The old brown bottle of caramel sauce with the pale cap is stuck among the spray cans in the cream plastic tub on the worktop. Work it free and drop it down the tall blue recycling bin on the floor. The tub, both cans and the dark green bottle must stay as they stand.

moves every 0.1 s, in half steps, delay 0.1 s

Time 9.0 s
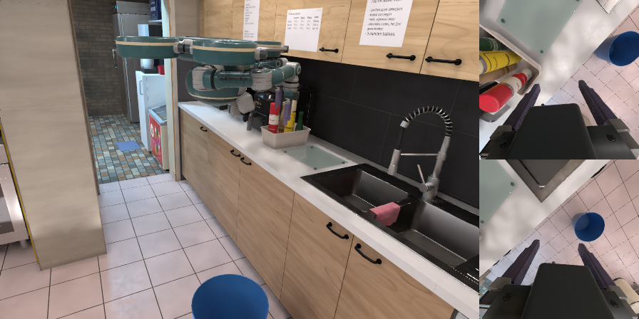C523 R560593585500600500471500404080e524540543 L560596677500600500471500404080e518548711

hold
E505491
E517467
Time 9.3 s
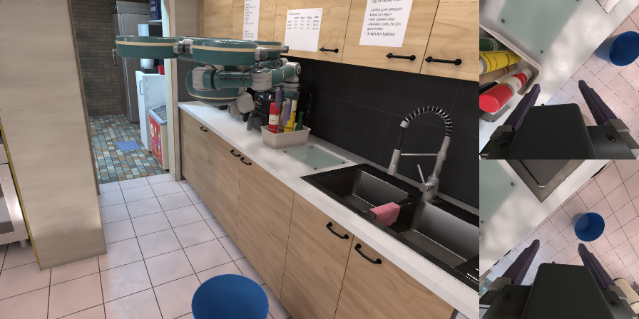C523 R560593585500600500471500404080e524540543 L560596677500600500471500404080e518548711

E534433
E550400
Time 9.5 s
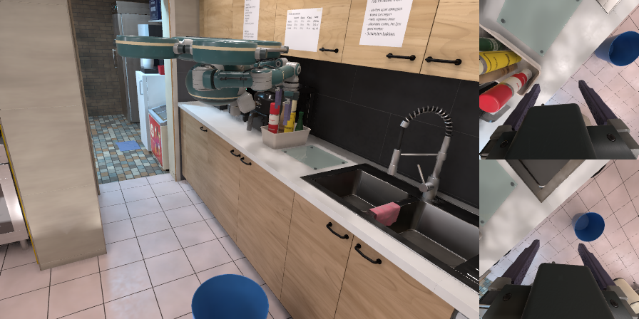C523 R560593585500600500471500404080e524540543 L560596677500600500471500404080e518548711

E561377
E566369
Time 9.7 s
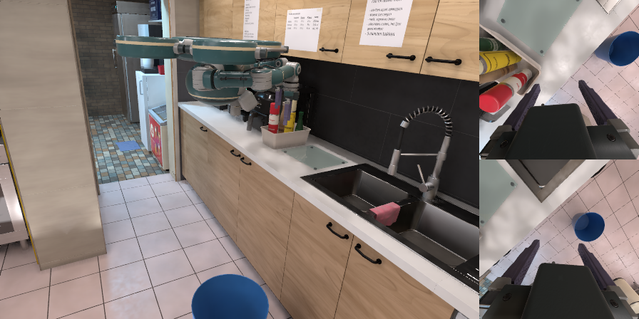C523 R560593585500600500471500404080e524540543 L560596677500600500471500404080e518548711

E563375
E552397
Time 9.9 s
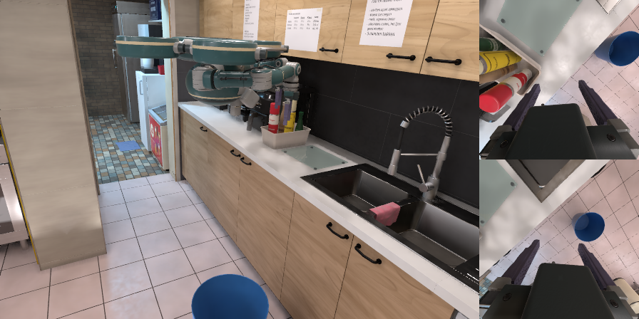C523 R560593585500600500471500404080e524540543 L560596677500600500471500404080e518548711

E534432
hold
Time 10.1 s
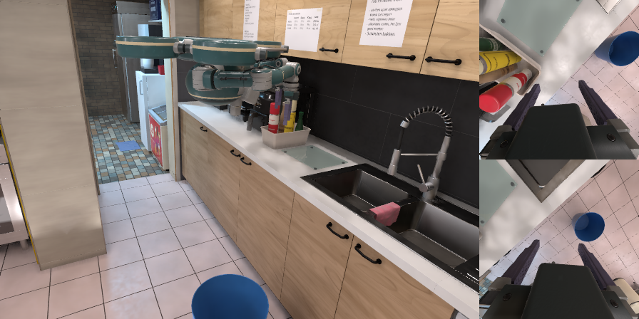C523 R560593585500600500471500404080e524540543 L560596677500600500471500404080e518548711

hold
hold
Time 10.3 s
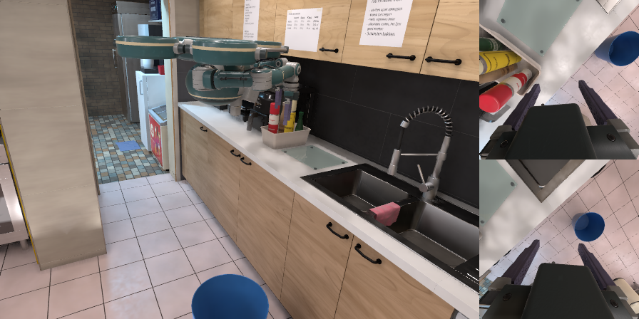C523 R560593585500600500471500404080e524540543 L560596677500600500471500404080e518548711

hold
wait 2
L500498516497500495496
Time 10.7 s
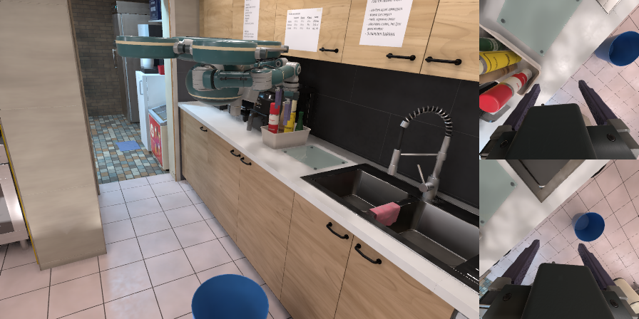C523 R560593585500600500471500404080e524540543 L560596677500600500471500404080e518548711

L501498535495502488489e476574497
L499498558493502481500e452584497
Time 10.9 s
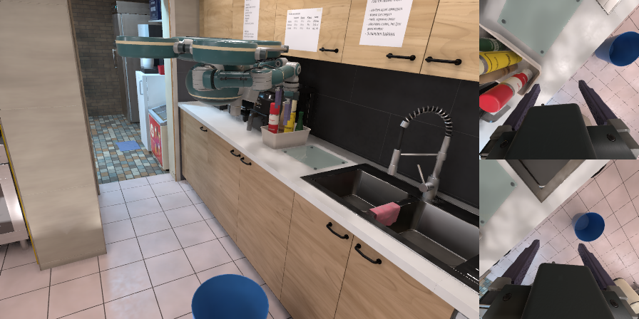C523 R560593585500600500471500404080e524540543 L560595679503600498471499404080e515557711

L500496582493500472480e430576497
L498496597491500468500e422560495
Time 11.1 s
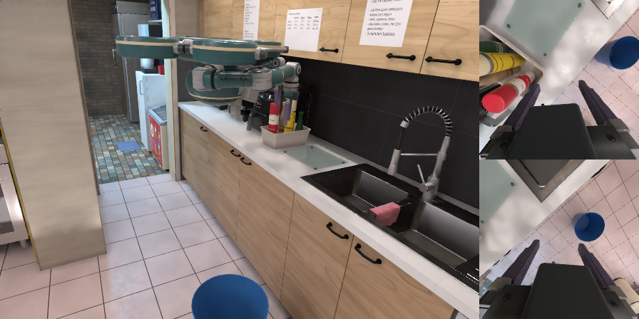C523 R560593585500600500471500404080e524540543 L560595686511599495470498405076e508565710

L500494603491502468480e422538498
L505494600492502466500e429516499
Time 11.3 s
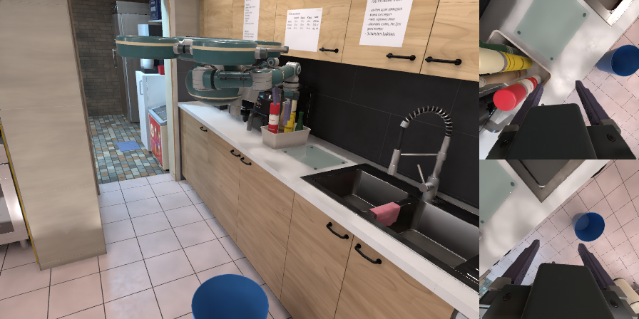C523 R560593585500600500471500404080e524540543 L560594696523597490469498405058e500570710

L508496597492500466495e436504500
L515496598492500466500e456504496
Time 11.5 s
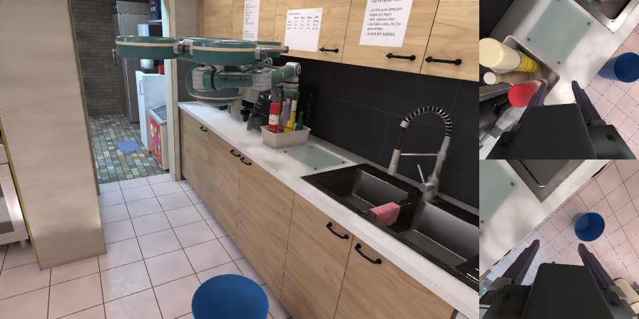C523 R560593585500600500471500404080e524540543 L560594707535593486468498405048e493570710

L523496595493498465500e481510494
L533498590492498464500
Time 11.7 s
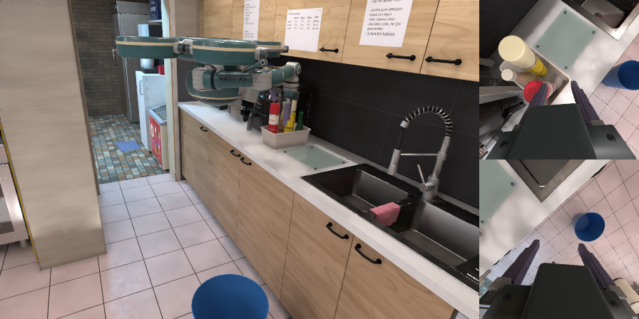C523 R560593585500600500471500404080e524540543 L562593717546587483468498405048e491571709

L535502587491498465496
L538500581492498466500
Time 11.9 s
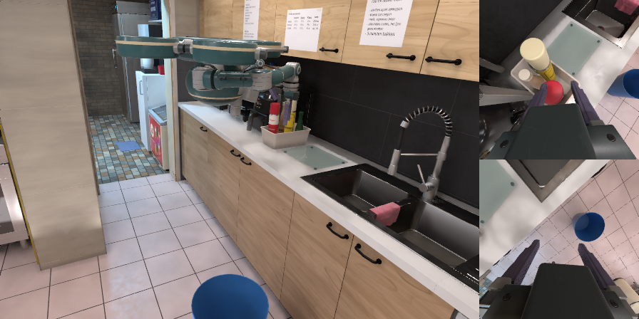C523 R560593585500600500471500404080e524540543 L565593726557580480468499405044e492572709

L536500571492498469500
L528500553496498478500
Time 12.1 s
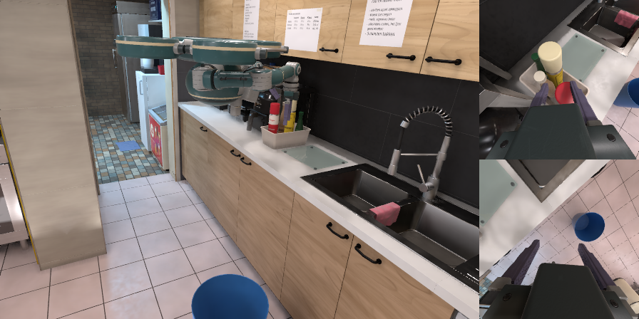C523 R560593585500600500471500404080e524540543 L569594734566572477468499405044e496570709

L519500536498498485500
L511500521
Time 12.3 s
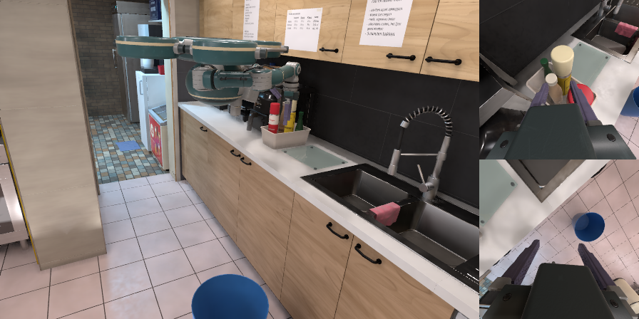C523 R560593585500600500471500404080e524540543 L571594739571566476468499405044e498569710

L505500510
hold
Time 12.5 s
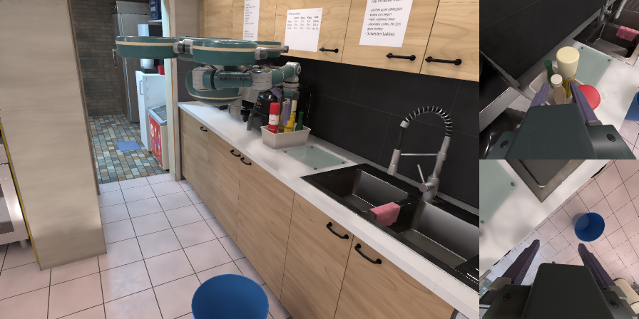C523 R560593585500600500471500404080e524540543 L572594741572565476469500405044e499568710

hold
hold
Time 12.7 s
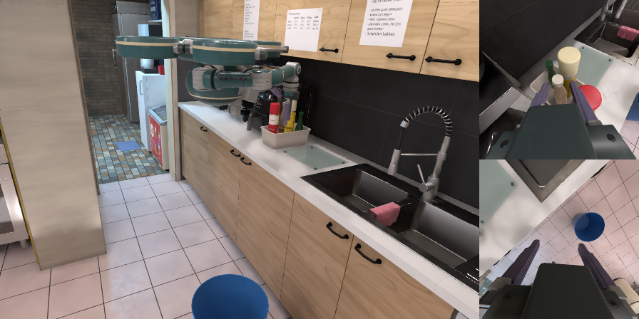C523 R560593585500600500471500404080e524540543 L572594741572565476469500405044e499569710

L511512499
L521526497500498497500
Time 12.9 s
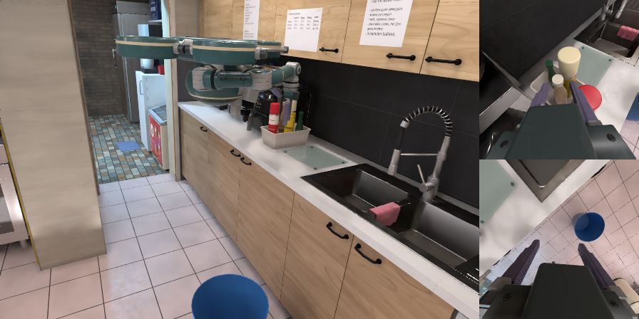C523 R560593585500600500471500404080e524540543 L573595741572565476469500405044e500569710

L528534495
L529536494
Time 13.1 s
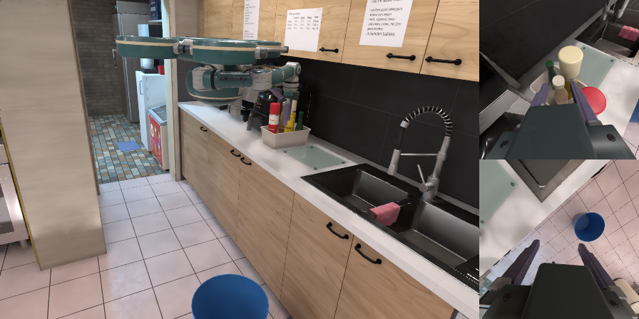C523 R560593585500600500471500404080e524540543 L576598741573564477470500405044e501570709

L529530494
L524524494
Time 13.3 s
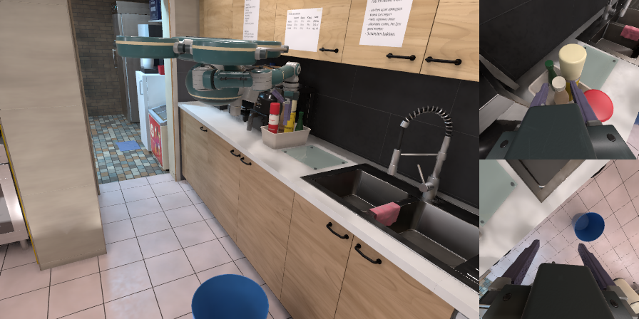C523 R560593585500600500471500404080e524540543 L579602740573564477470500405044e503570709

L521522494
L518518495500498500500
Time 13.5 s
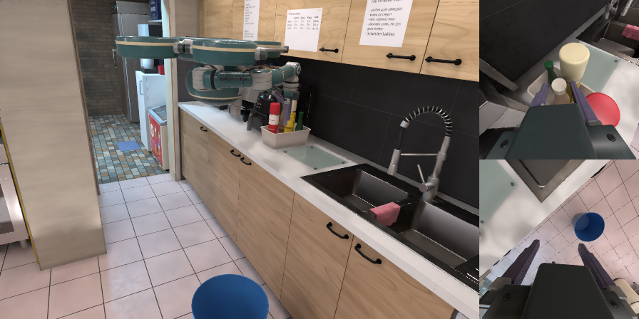C523 R560593585500600500471500404080e524540543 L582604739573564477470500405044e505571709

L511510496
hold
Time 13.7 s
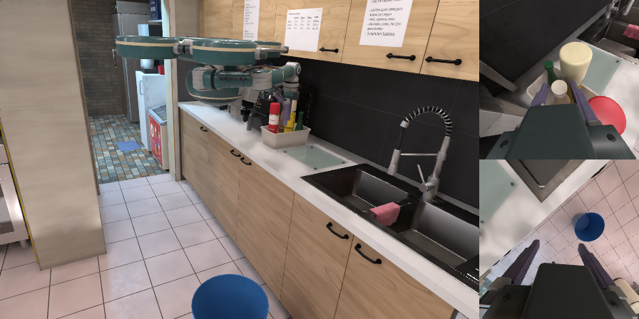C523 R560593585500600500471500404080e524540543 L583605739574564477470500404044e505571708

hold
L500500500500500500460
L500500500500500500460
L500500500500500500460
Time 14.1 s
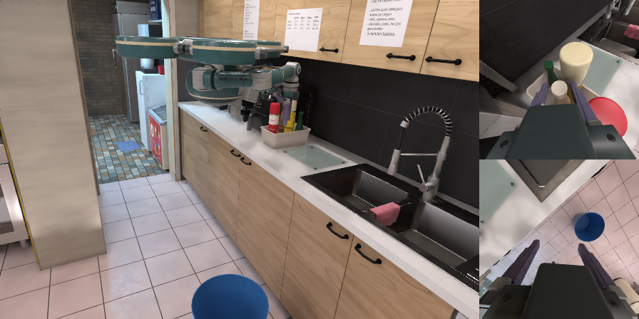C523 R560593585500600500471500404080e524540543 L583605739574564477470500404044e505571708

hold
L500500500500500500463
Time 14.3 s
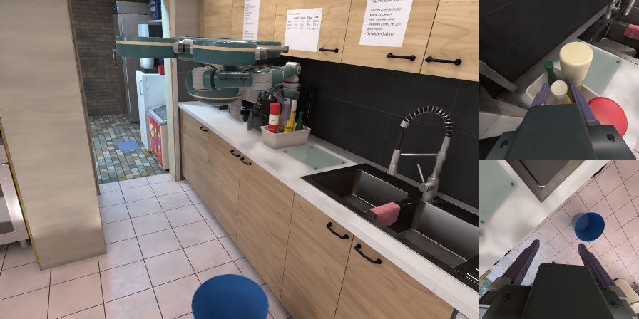C523 R560593585500600500471500404080e524540543 L583605739574564477471500404033e505571708

hold
hold
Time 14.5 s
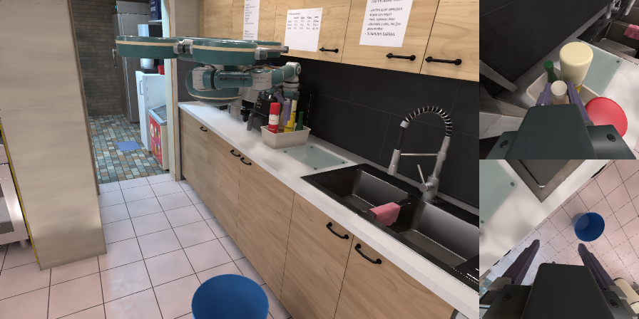C523 R560593585500600500471500404080e524540543 L583605739574564477470500404030e505571708

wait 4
L499486502
L496470502
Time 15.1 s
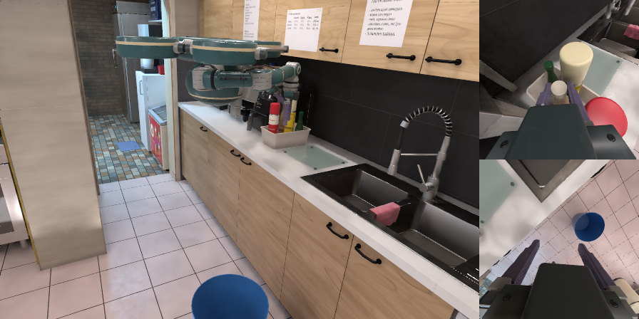C523 R560593585500600500471500404080e524541543 L583605739574564477471500404030e505571708

L496442505
L495424506
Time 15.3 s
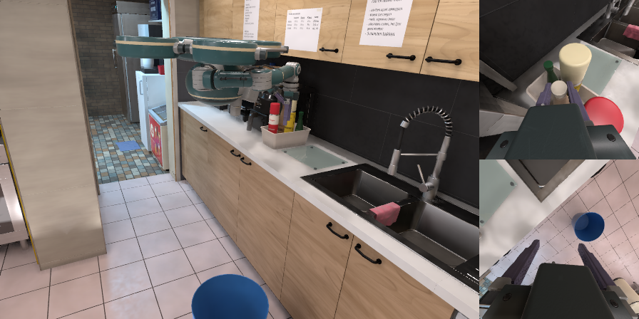C523 R560593585500600500471500404080e524540543 L582602739573564477471500404030e505569709

L492414506
L492412506
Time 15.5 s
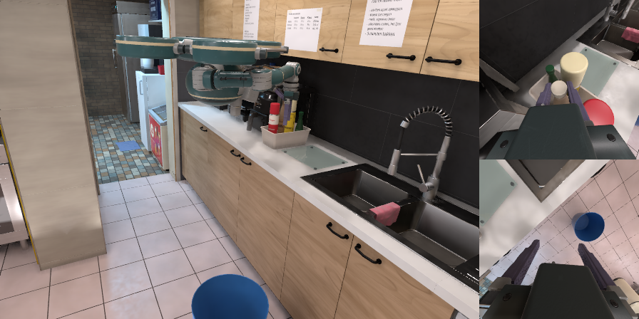C523 R560593585500600500471500404080e524540543 L581594739573565477471500404030e505566711

L493416505500502497500
L495422503
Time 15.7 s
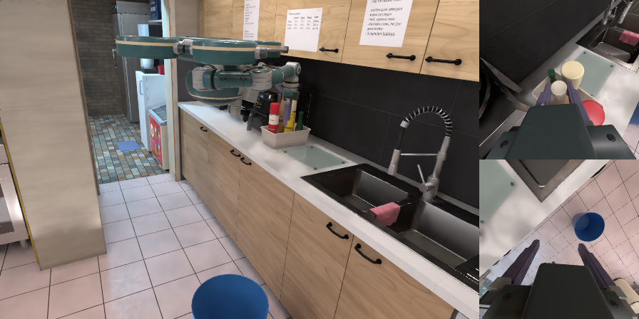C523 R560593585500600500471500404080e524540543 L580585740573565477470500404030e505562712

L496440505
L497460503
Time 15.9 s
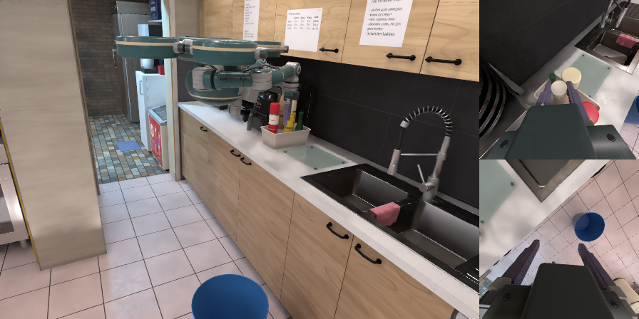C523 R560593585500600500471500404080e524540543 L579577740573565477470499405030e506559713

L499478502
hold
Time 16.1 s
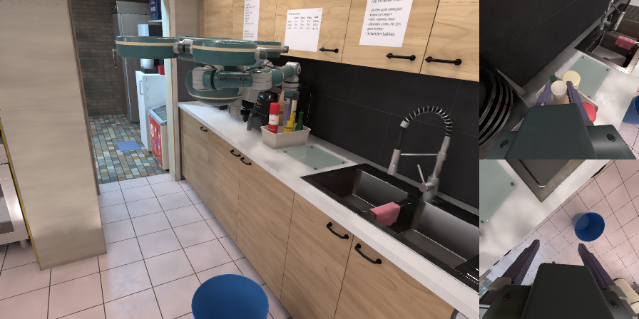C523 R560593585500600500471500404080e524540543 L579574740573564477470500405030e507558713

hold
hold
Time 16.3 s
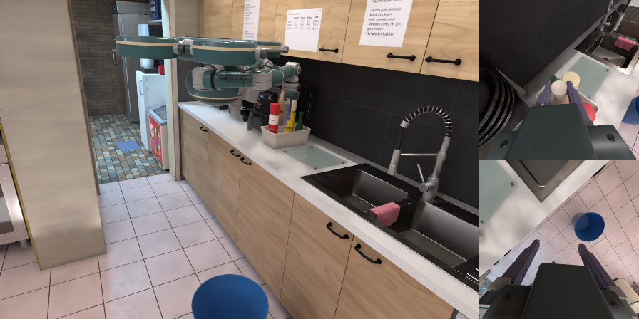C523 R560593585500600500471500404080e524540543 L579574740573564477470500405030e507558713

L482496508
L461496517
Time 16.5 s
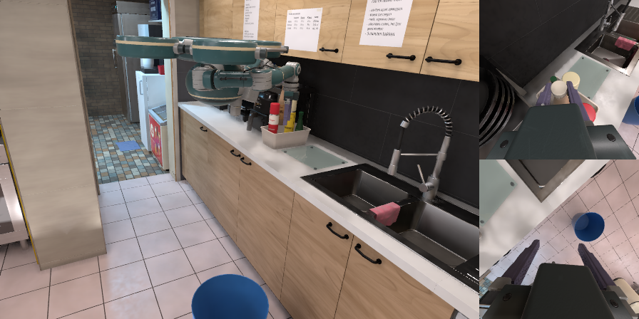C523 R560593585500600500471500404080e524540543 L578574741573564477470500405030e506558713

L439496521
L422496519e459512501
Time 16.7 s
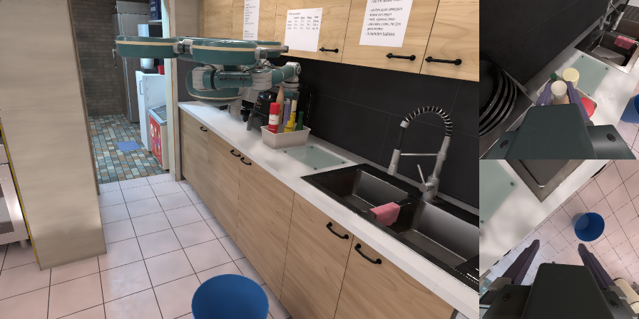C523 R560593585500600500471500404080e524540543 L571573743573564477470500405030e504559713

L408496502e443526498
L401496479
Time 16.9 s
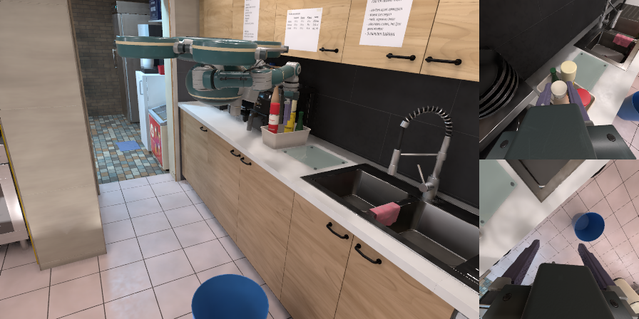C523 R560593585500600500471500404080e524540543 L562573744573564477470500405030e498561713

L408498451
L427500425
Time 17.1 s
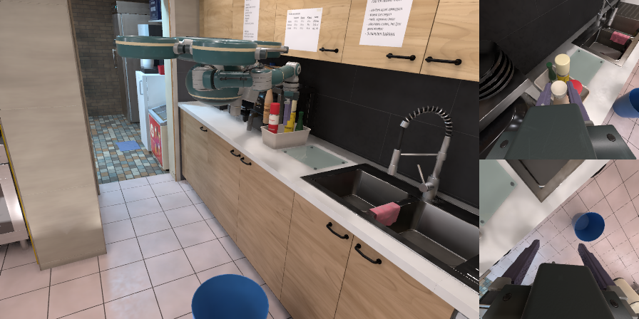C523 R560593585500600500471500404080e524540543 L552573739573565478471500404030e492568711

L458500405498504499500e461562466
L489500392498510499500e475550468
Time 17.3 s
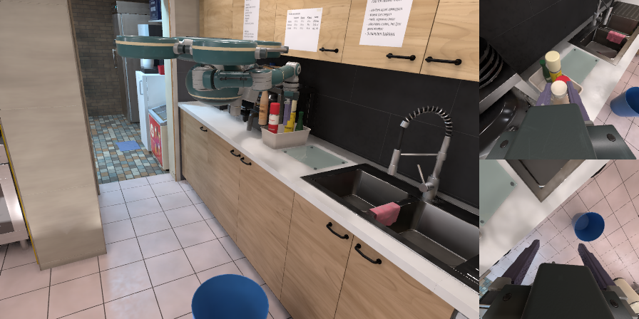C523 R560593585500600500471500404080e524541543 L547573729573564477470500405030e488575707

L518500388500518500500
L535500390500522500500
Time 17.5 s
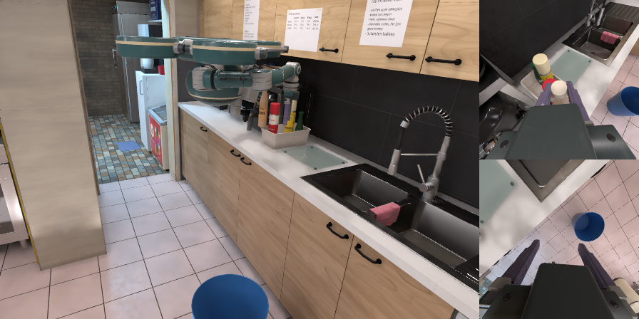C523 R560593585500600500471500404080e524540543 L548574717572565473465500406030e487579704

R501502498501496496500 L544500392500522500500
R504506495501494490500 L546502394498520499500
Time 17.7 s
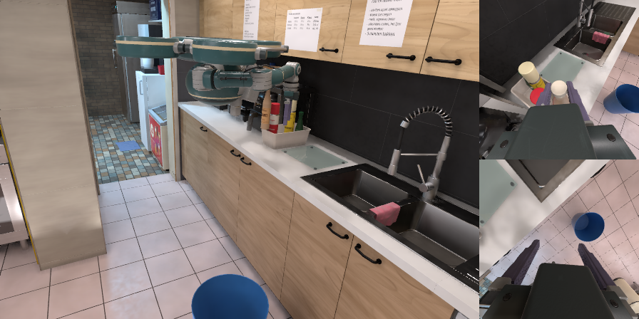C523 R560593585501600500472500404080e524541543 L553574706569565468458500409030e489581703

R511510491500490482500 L545502391498522499500
R513512488503486476500 L543502391500522500500
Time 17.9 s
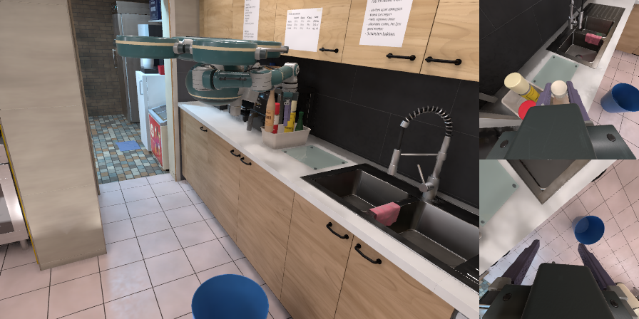C523 R561594584507600500475502403080e523541540 L558575694567564462451500413030e491583702

R513512485503482473500 L538500390500520500500
R513514485502482470500 L535502390500518500500
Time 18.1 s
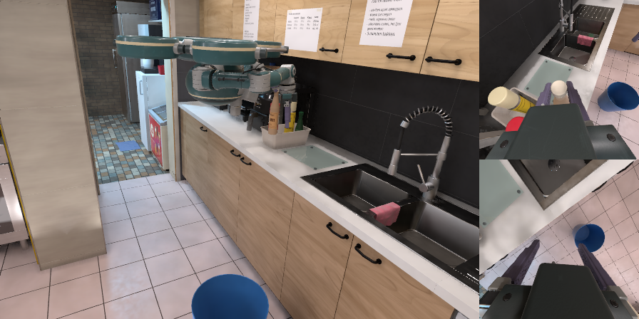C523 R562596582517598502482505402080e521542535 L563575683564564458445500416030e494583702

R513514485502482470500 L534502389500518500500
R513514485502480470500 L531504389500518500500
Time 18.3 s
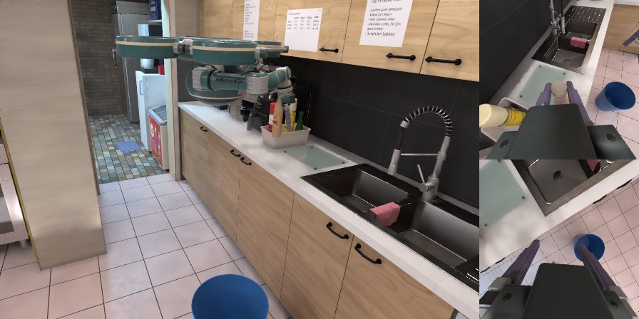C523 R564597581528596505489508401080e519544530 L567576671561564454440500420030e497582702

R515512486502480470500 L528504389500518500500
R512512486502482470500 L527504388500516500500
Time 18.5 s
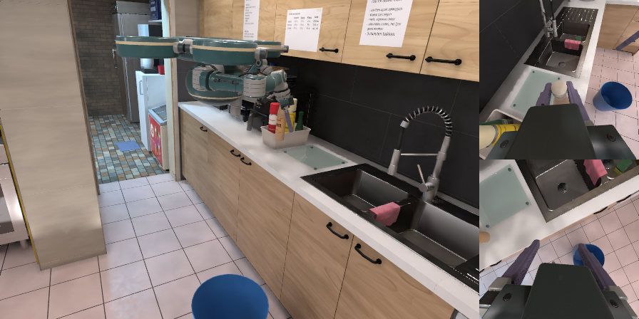C523 R565599579539592508498509400080e516546526 L570577659558564450435500424030e501579704

R513512488502482470500 L524504388500516500500
R512512486501482472500 L520504390500516500500
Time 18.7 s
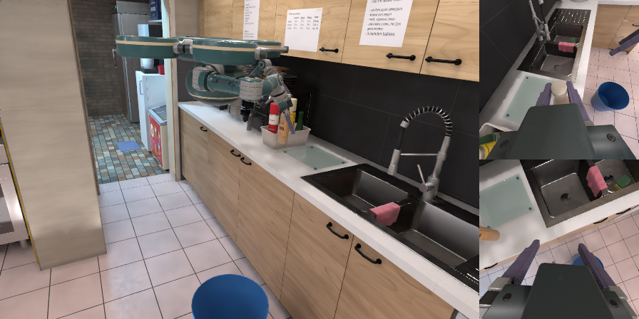C523 R567600578548587512506510401080e512548522 L573578647555564447431500428030e507575706

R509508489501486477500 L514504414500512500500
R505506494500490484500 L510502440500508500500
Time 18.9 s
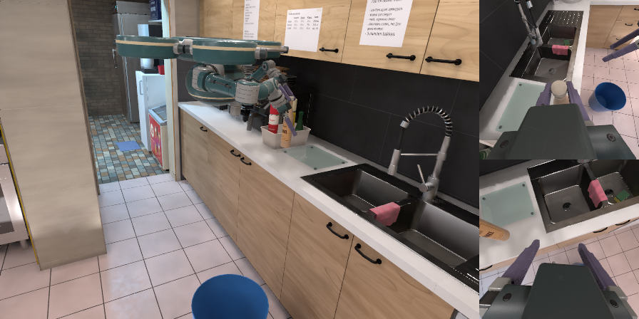C523 R568601577555582515512510401080e509550518 L575578637553564444427500431030e513568708

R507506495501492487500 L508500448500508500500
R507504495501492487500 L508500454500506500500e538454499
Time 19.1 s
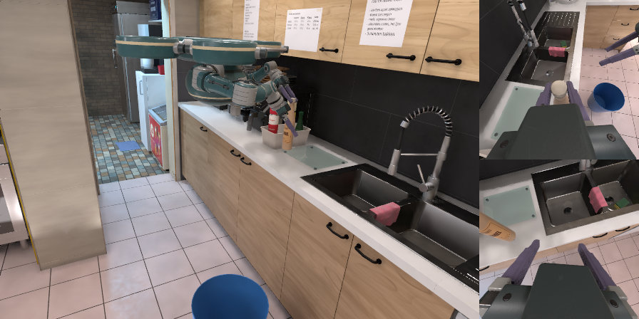C523 R568602576558579517516509402080e508551517 L576579631551564443425500434030e517562708

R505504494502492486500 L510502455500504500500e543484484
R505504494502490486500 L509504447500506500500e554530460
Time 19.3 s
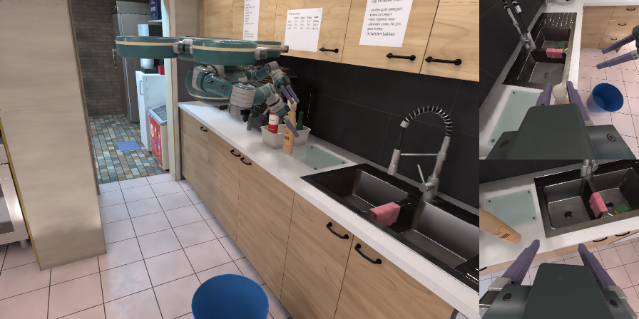C523 R569602575562576519519509402080e506553515 L577579627550564442424500435014e522560707

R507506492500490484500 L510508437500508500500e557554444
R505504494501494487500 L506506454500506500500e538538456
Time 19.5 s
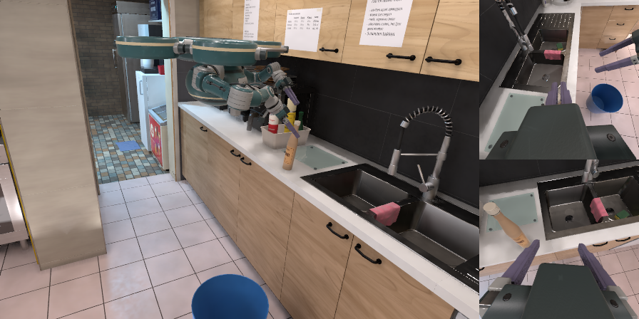C523 R570603575565573522523508403080e503554514 L578580620548564441422500437000e528566701

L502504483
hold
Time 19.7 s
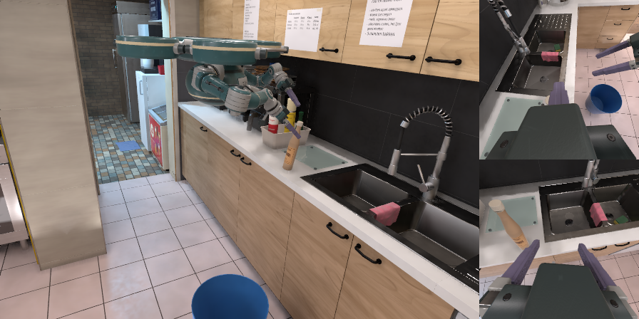C523 R570603574567571523525508403080e502555513 L578580618548564440422500438000e530567699

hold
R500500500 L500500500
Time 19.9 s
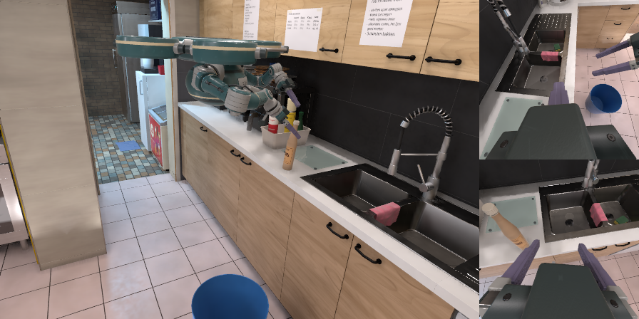C523 R570603574567571523524508403080e502555513 L578580618548564440422500438000e530567699

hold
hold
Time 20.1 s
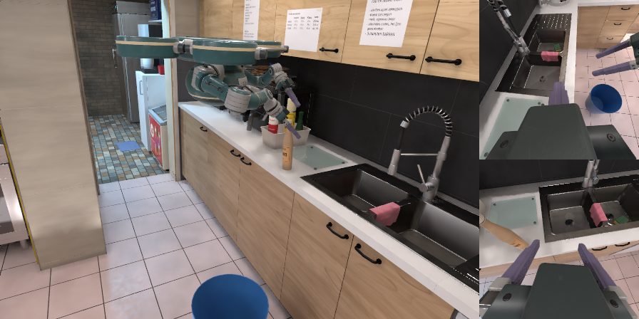C523 R570603574567571523524508403080e502555513 L578580618548564440422500437000e530567699

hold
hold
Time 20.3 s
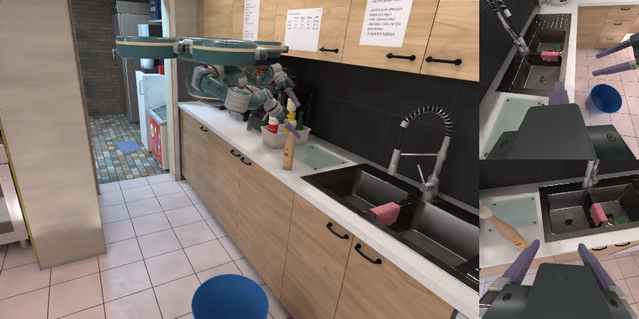C523 R570603574567571523524508403080e502555513 L578580618548564440422500438000e530567699

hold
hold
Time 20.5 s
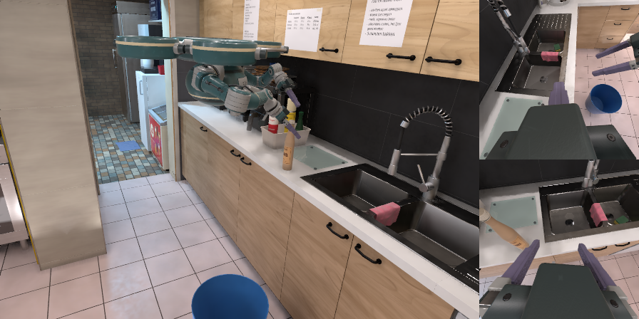C523 R570603574567571523524508403080e502555513 L578580618548564440422500438000e530567699

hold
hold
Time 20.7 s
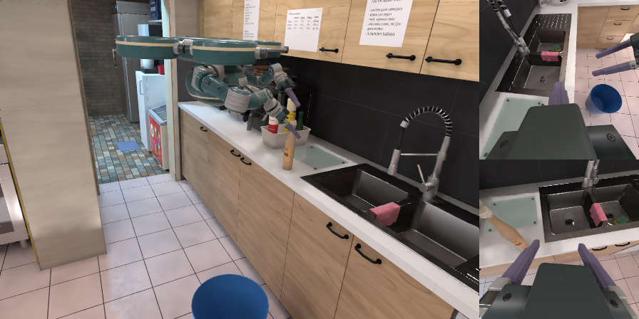C523 R570603574567571523524508403080e502555513 L578580618548564440422500438000e530567699

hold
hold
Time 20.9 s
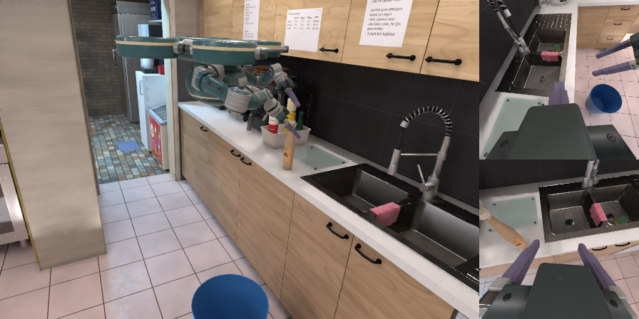C523 R570603574567571523524508403080e502555513 L578580618548564440422500437000e530567699

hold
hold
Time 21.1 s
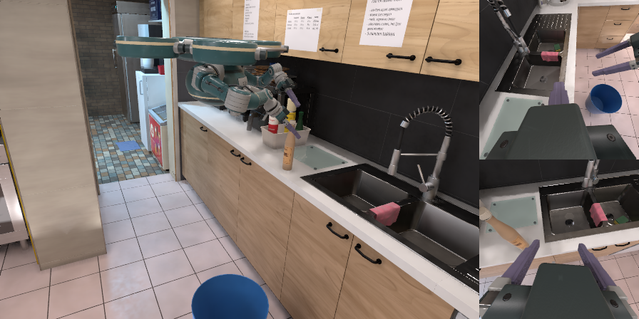C523 R570603574567571523524508403080e502555513 L578580618548564440422500437000e530567699

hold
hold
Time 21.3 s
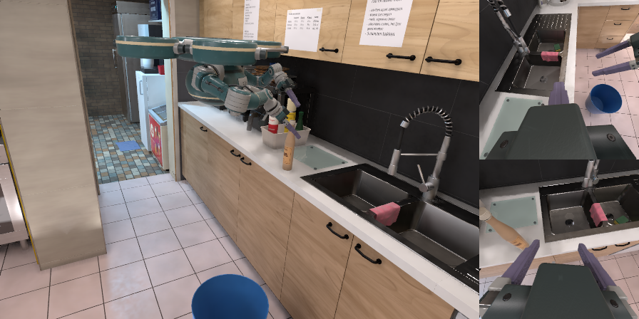C523 R570603574567571523524508403080e502555513 L578580618548564440422500437000e530567699

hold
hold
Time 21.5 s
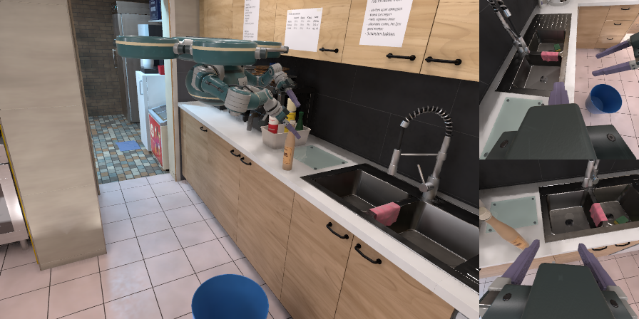C523 R570603574567571523524508403080e502555513 L578580618548564440422500437000e530567699

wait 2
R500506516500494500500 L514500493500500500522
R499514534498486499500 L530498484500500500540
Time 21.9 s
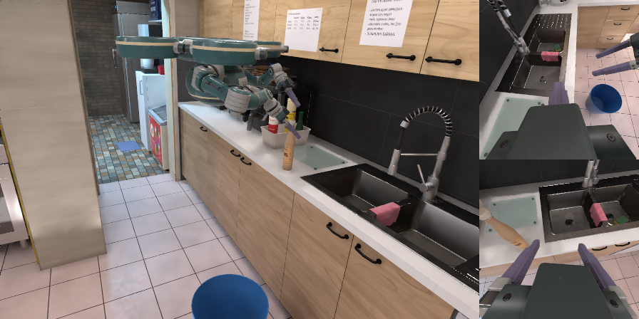C523 R570603575567571523525508403080e503555513 L578580618548564440422500437000e531568698

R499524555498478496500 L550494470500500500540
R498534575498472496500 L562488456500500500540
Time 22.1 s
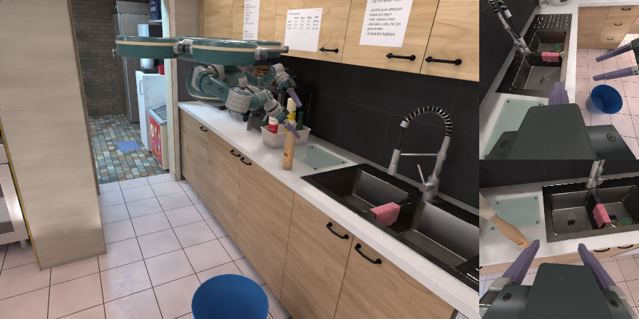C523 R570605579566570527531507405080e505557516 L583580615548564440422500438000e535569693

R497538588498468496500 L558474440500500500540
R498540594500464494500 L549462426500500500540
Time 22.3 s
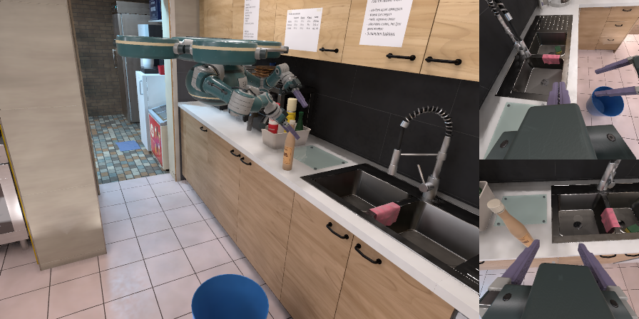C523 R570609588564570533541506409080e508560520 L590579610547565440422500438010e541570685

R498540594498464493500 L539452420501500498540
R497540591497464495500 L530448420500498497540
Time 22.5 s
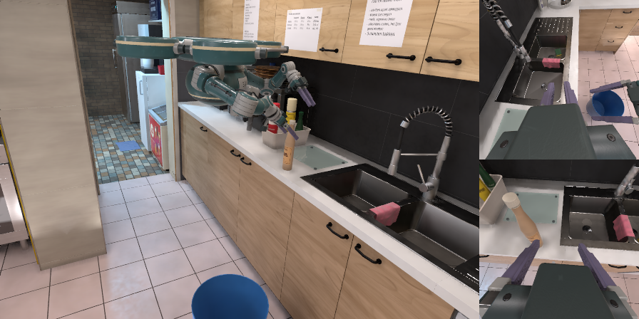C523 R569613598560568541553504416080e512563525 L595574602547565440422500438028e547567675

R494538588498466496500 L525450423498498499540
R497534580500468494500 L522454429498500499538
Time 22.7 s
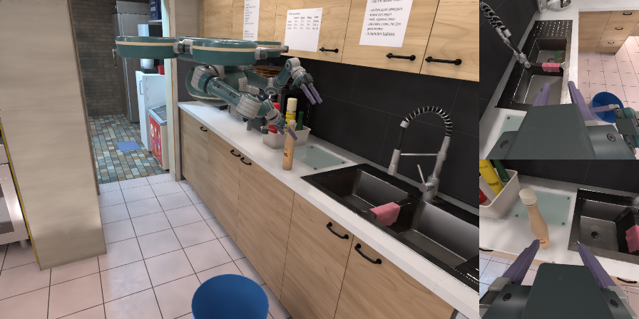C523 R569618608555568548564502423080e515565531 L598569593548565441422500438046e551563666

R497524558498476496500 L516466448500500500500
R498516536498486499500 L512478468
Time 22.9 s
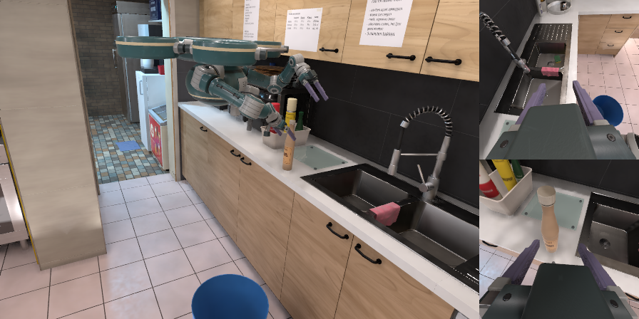C523 R568621616551567554572500431080e517565536 L600564586547565440422501438064e553560660

R498508520500492500500 L506488484
R499504510
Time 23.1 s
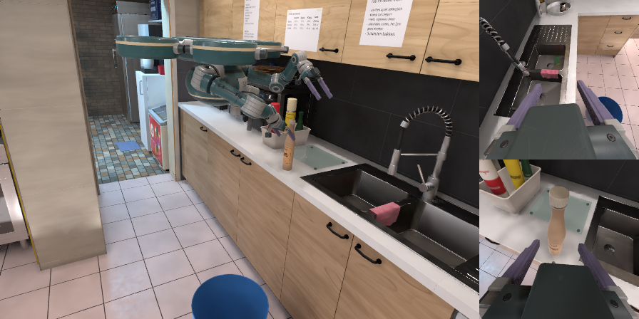C523 R568623619549567555575500434080e518566537 L601562584548565441422500438080e554558658

L500498497
hold
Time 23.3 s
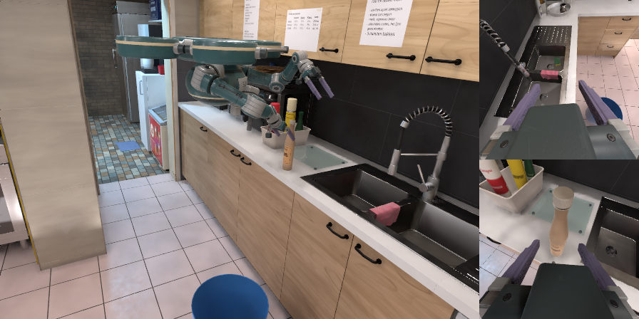C523 R568623620549567556576500434080e518566538 L601562583548565441422500438080e554558658

L500500500
hold
R502502501
R509512508
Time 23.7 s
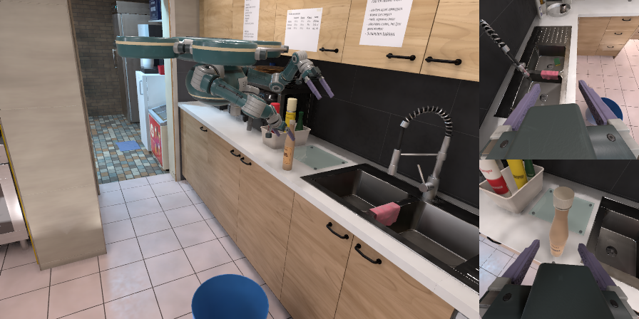C523 R568623620549567556575500434080e518566538 L601562583548565441422500438080e554558658

R520526520
R529540531501500498500
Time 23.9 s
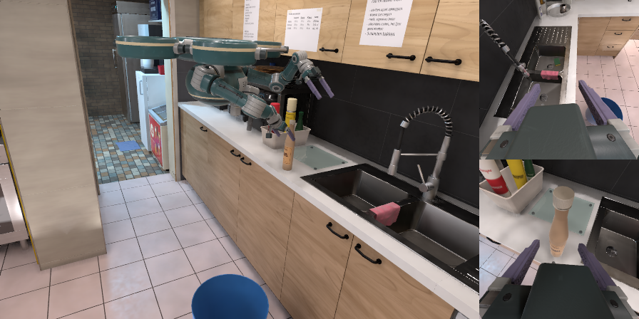C523 R569625621549567556575500434080e519567541 L601562583548565441422500438080e554558658

R534548538
R531542535
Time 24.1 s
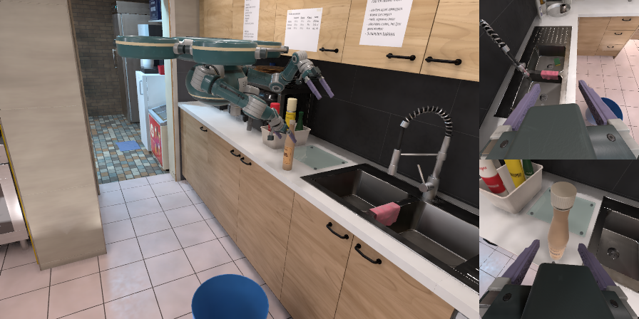C523 R573629625549567556575500434080e520569547 L601562583548565441422500438080e554558658

R526534528500500500496
R521528521
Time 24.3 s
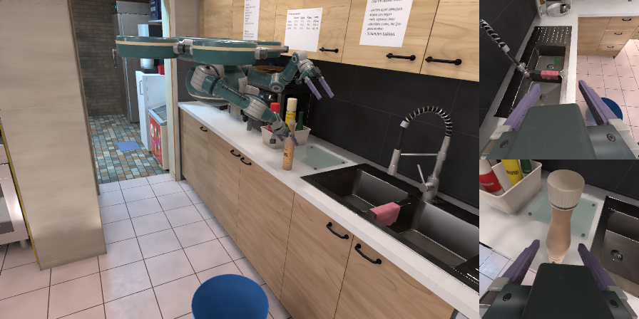C523 R576634629549567556576500434080e520570553 L601562583548565441422500438080e554558658

R518522519
R512512511
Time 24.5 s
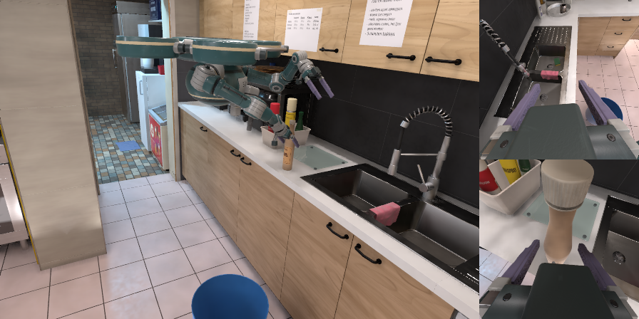C523 R578637631548567556576501435076e520571558 L601562583548565441422500438080e554558658

hold
hold
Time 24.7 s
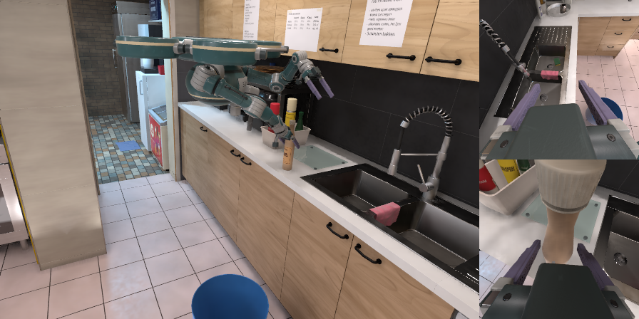C523 R579638632548567556576500435076e520571559 L601562583548565441422500438080e554558658

R500500500500500500460
R500500500500500500460
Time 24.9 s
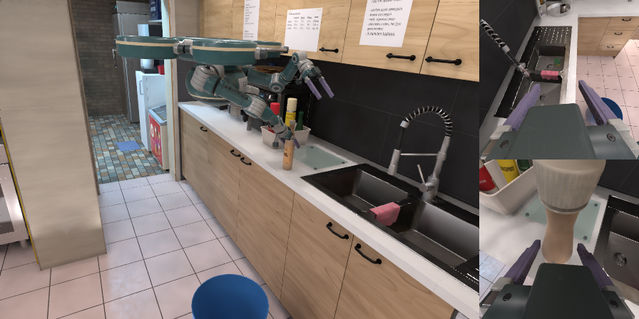C523 R579638632549567556576500435072e520571559 L601562583548565441422500438080e554558658

R500500500500500500460
R500500500498500499460
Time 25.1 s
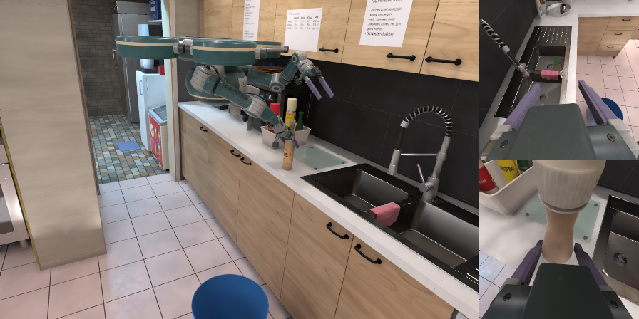C523 R579638632548567556576500435054e520571559 L601562583548565441422500438080e554558658

R500500500498500499490
R501500498500500500490
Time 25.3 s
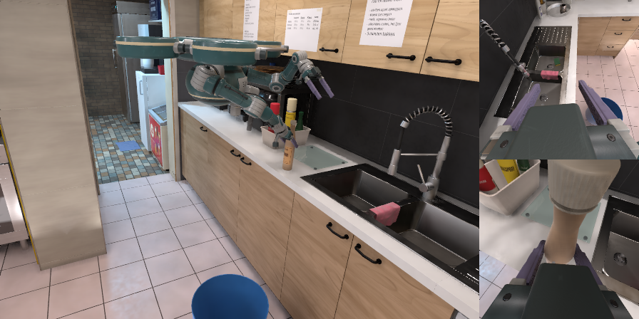C523 R579638632549567556576500435054e520571559 L601562583548565441422500438080e554558658

R501500498500500500490
hold
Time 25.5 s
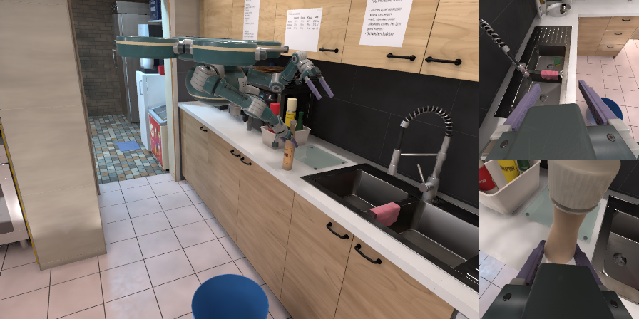C523 R579638632549567556576500435053e520571559 L601562583548565441422500438080e554558658

hold
hold
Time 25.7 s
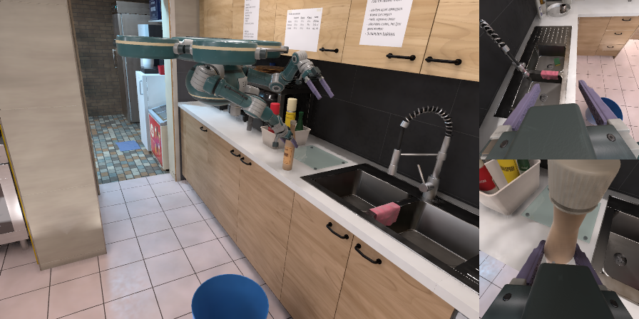C523 R579638632549567556576500435053e520571559 L601562583548565441422500438080e554558658

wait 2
R501480498
R500462494
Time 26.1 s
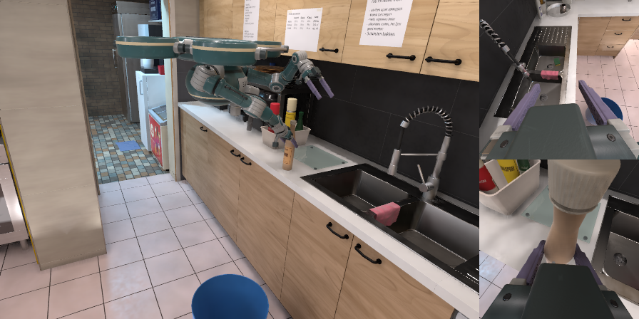C523 R578637632549567556575500434053e521570558 L601562583548565441422500438080e554558658

R494446473503502500500
R482446444503504500500
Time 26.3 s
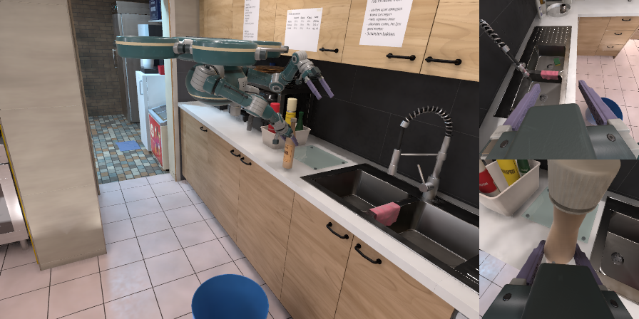C523 R578631629549567556575500434053e521568553 L601562583548565441422500438080e554558658

R473466415500504500500
R468488403500506500500
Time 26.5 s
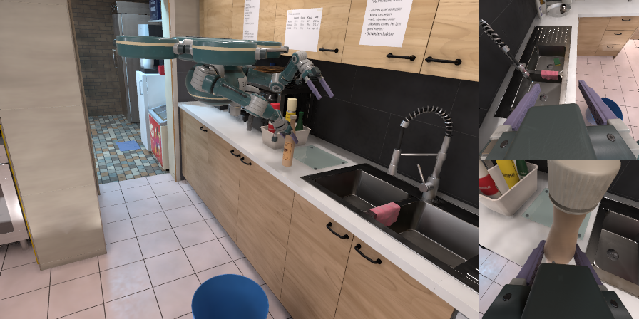C523 R575627621550567554574500432053e520566543 L601562583548565441422500438080e554558658

R466502396503506500500
R465506395503506500500
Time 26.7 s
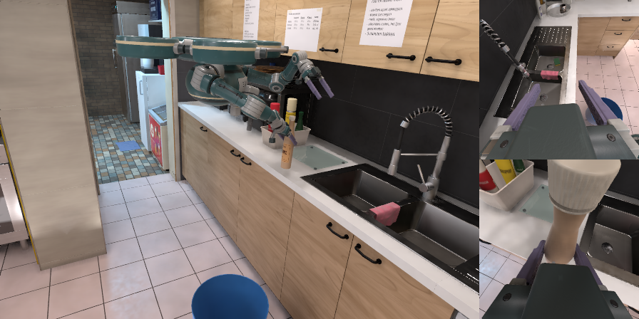C523 R572628609552567553572500431053e515566533 L601562583548565440422500438080e554558658

R461514396500506500500
R455520399500506500500
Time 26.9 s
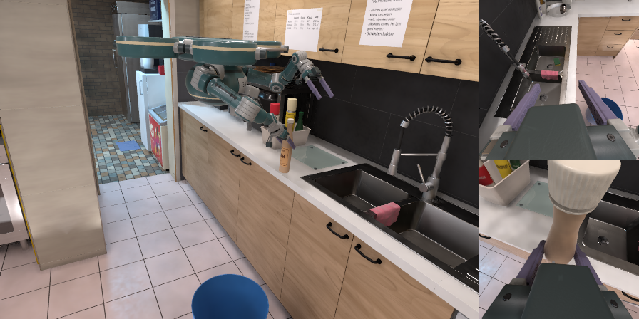C523 R568629598553567552570500429053e509566524 L601562583548565441422500438080e554558658

R451528404500506500500
R446534407502508501500e414518446
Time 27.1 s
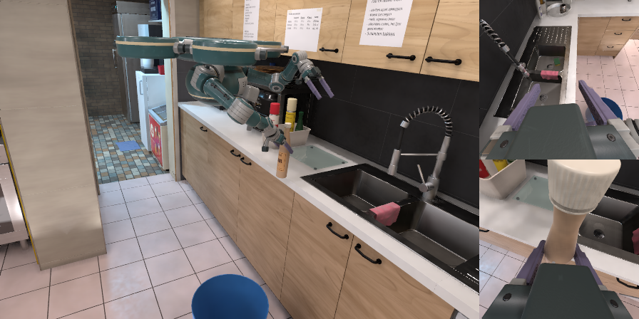C523 R563632587554567551569500427053e501567516 L601562583548565441422500438080e554558658

R445538411502516501500e401534458
R445540414500522500500e393540473
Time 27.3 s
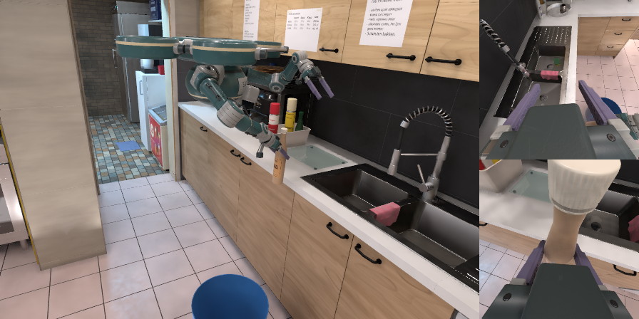C523 R557637577557567548564501424053e491571511 L601562583548565441422500438080e554558658

R451540425500524500500e403536486
R456538435500524500500e411534499
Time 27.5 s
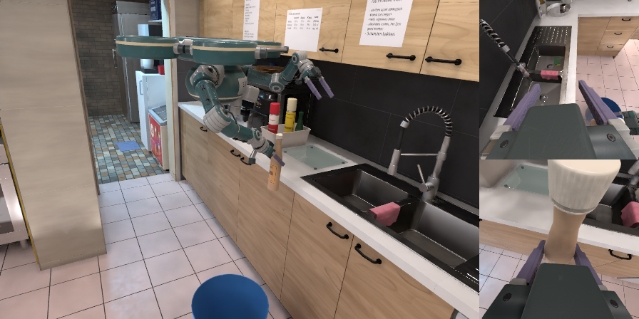C523 R552641569561567543557500418053e480575510 L601562583548565441422500438080e554558658

R459534443500522500500e411534510
R458536442500522500500e412532518
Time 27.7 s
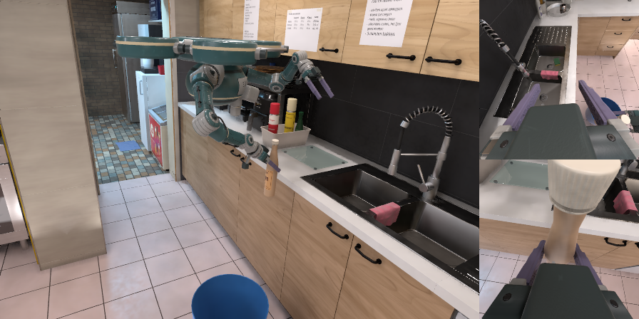C523 R547645562564567538550500414053e470578510 L601562583548565441422500438080e554558658

R455538439500522500500e415526524
R450544432500524500500e418522529
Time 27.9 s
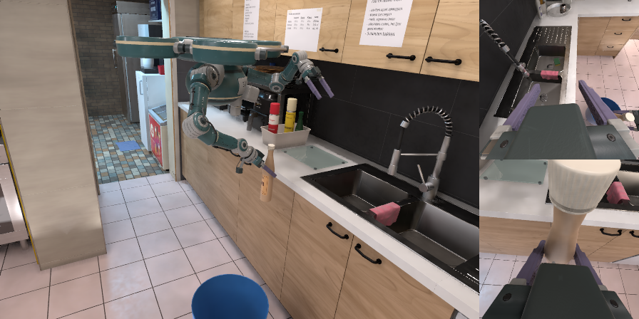C523 R542650556567567532543500410053e461581513 L601562583548565441422500438080e554558658

R444550427500526500500e424518535
R438556425500528500500e433516537
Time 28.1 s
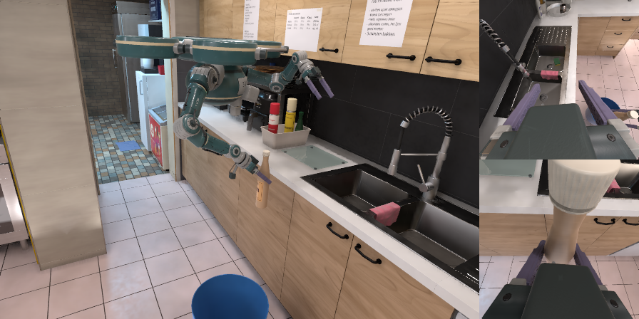C523 R537655548570567526535500406053e452583516 L601562583548565441422500438080e554558658

R434558423500528500500
R436558425499526502500
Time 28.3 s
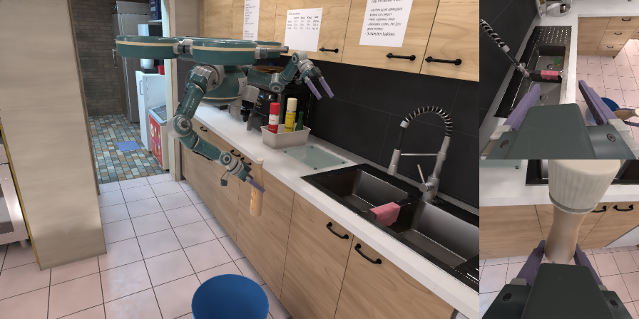C523 R529662540572566519525500403053e446585520 L601562583548565441422500438080e554558658

R437558423499526502500
R438558425502526501500
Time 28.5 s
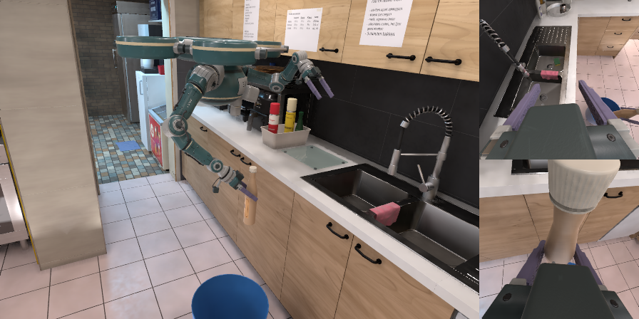C523 R523668532574566512516500401053e443586523 L601562583548565441422500438080e554558658

R436558425502528501500
R437556426499526502500e508520518
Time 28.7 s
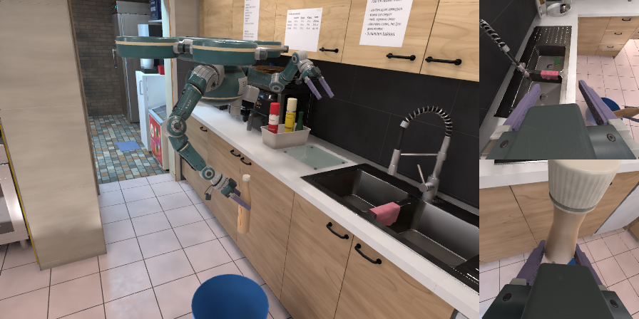C523 R516675523575566505507501400053e442588526 L601562583548565441422500438080e554558658

R440554432499526502500e522522511
R454542441499520502500
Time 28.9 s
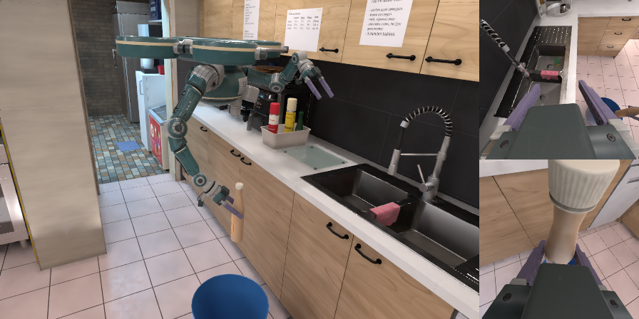C523 R509681516575566498497500400053e445590527 L601562583548565441422500438080e554558658

R468528461500514503500
R483516477500508503500
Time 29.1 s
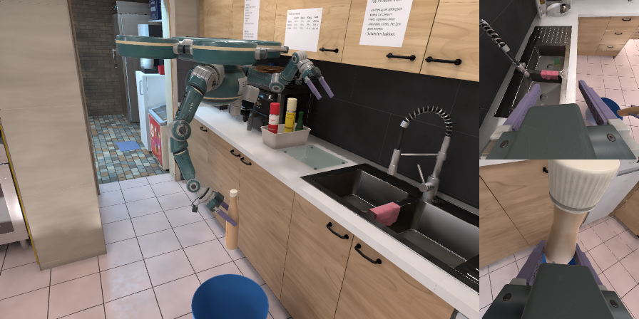C523 R505684511574567494492500400053e447592528 L601562583548565441422500438080e554558658

R492508488500504500500
hold
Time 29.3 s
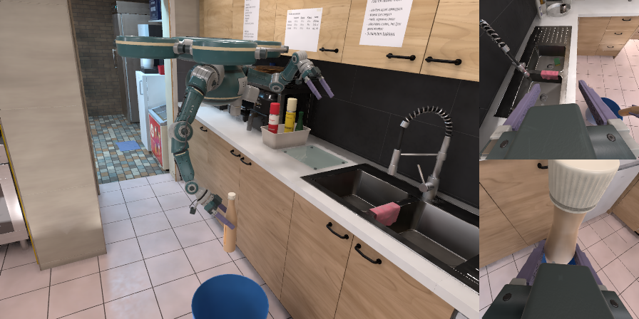C523 R504685510574567493490500400053e448593529 L601562583548565441422500438080e554558658

hold
R500498500
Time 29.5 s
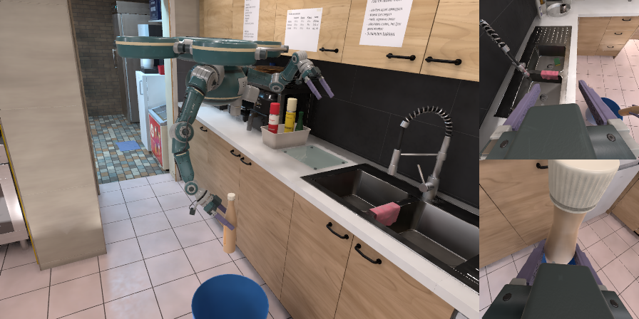C523 R504685510574567493490500400053e449593529 L601562583548565441422500438080e554558658

R498500499 L500502500
R500506500e497504497 L500508500e500510500
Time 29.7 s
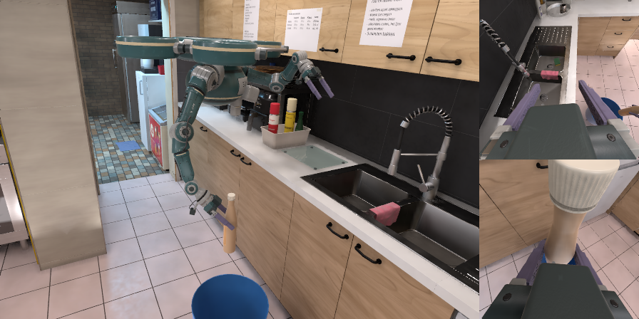C523 R504686510574567493490500400053e449593529 L601562583548565441422500438080e554558658

R500512500e495512496 L500516500e500518500
R498520499e495520496 L501522498e500524500
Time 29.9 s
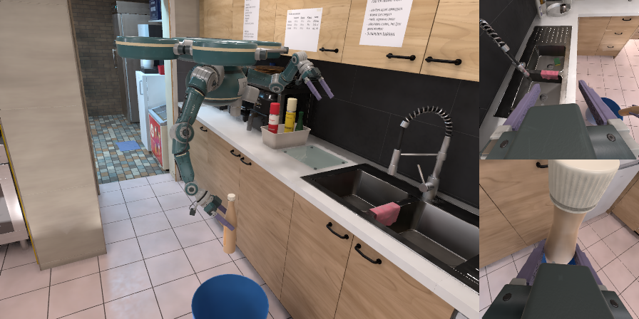C523 R504687510574567493490500400053e449594529 L601564583548565441422500438080e554560658

R500528497e498528499 L501528498e500530500
R500534497e497536500 L498536499e500536500
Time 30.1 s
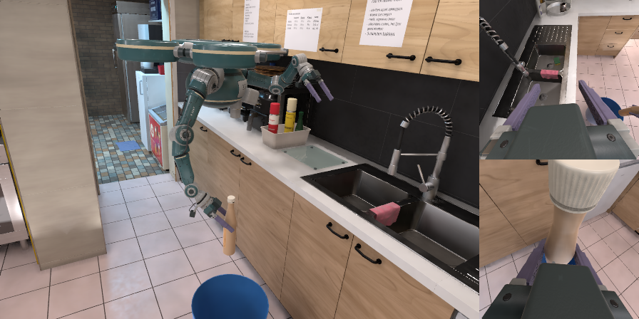C523 R504690510574567493490500400053e449598529 L601567583548565441422500438080e554563658

R500540497e500542500 L498542499e499544502
R498548499e506546502 L500548500e499548502
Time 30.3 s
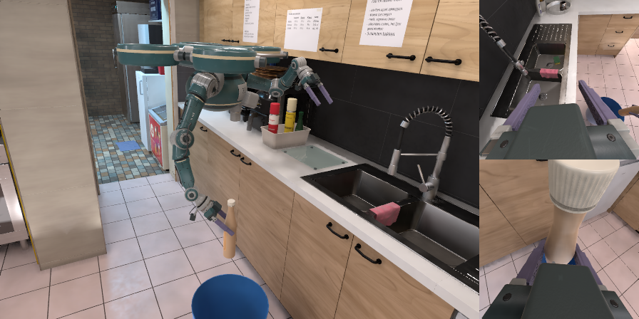C523 R504695510574567493490500400053e449602529 L601571583548565441422500438080e554568658

R500554500e513554506 L500556500e497552503
R500550500e507548504 L500552500e499548504
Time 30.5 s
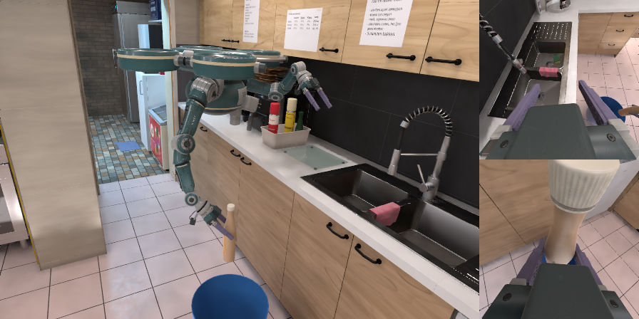C523 R504701510574567493490500400053e451608530 L601577583548565441422500438080e554573658

R500546497e502544501 L500546500e499546502
R500542497e496542499 L501542498e500544500
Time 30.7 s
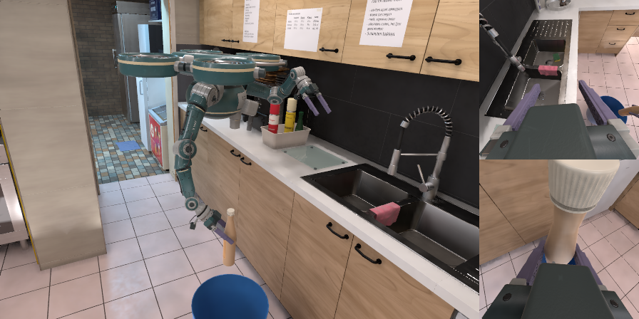C523 R504706510574567493490500400053e451613530 L601583583548565441422500438080e554579658

R498540499e494540498 L501542498e500544500
R498540499e494540498 L500542500e500544500
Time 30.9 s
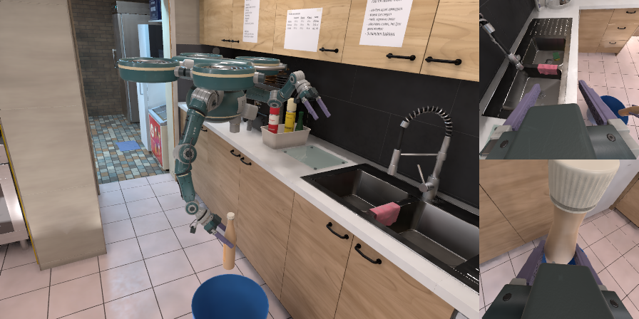C523 R504711510574567493490500400053e451618530 L601587583548565441422500438080e554583658

R498542499e497542500 L500544500e500544500
R500542497e500542500 L500544500e499544502
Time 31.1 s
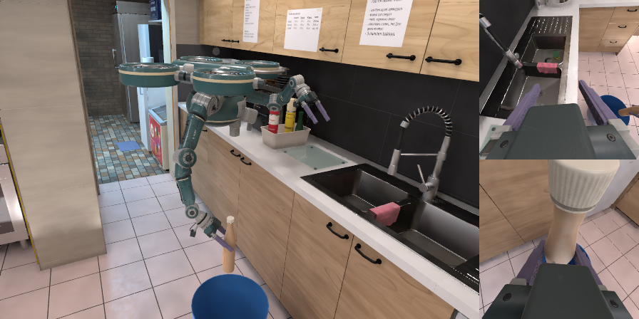C523 R504715510574567493490500400053e451623530 L601592583548565441422500438080e554588658

R501540498e497540497 L500542500e500544500
R500540500e496540499 L501542498e500544500
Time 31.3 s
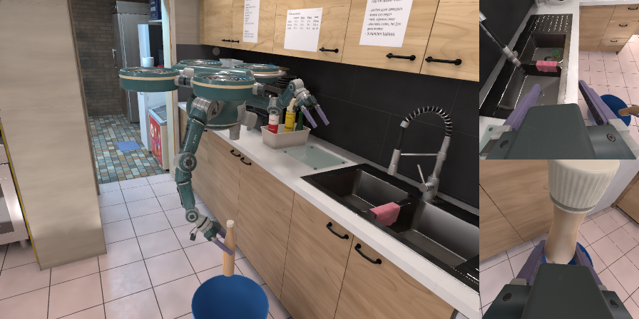C523 R504720510574567493490500400053e451627530 L601597583548565441422500438080e554593658

R498540499e496540499 L501542498e500542500
R498542499e500542500 L500542500e499544502
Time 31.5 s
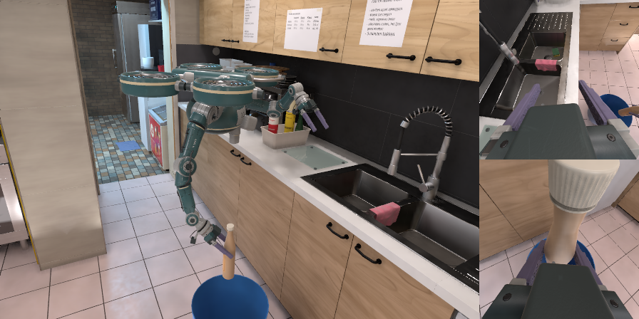C523 R504725510574567493490500400053e451632530 L601601583548565441422500438080e554597658

R498540499e498540499 L500542500e500544500
R498538499e496538499 L500540500e500542500
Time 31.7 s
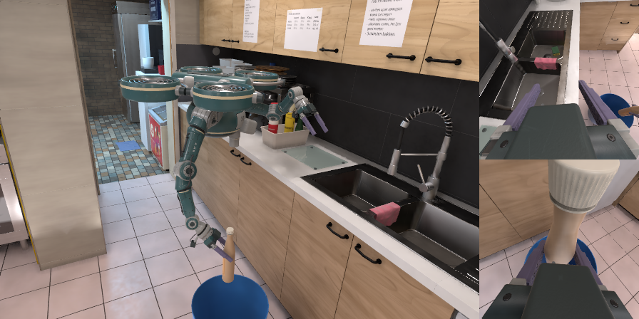C523 R504729510574567493490500400053e451637530 L601606583548565441422500438080e554602658

R500540497e498540499 L500542500e499542502
R501540498e498540499 L500542500e500542500
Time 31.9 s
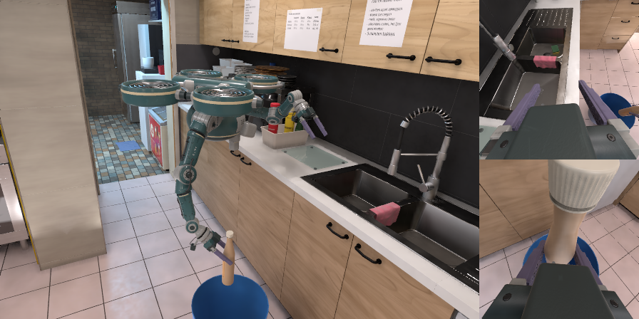C523 R504734510574567493490500400053e451641530 L601610583548565441422500438080e553606658

R501538498e494538498 L501540498e500540500
R497540497e494540498 L500540497e500542500
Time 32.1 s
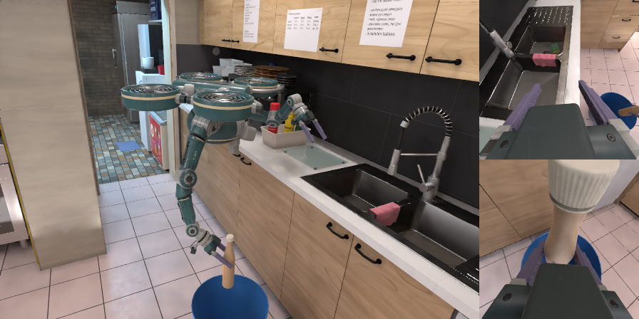C523 R504738510574567493490500400053e451645530 L601615583548565441422500438080e554611658

R498542499e496542499 L498542499e500544500
R498544499e502544501 L500546500e499546502
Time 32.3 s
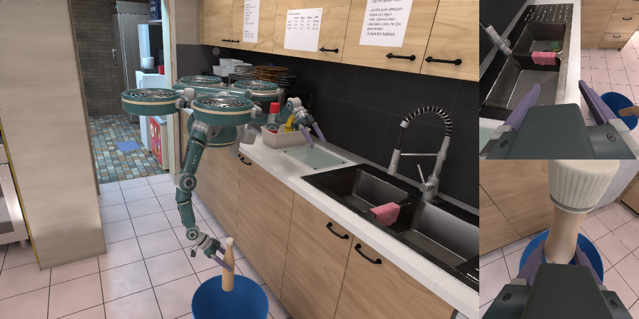C523 R504743510574567493490500400053e451650530 L601620583548565441422500438080e554616658

R501540498e498540499 L500542500e499542502
R500540497e498540499 L500542500e499542502
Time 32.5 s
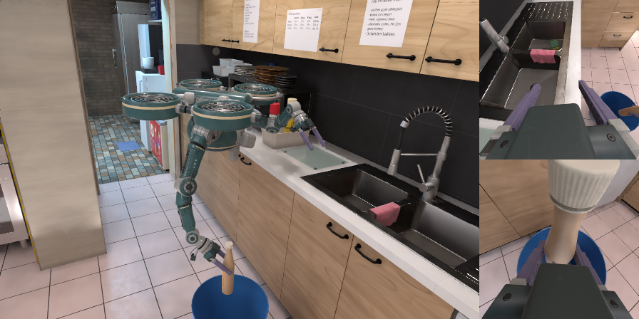C523 R504748510574567493490500400053e451655530 L601624583548565441422500438080e554620658

R500540497e496540499 L501542498e500542500
R498540499e496540499 L501542498e500544500
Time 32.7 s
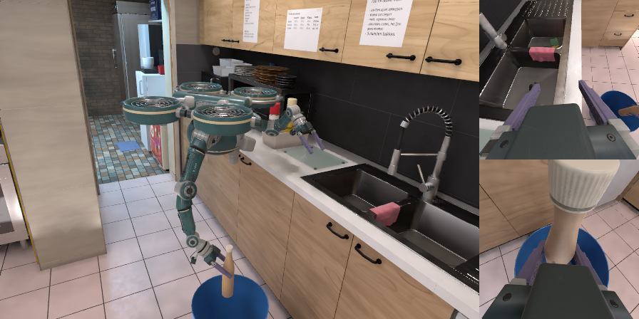C523 R504752510574567493490500400053e451660530 L601629583548565441422500438080e554625658

R498542499e498542499 L498544499e500544500
R498542499e498542499 L498544499e499546502
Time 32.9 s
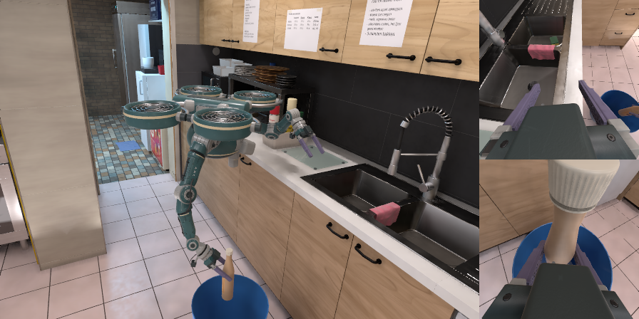C523 R504757510574567493490500400053e451664530 L601634583548565441422500438080e554630658

R501540498e496540499 L500542500e500542500
R500540497e494540498 L501540498e500542500
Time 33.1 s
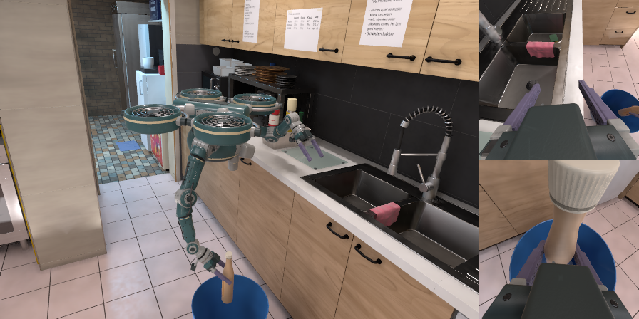C523 R504762510574567493490500400053e451669530 L601638583548565441422500438080e554634658

R498536499e490536496 L501538498e500540500
R498532499e485532492 L500534500e501538498
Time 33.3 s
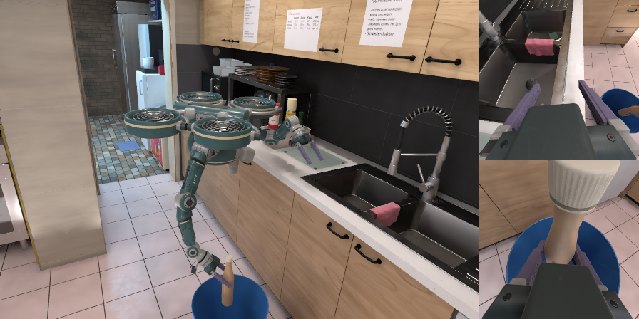C523 R504766510574567493490500400053e450673529 L601643583548565441422500438080e554639658

R500524497e485526492 L500528500e501532498
R500516497e494520498 L501520498e500522500
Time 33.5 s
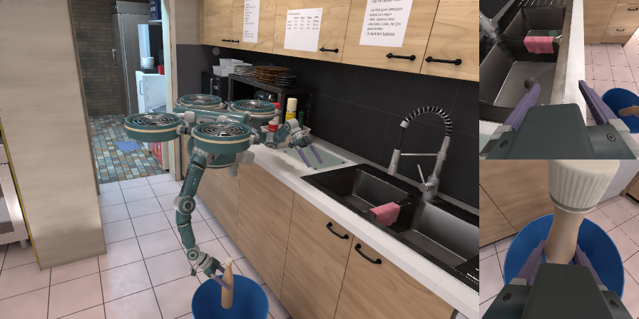C523 R504769510574567493490500400053e448676529 L601646583548565441422500438080e554642658

R500508500e500512500 L500510497e500512500
R500504500e502506501
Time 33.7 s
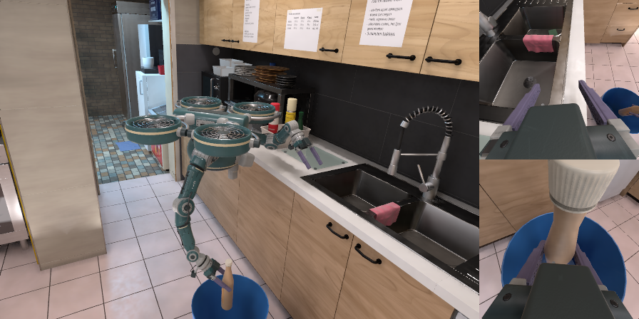C523 R504770510574567493490500400053e449678529 L601647583548565441422500438080e554643658

Re500502500 L500502500
hold
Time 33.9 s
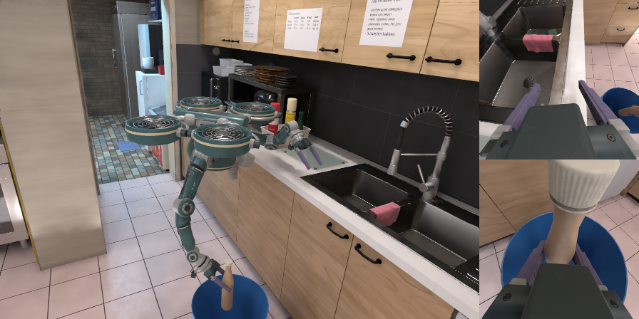C523 R504770510574567493490500400053e449678529 L601647583548565441422500438080e554643657

hold
R501500498500500500522
hold
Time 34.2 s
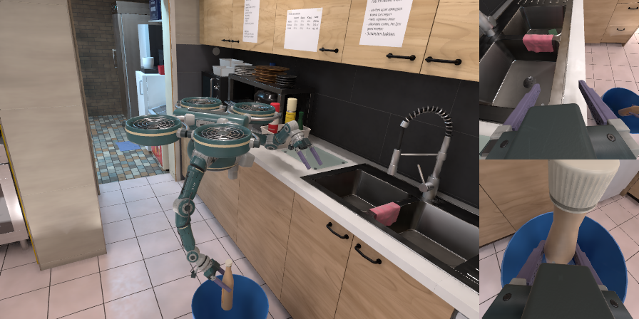C523 R504771510574567493490500400053e449678529 L601647583548565441422500438080e554643658

hold
hold
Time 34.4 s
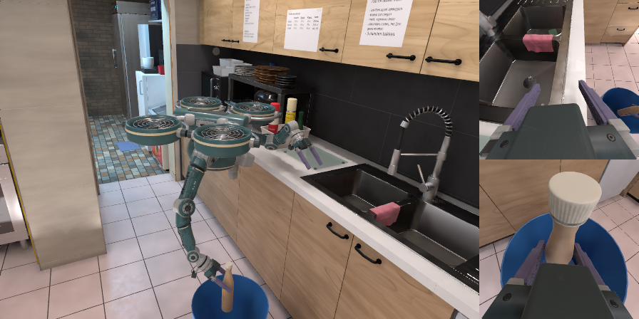C523 R505770510574567493490500400067e449678529 L601647583548565441422500438080e554643658

hold
hold
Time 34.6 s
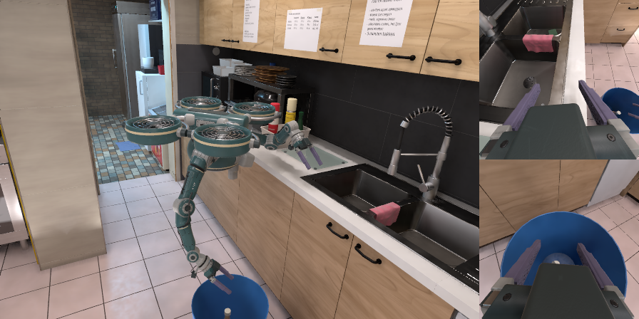C523 R504770510574567493490500400075e449678529 L601647583548565441422500438080e554643658

R499502502500500500505
R494496500500500506500
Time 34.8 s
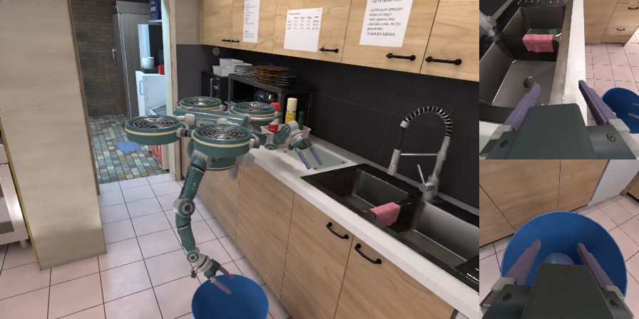C523 R504770510574567493490500400080e449678529 L601647583548565441422500438080e554643658

R490488499501500511500
R480476498501502520500
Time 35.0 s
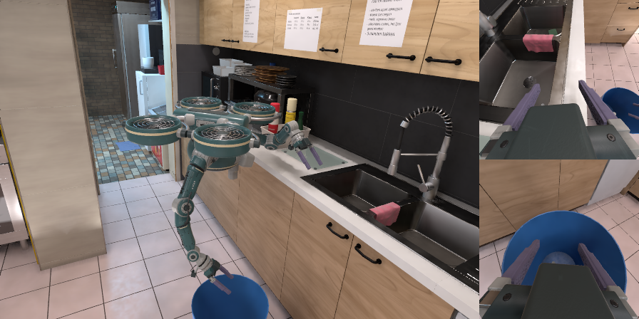C523 R503769510571570493490500400080e446675527 L601647583548565441422500438080e554643658

R473466503503502527500
R471460506505498534500
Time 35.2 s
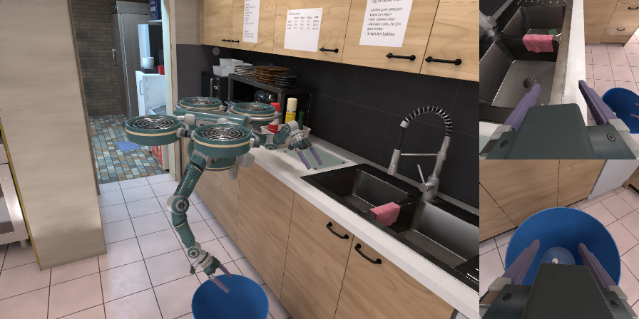C523 R500766510564577493489500401080e440670524 L601647583548565441422500438080e554643658

R469454508507498535500
R469454505505498534500
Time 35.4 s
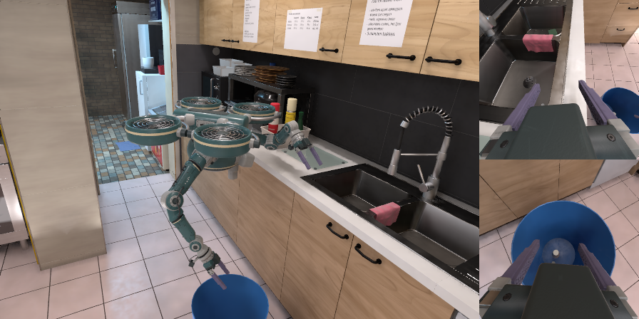C523 R497761510553584494490500401080e436663521 L601647583548565440422500438080e554643658

R469456505505500534500e495446463
R476466503503500527500e506454466
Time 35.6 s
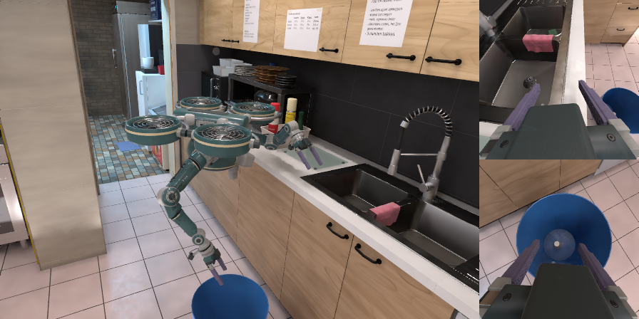C523 R494756511542591496490500400080e435657517 L601647583548565441422500438080e554644658

R485476502503500518500
R490488502502500510500
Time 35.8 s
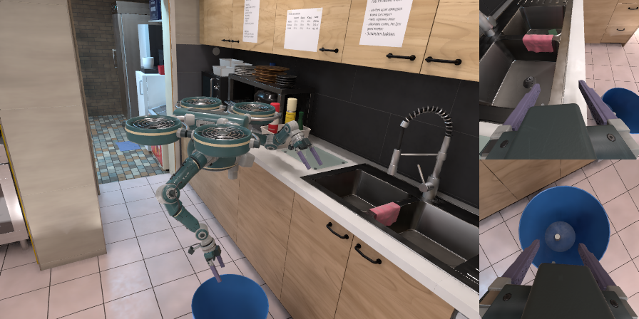C523 R492753511535594496490500400080e436654514 L601647583548565441422500438080e554643658

R496496502
hold
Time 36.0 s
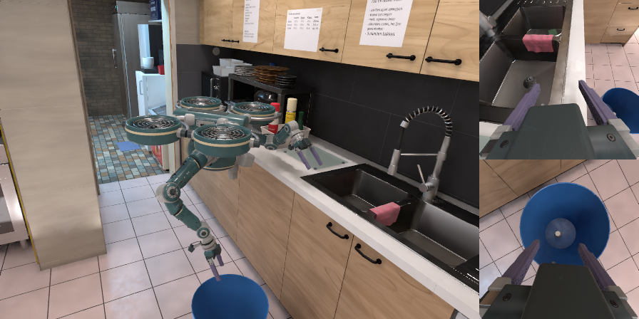C523 R491752511534594497490500401080e436653513 L601647583548565441422500438080e554643658

hold
hold
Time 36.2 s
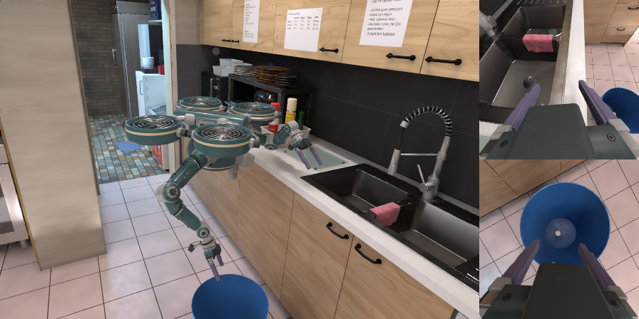C523 R491752511534594497490500400080e436653514 L601647583548565441422500438080e554643658

hold
hold
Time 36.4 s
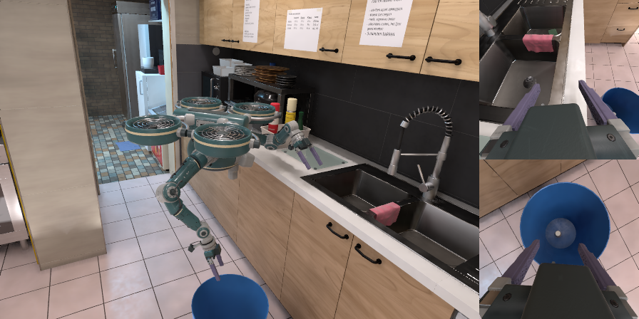C523 R491752511534594497490500400080e436653514 L601647583548565441422500438080e554643658

hold
hold
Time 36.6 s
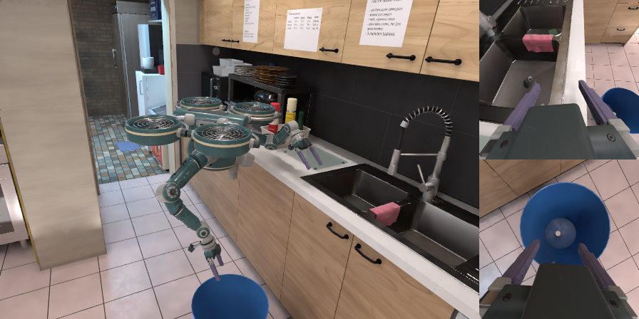C523 R491752511534594497490500400080e436653514 L601647583548565441422500438080e554643658

hold
hold
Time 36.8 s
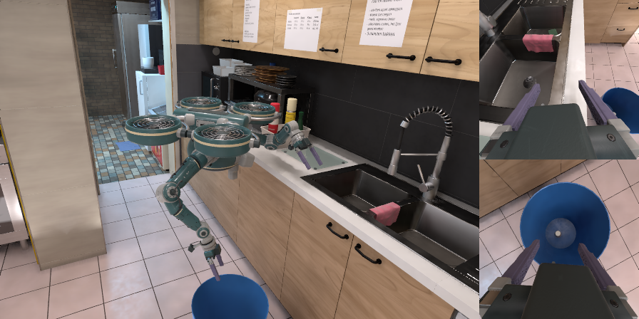C523 R491752511534594497490500400080e436653514 L601647583548565441422500438080e554643658

done
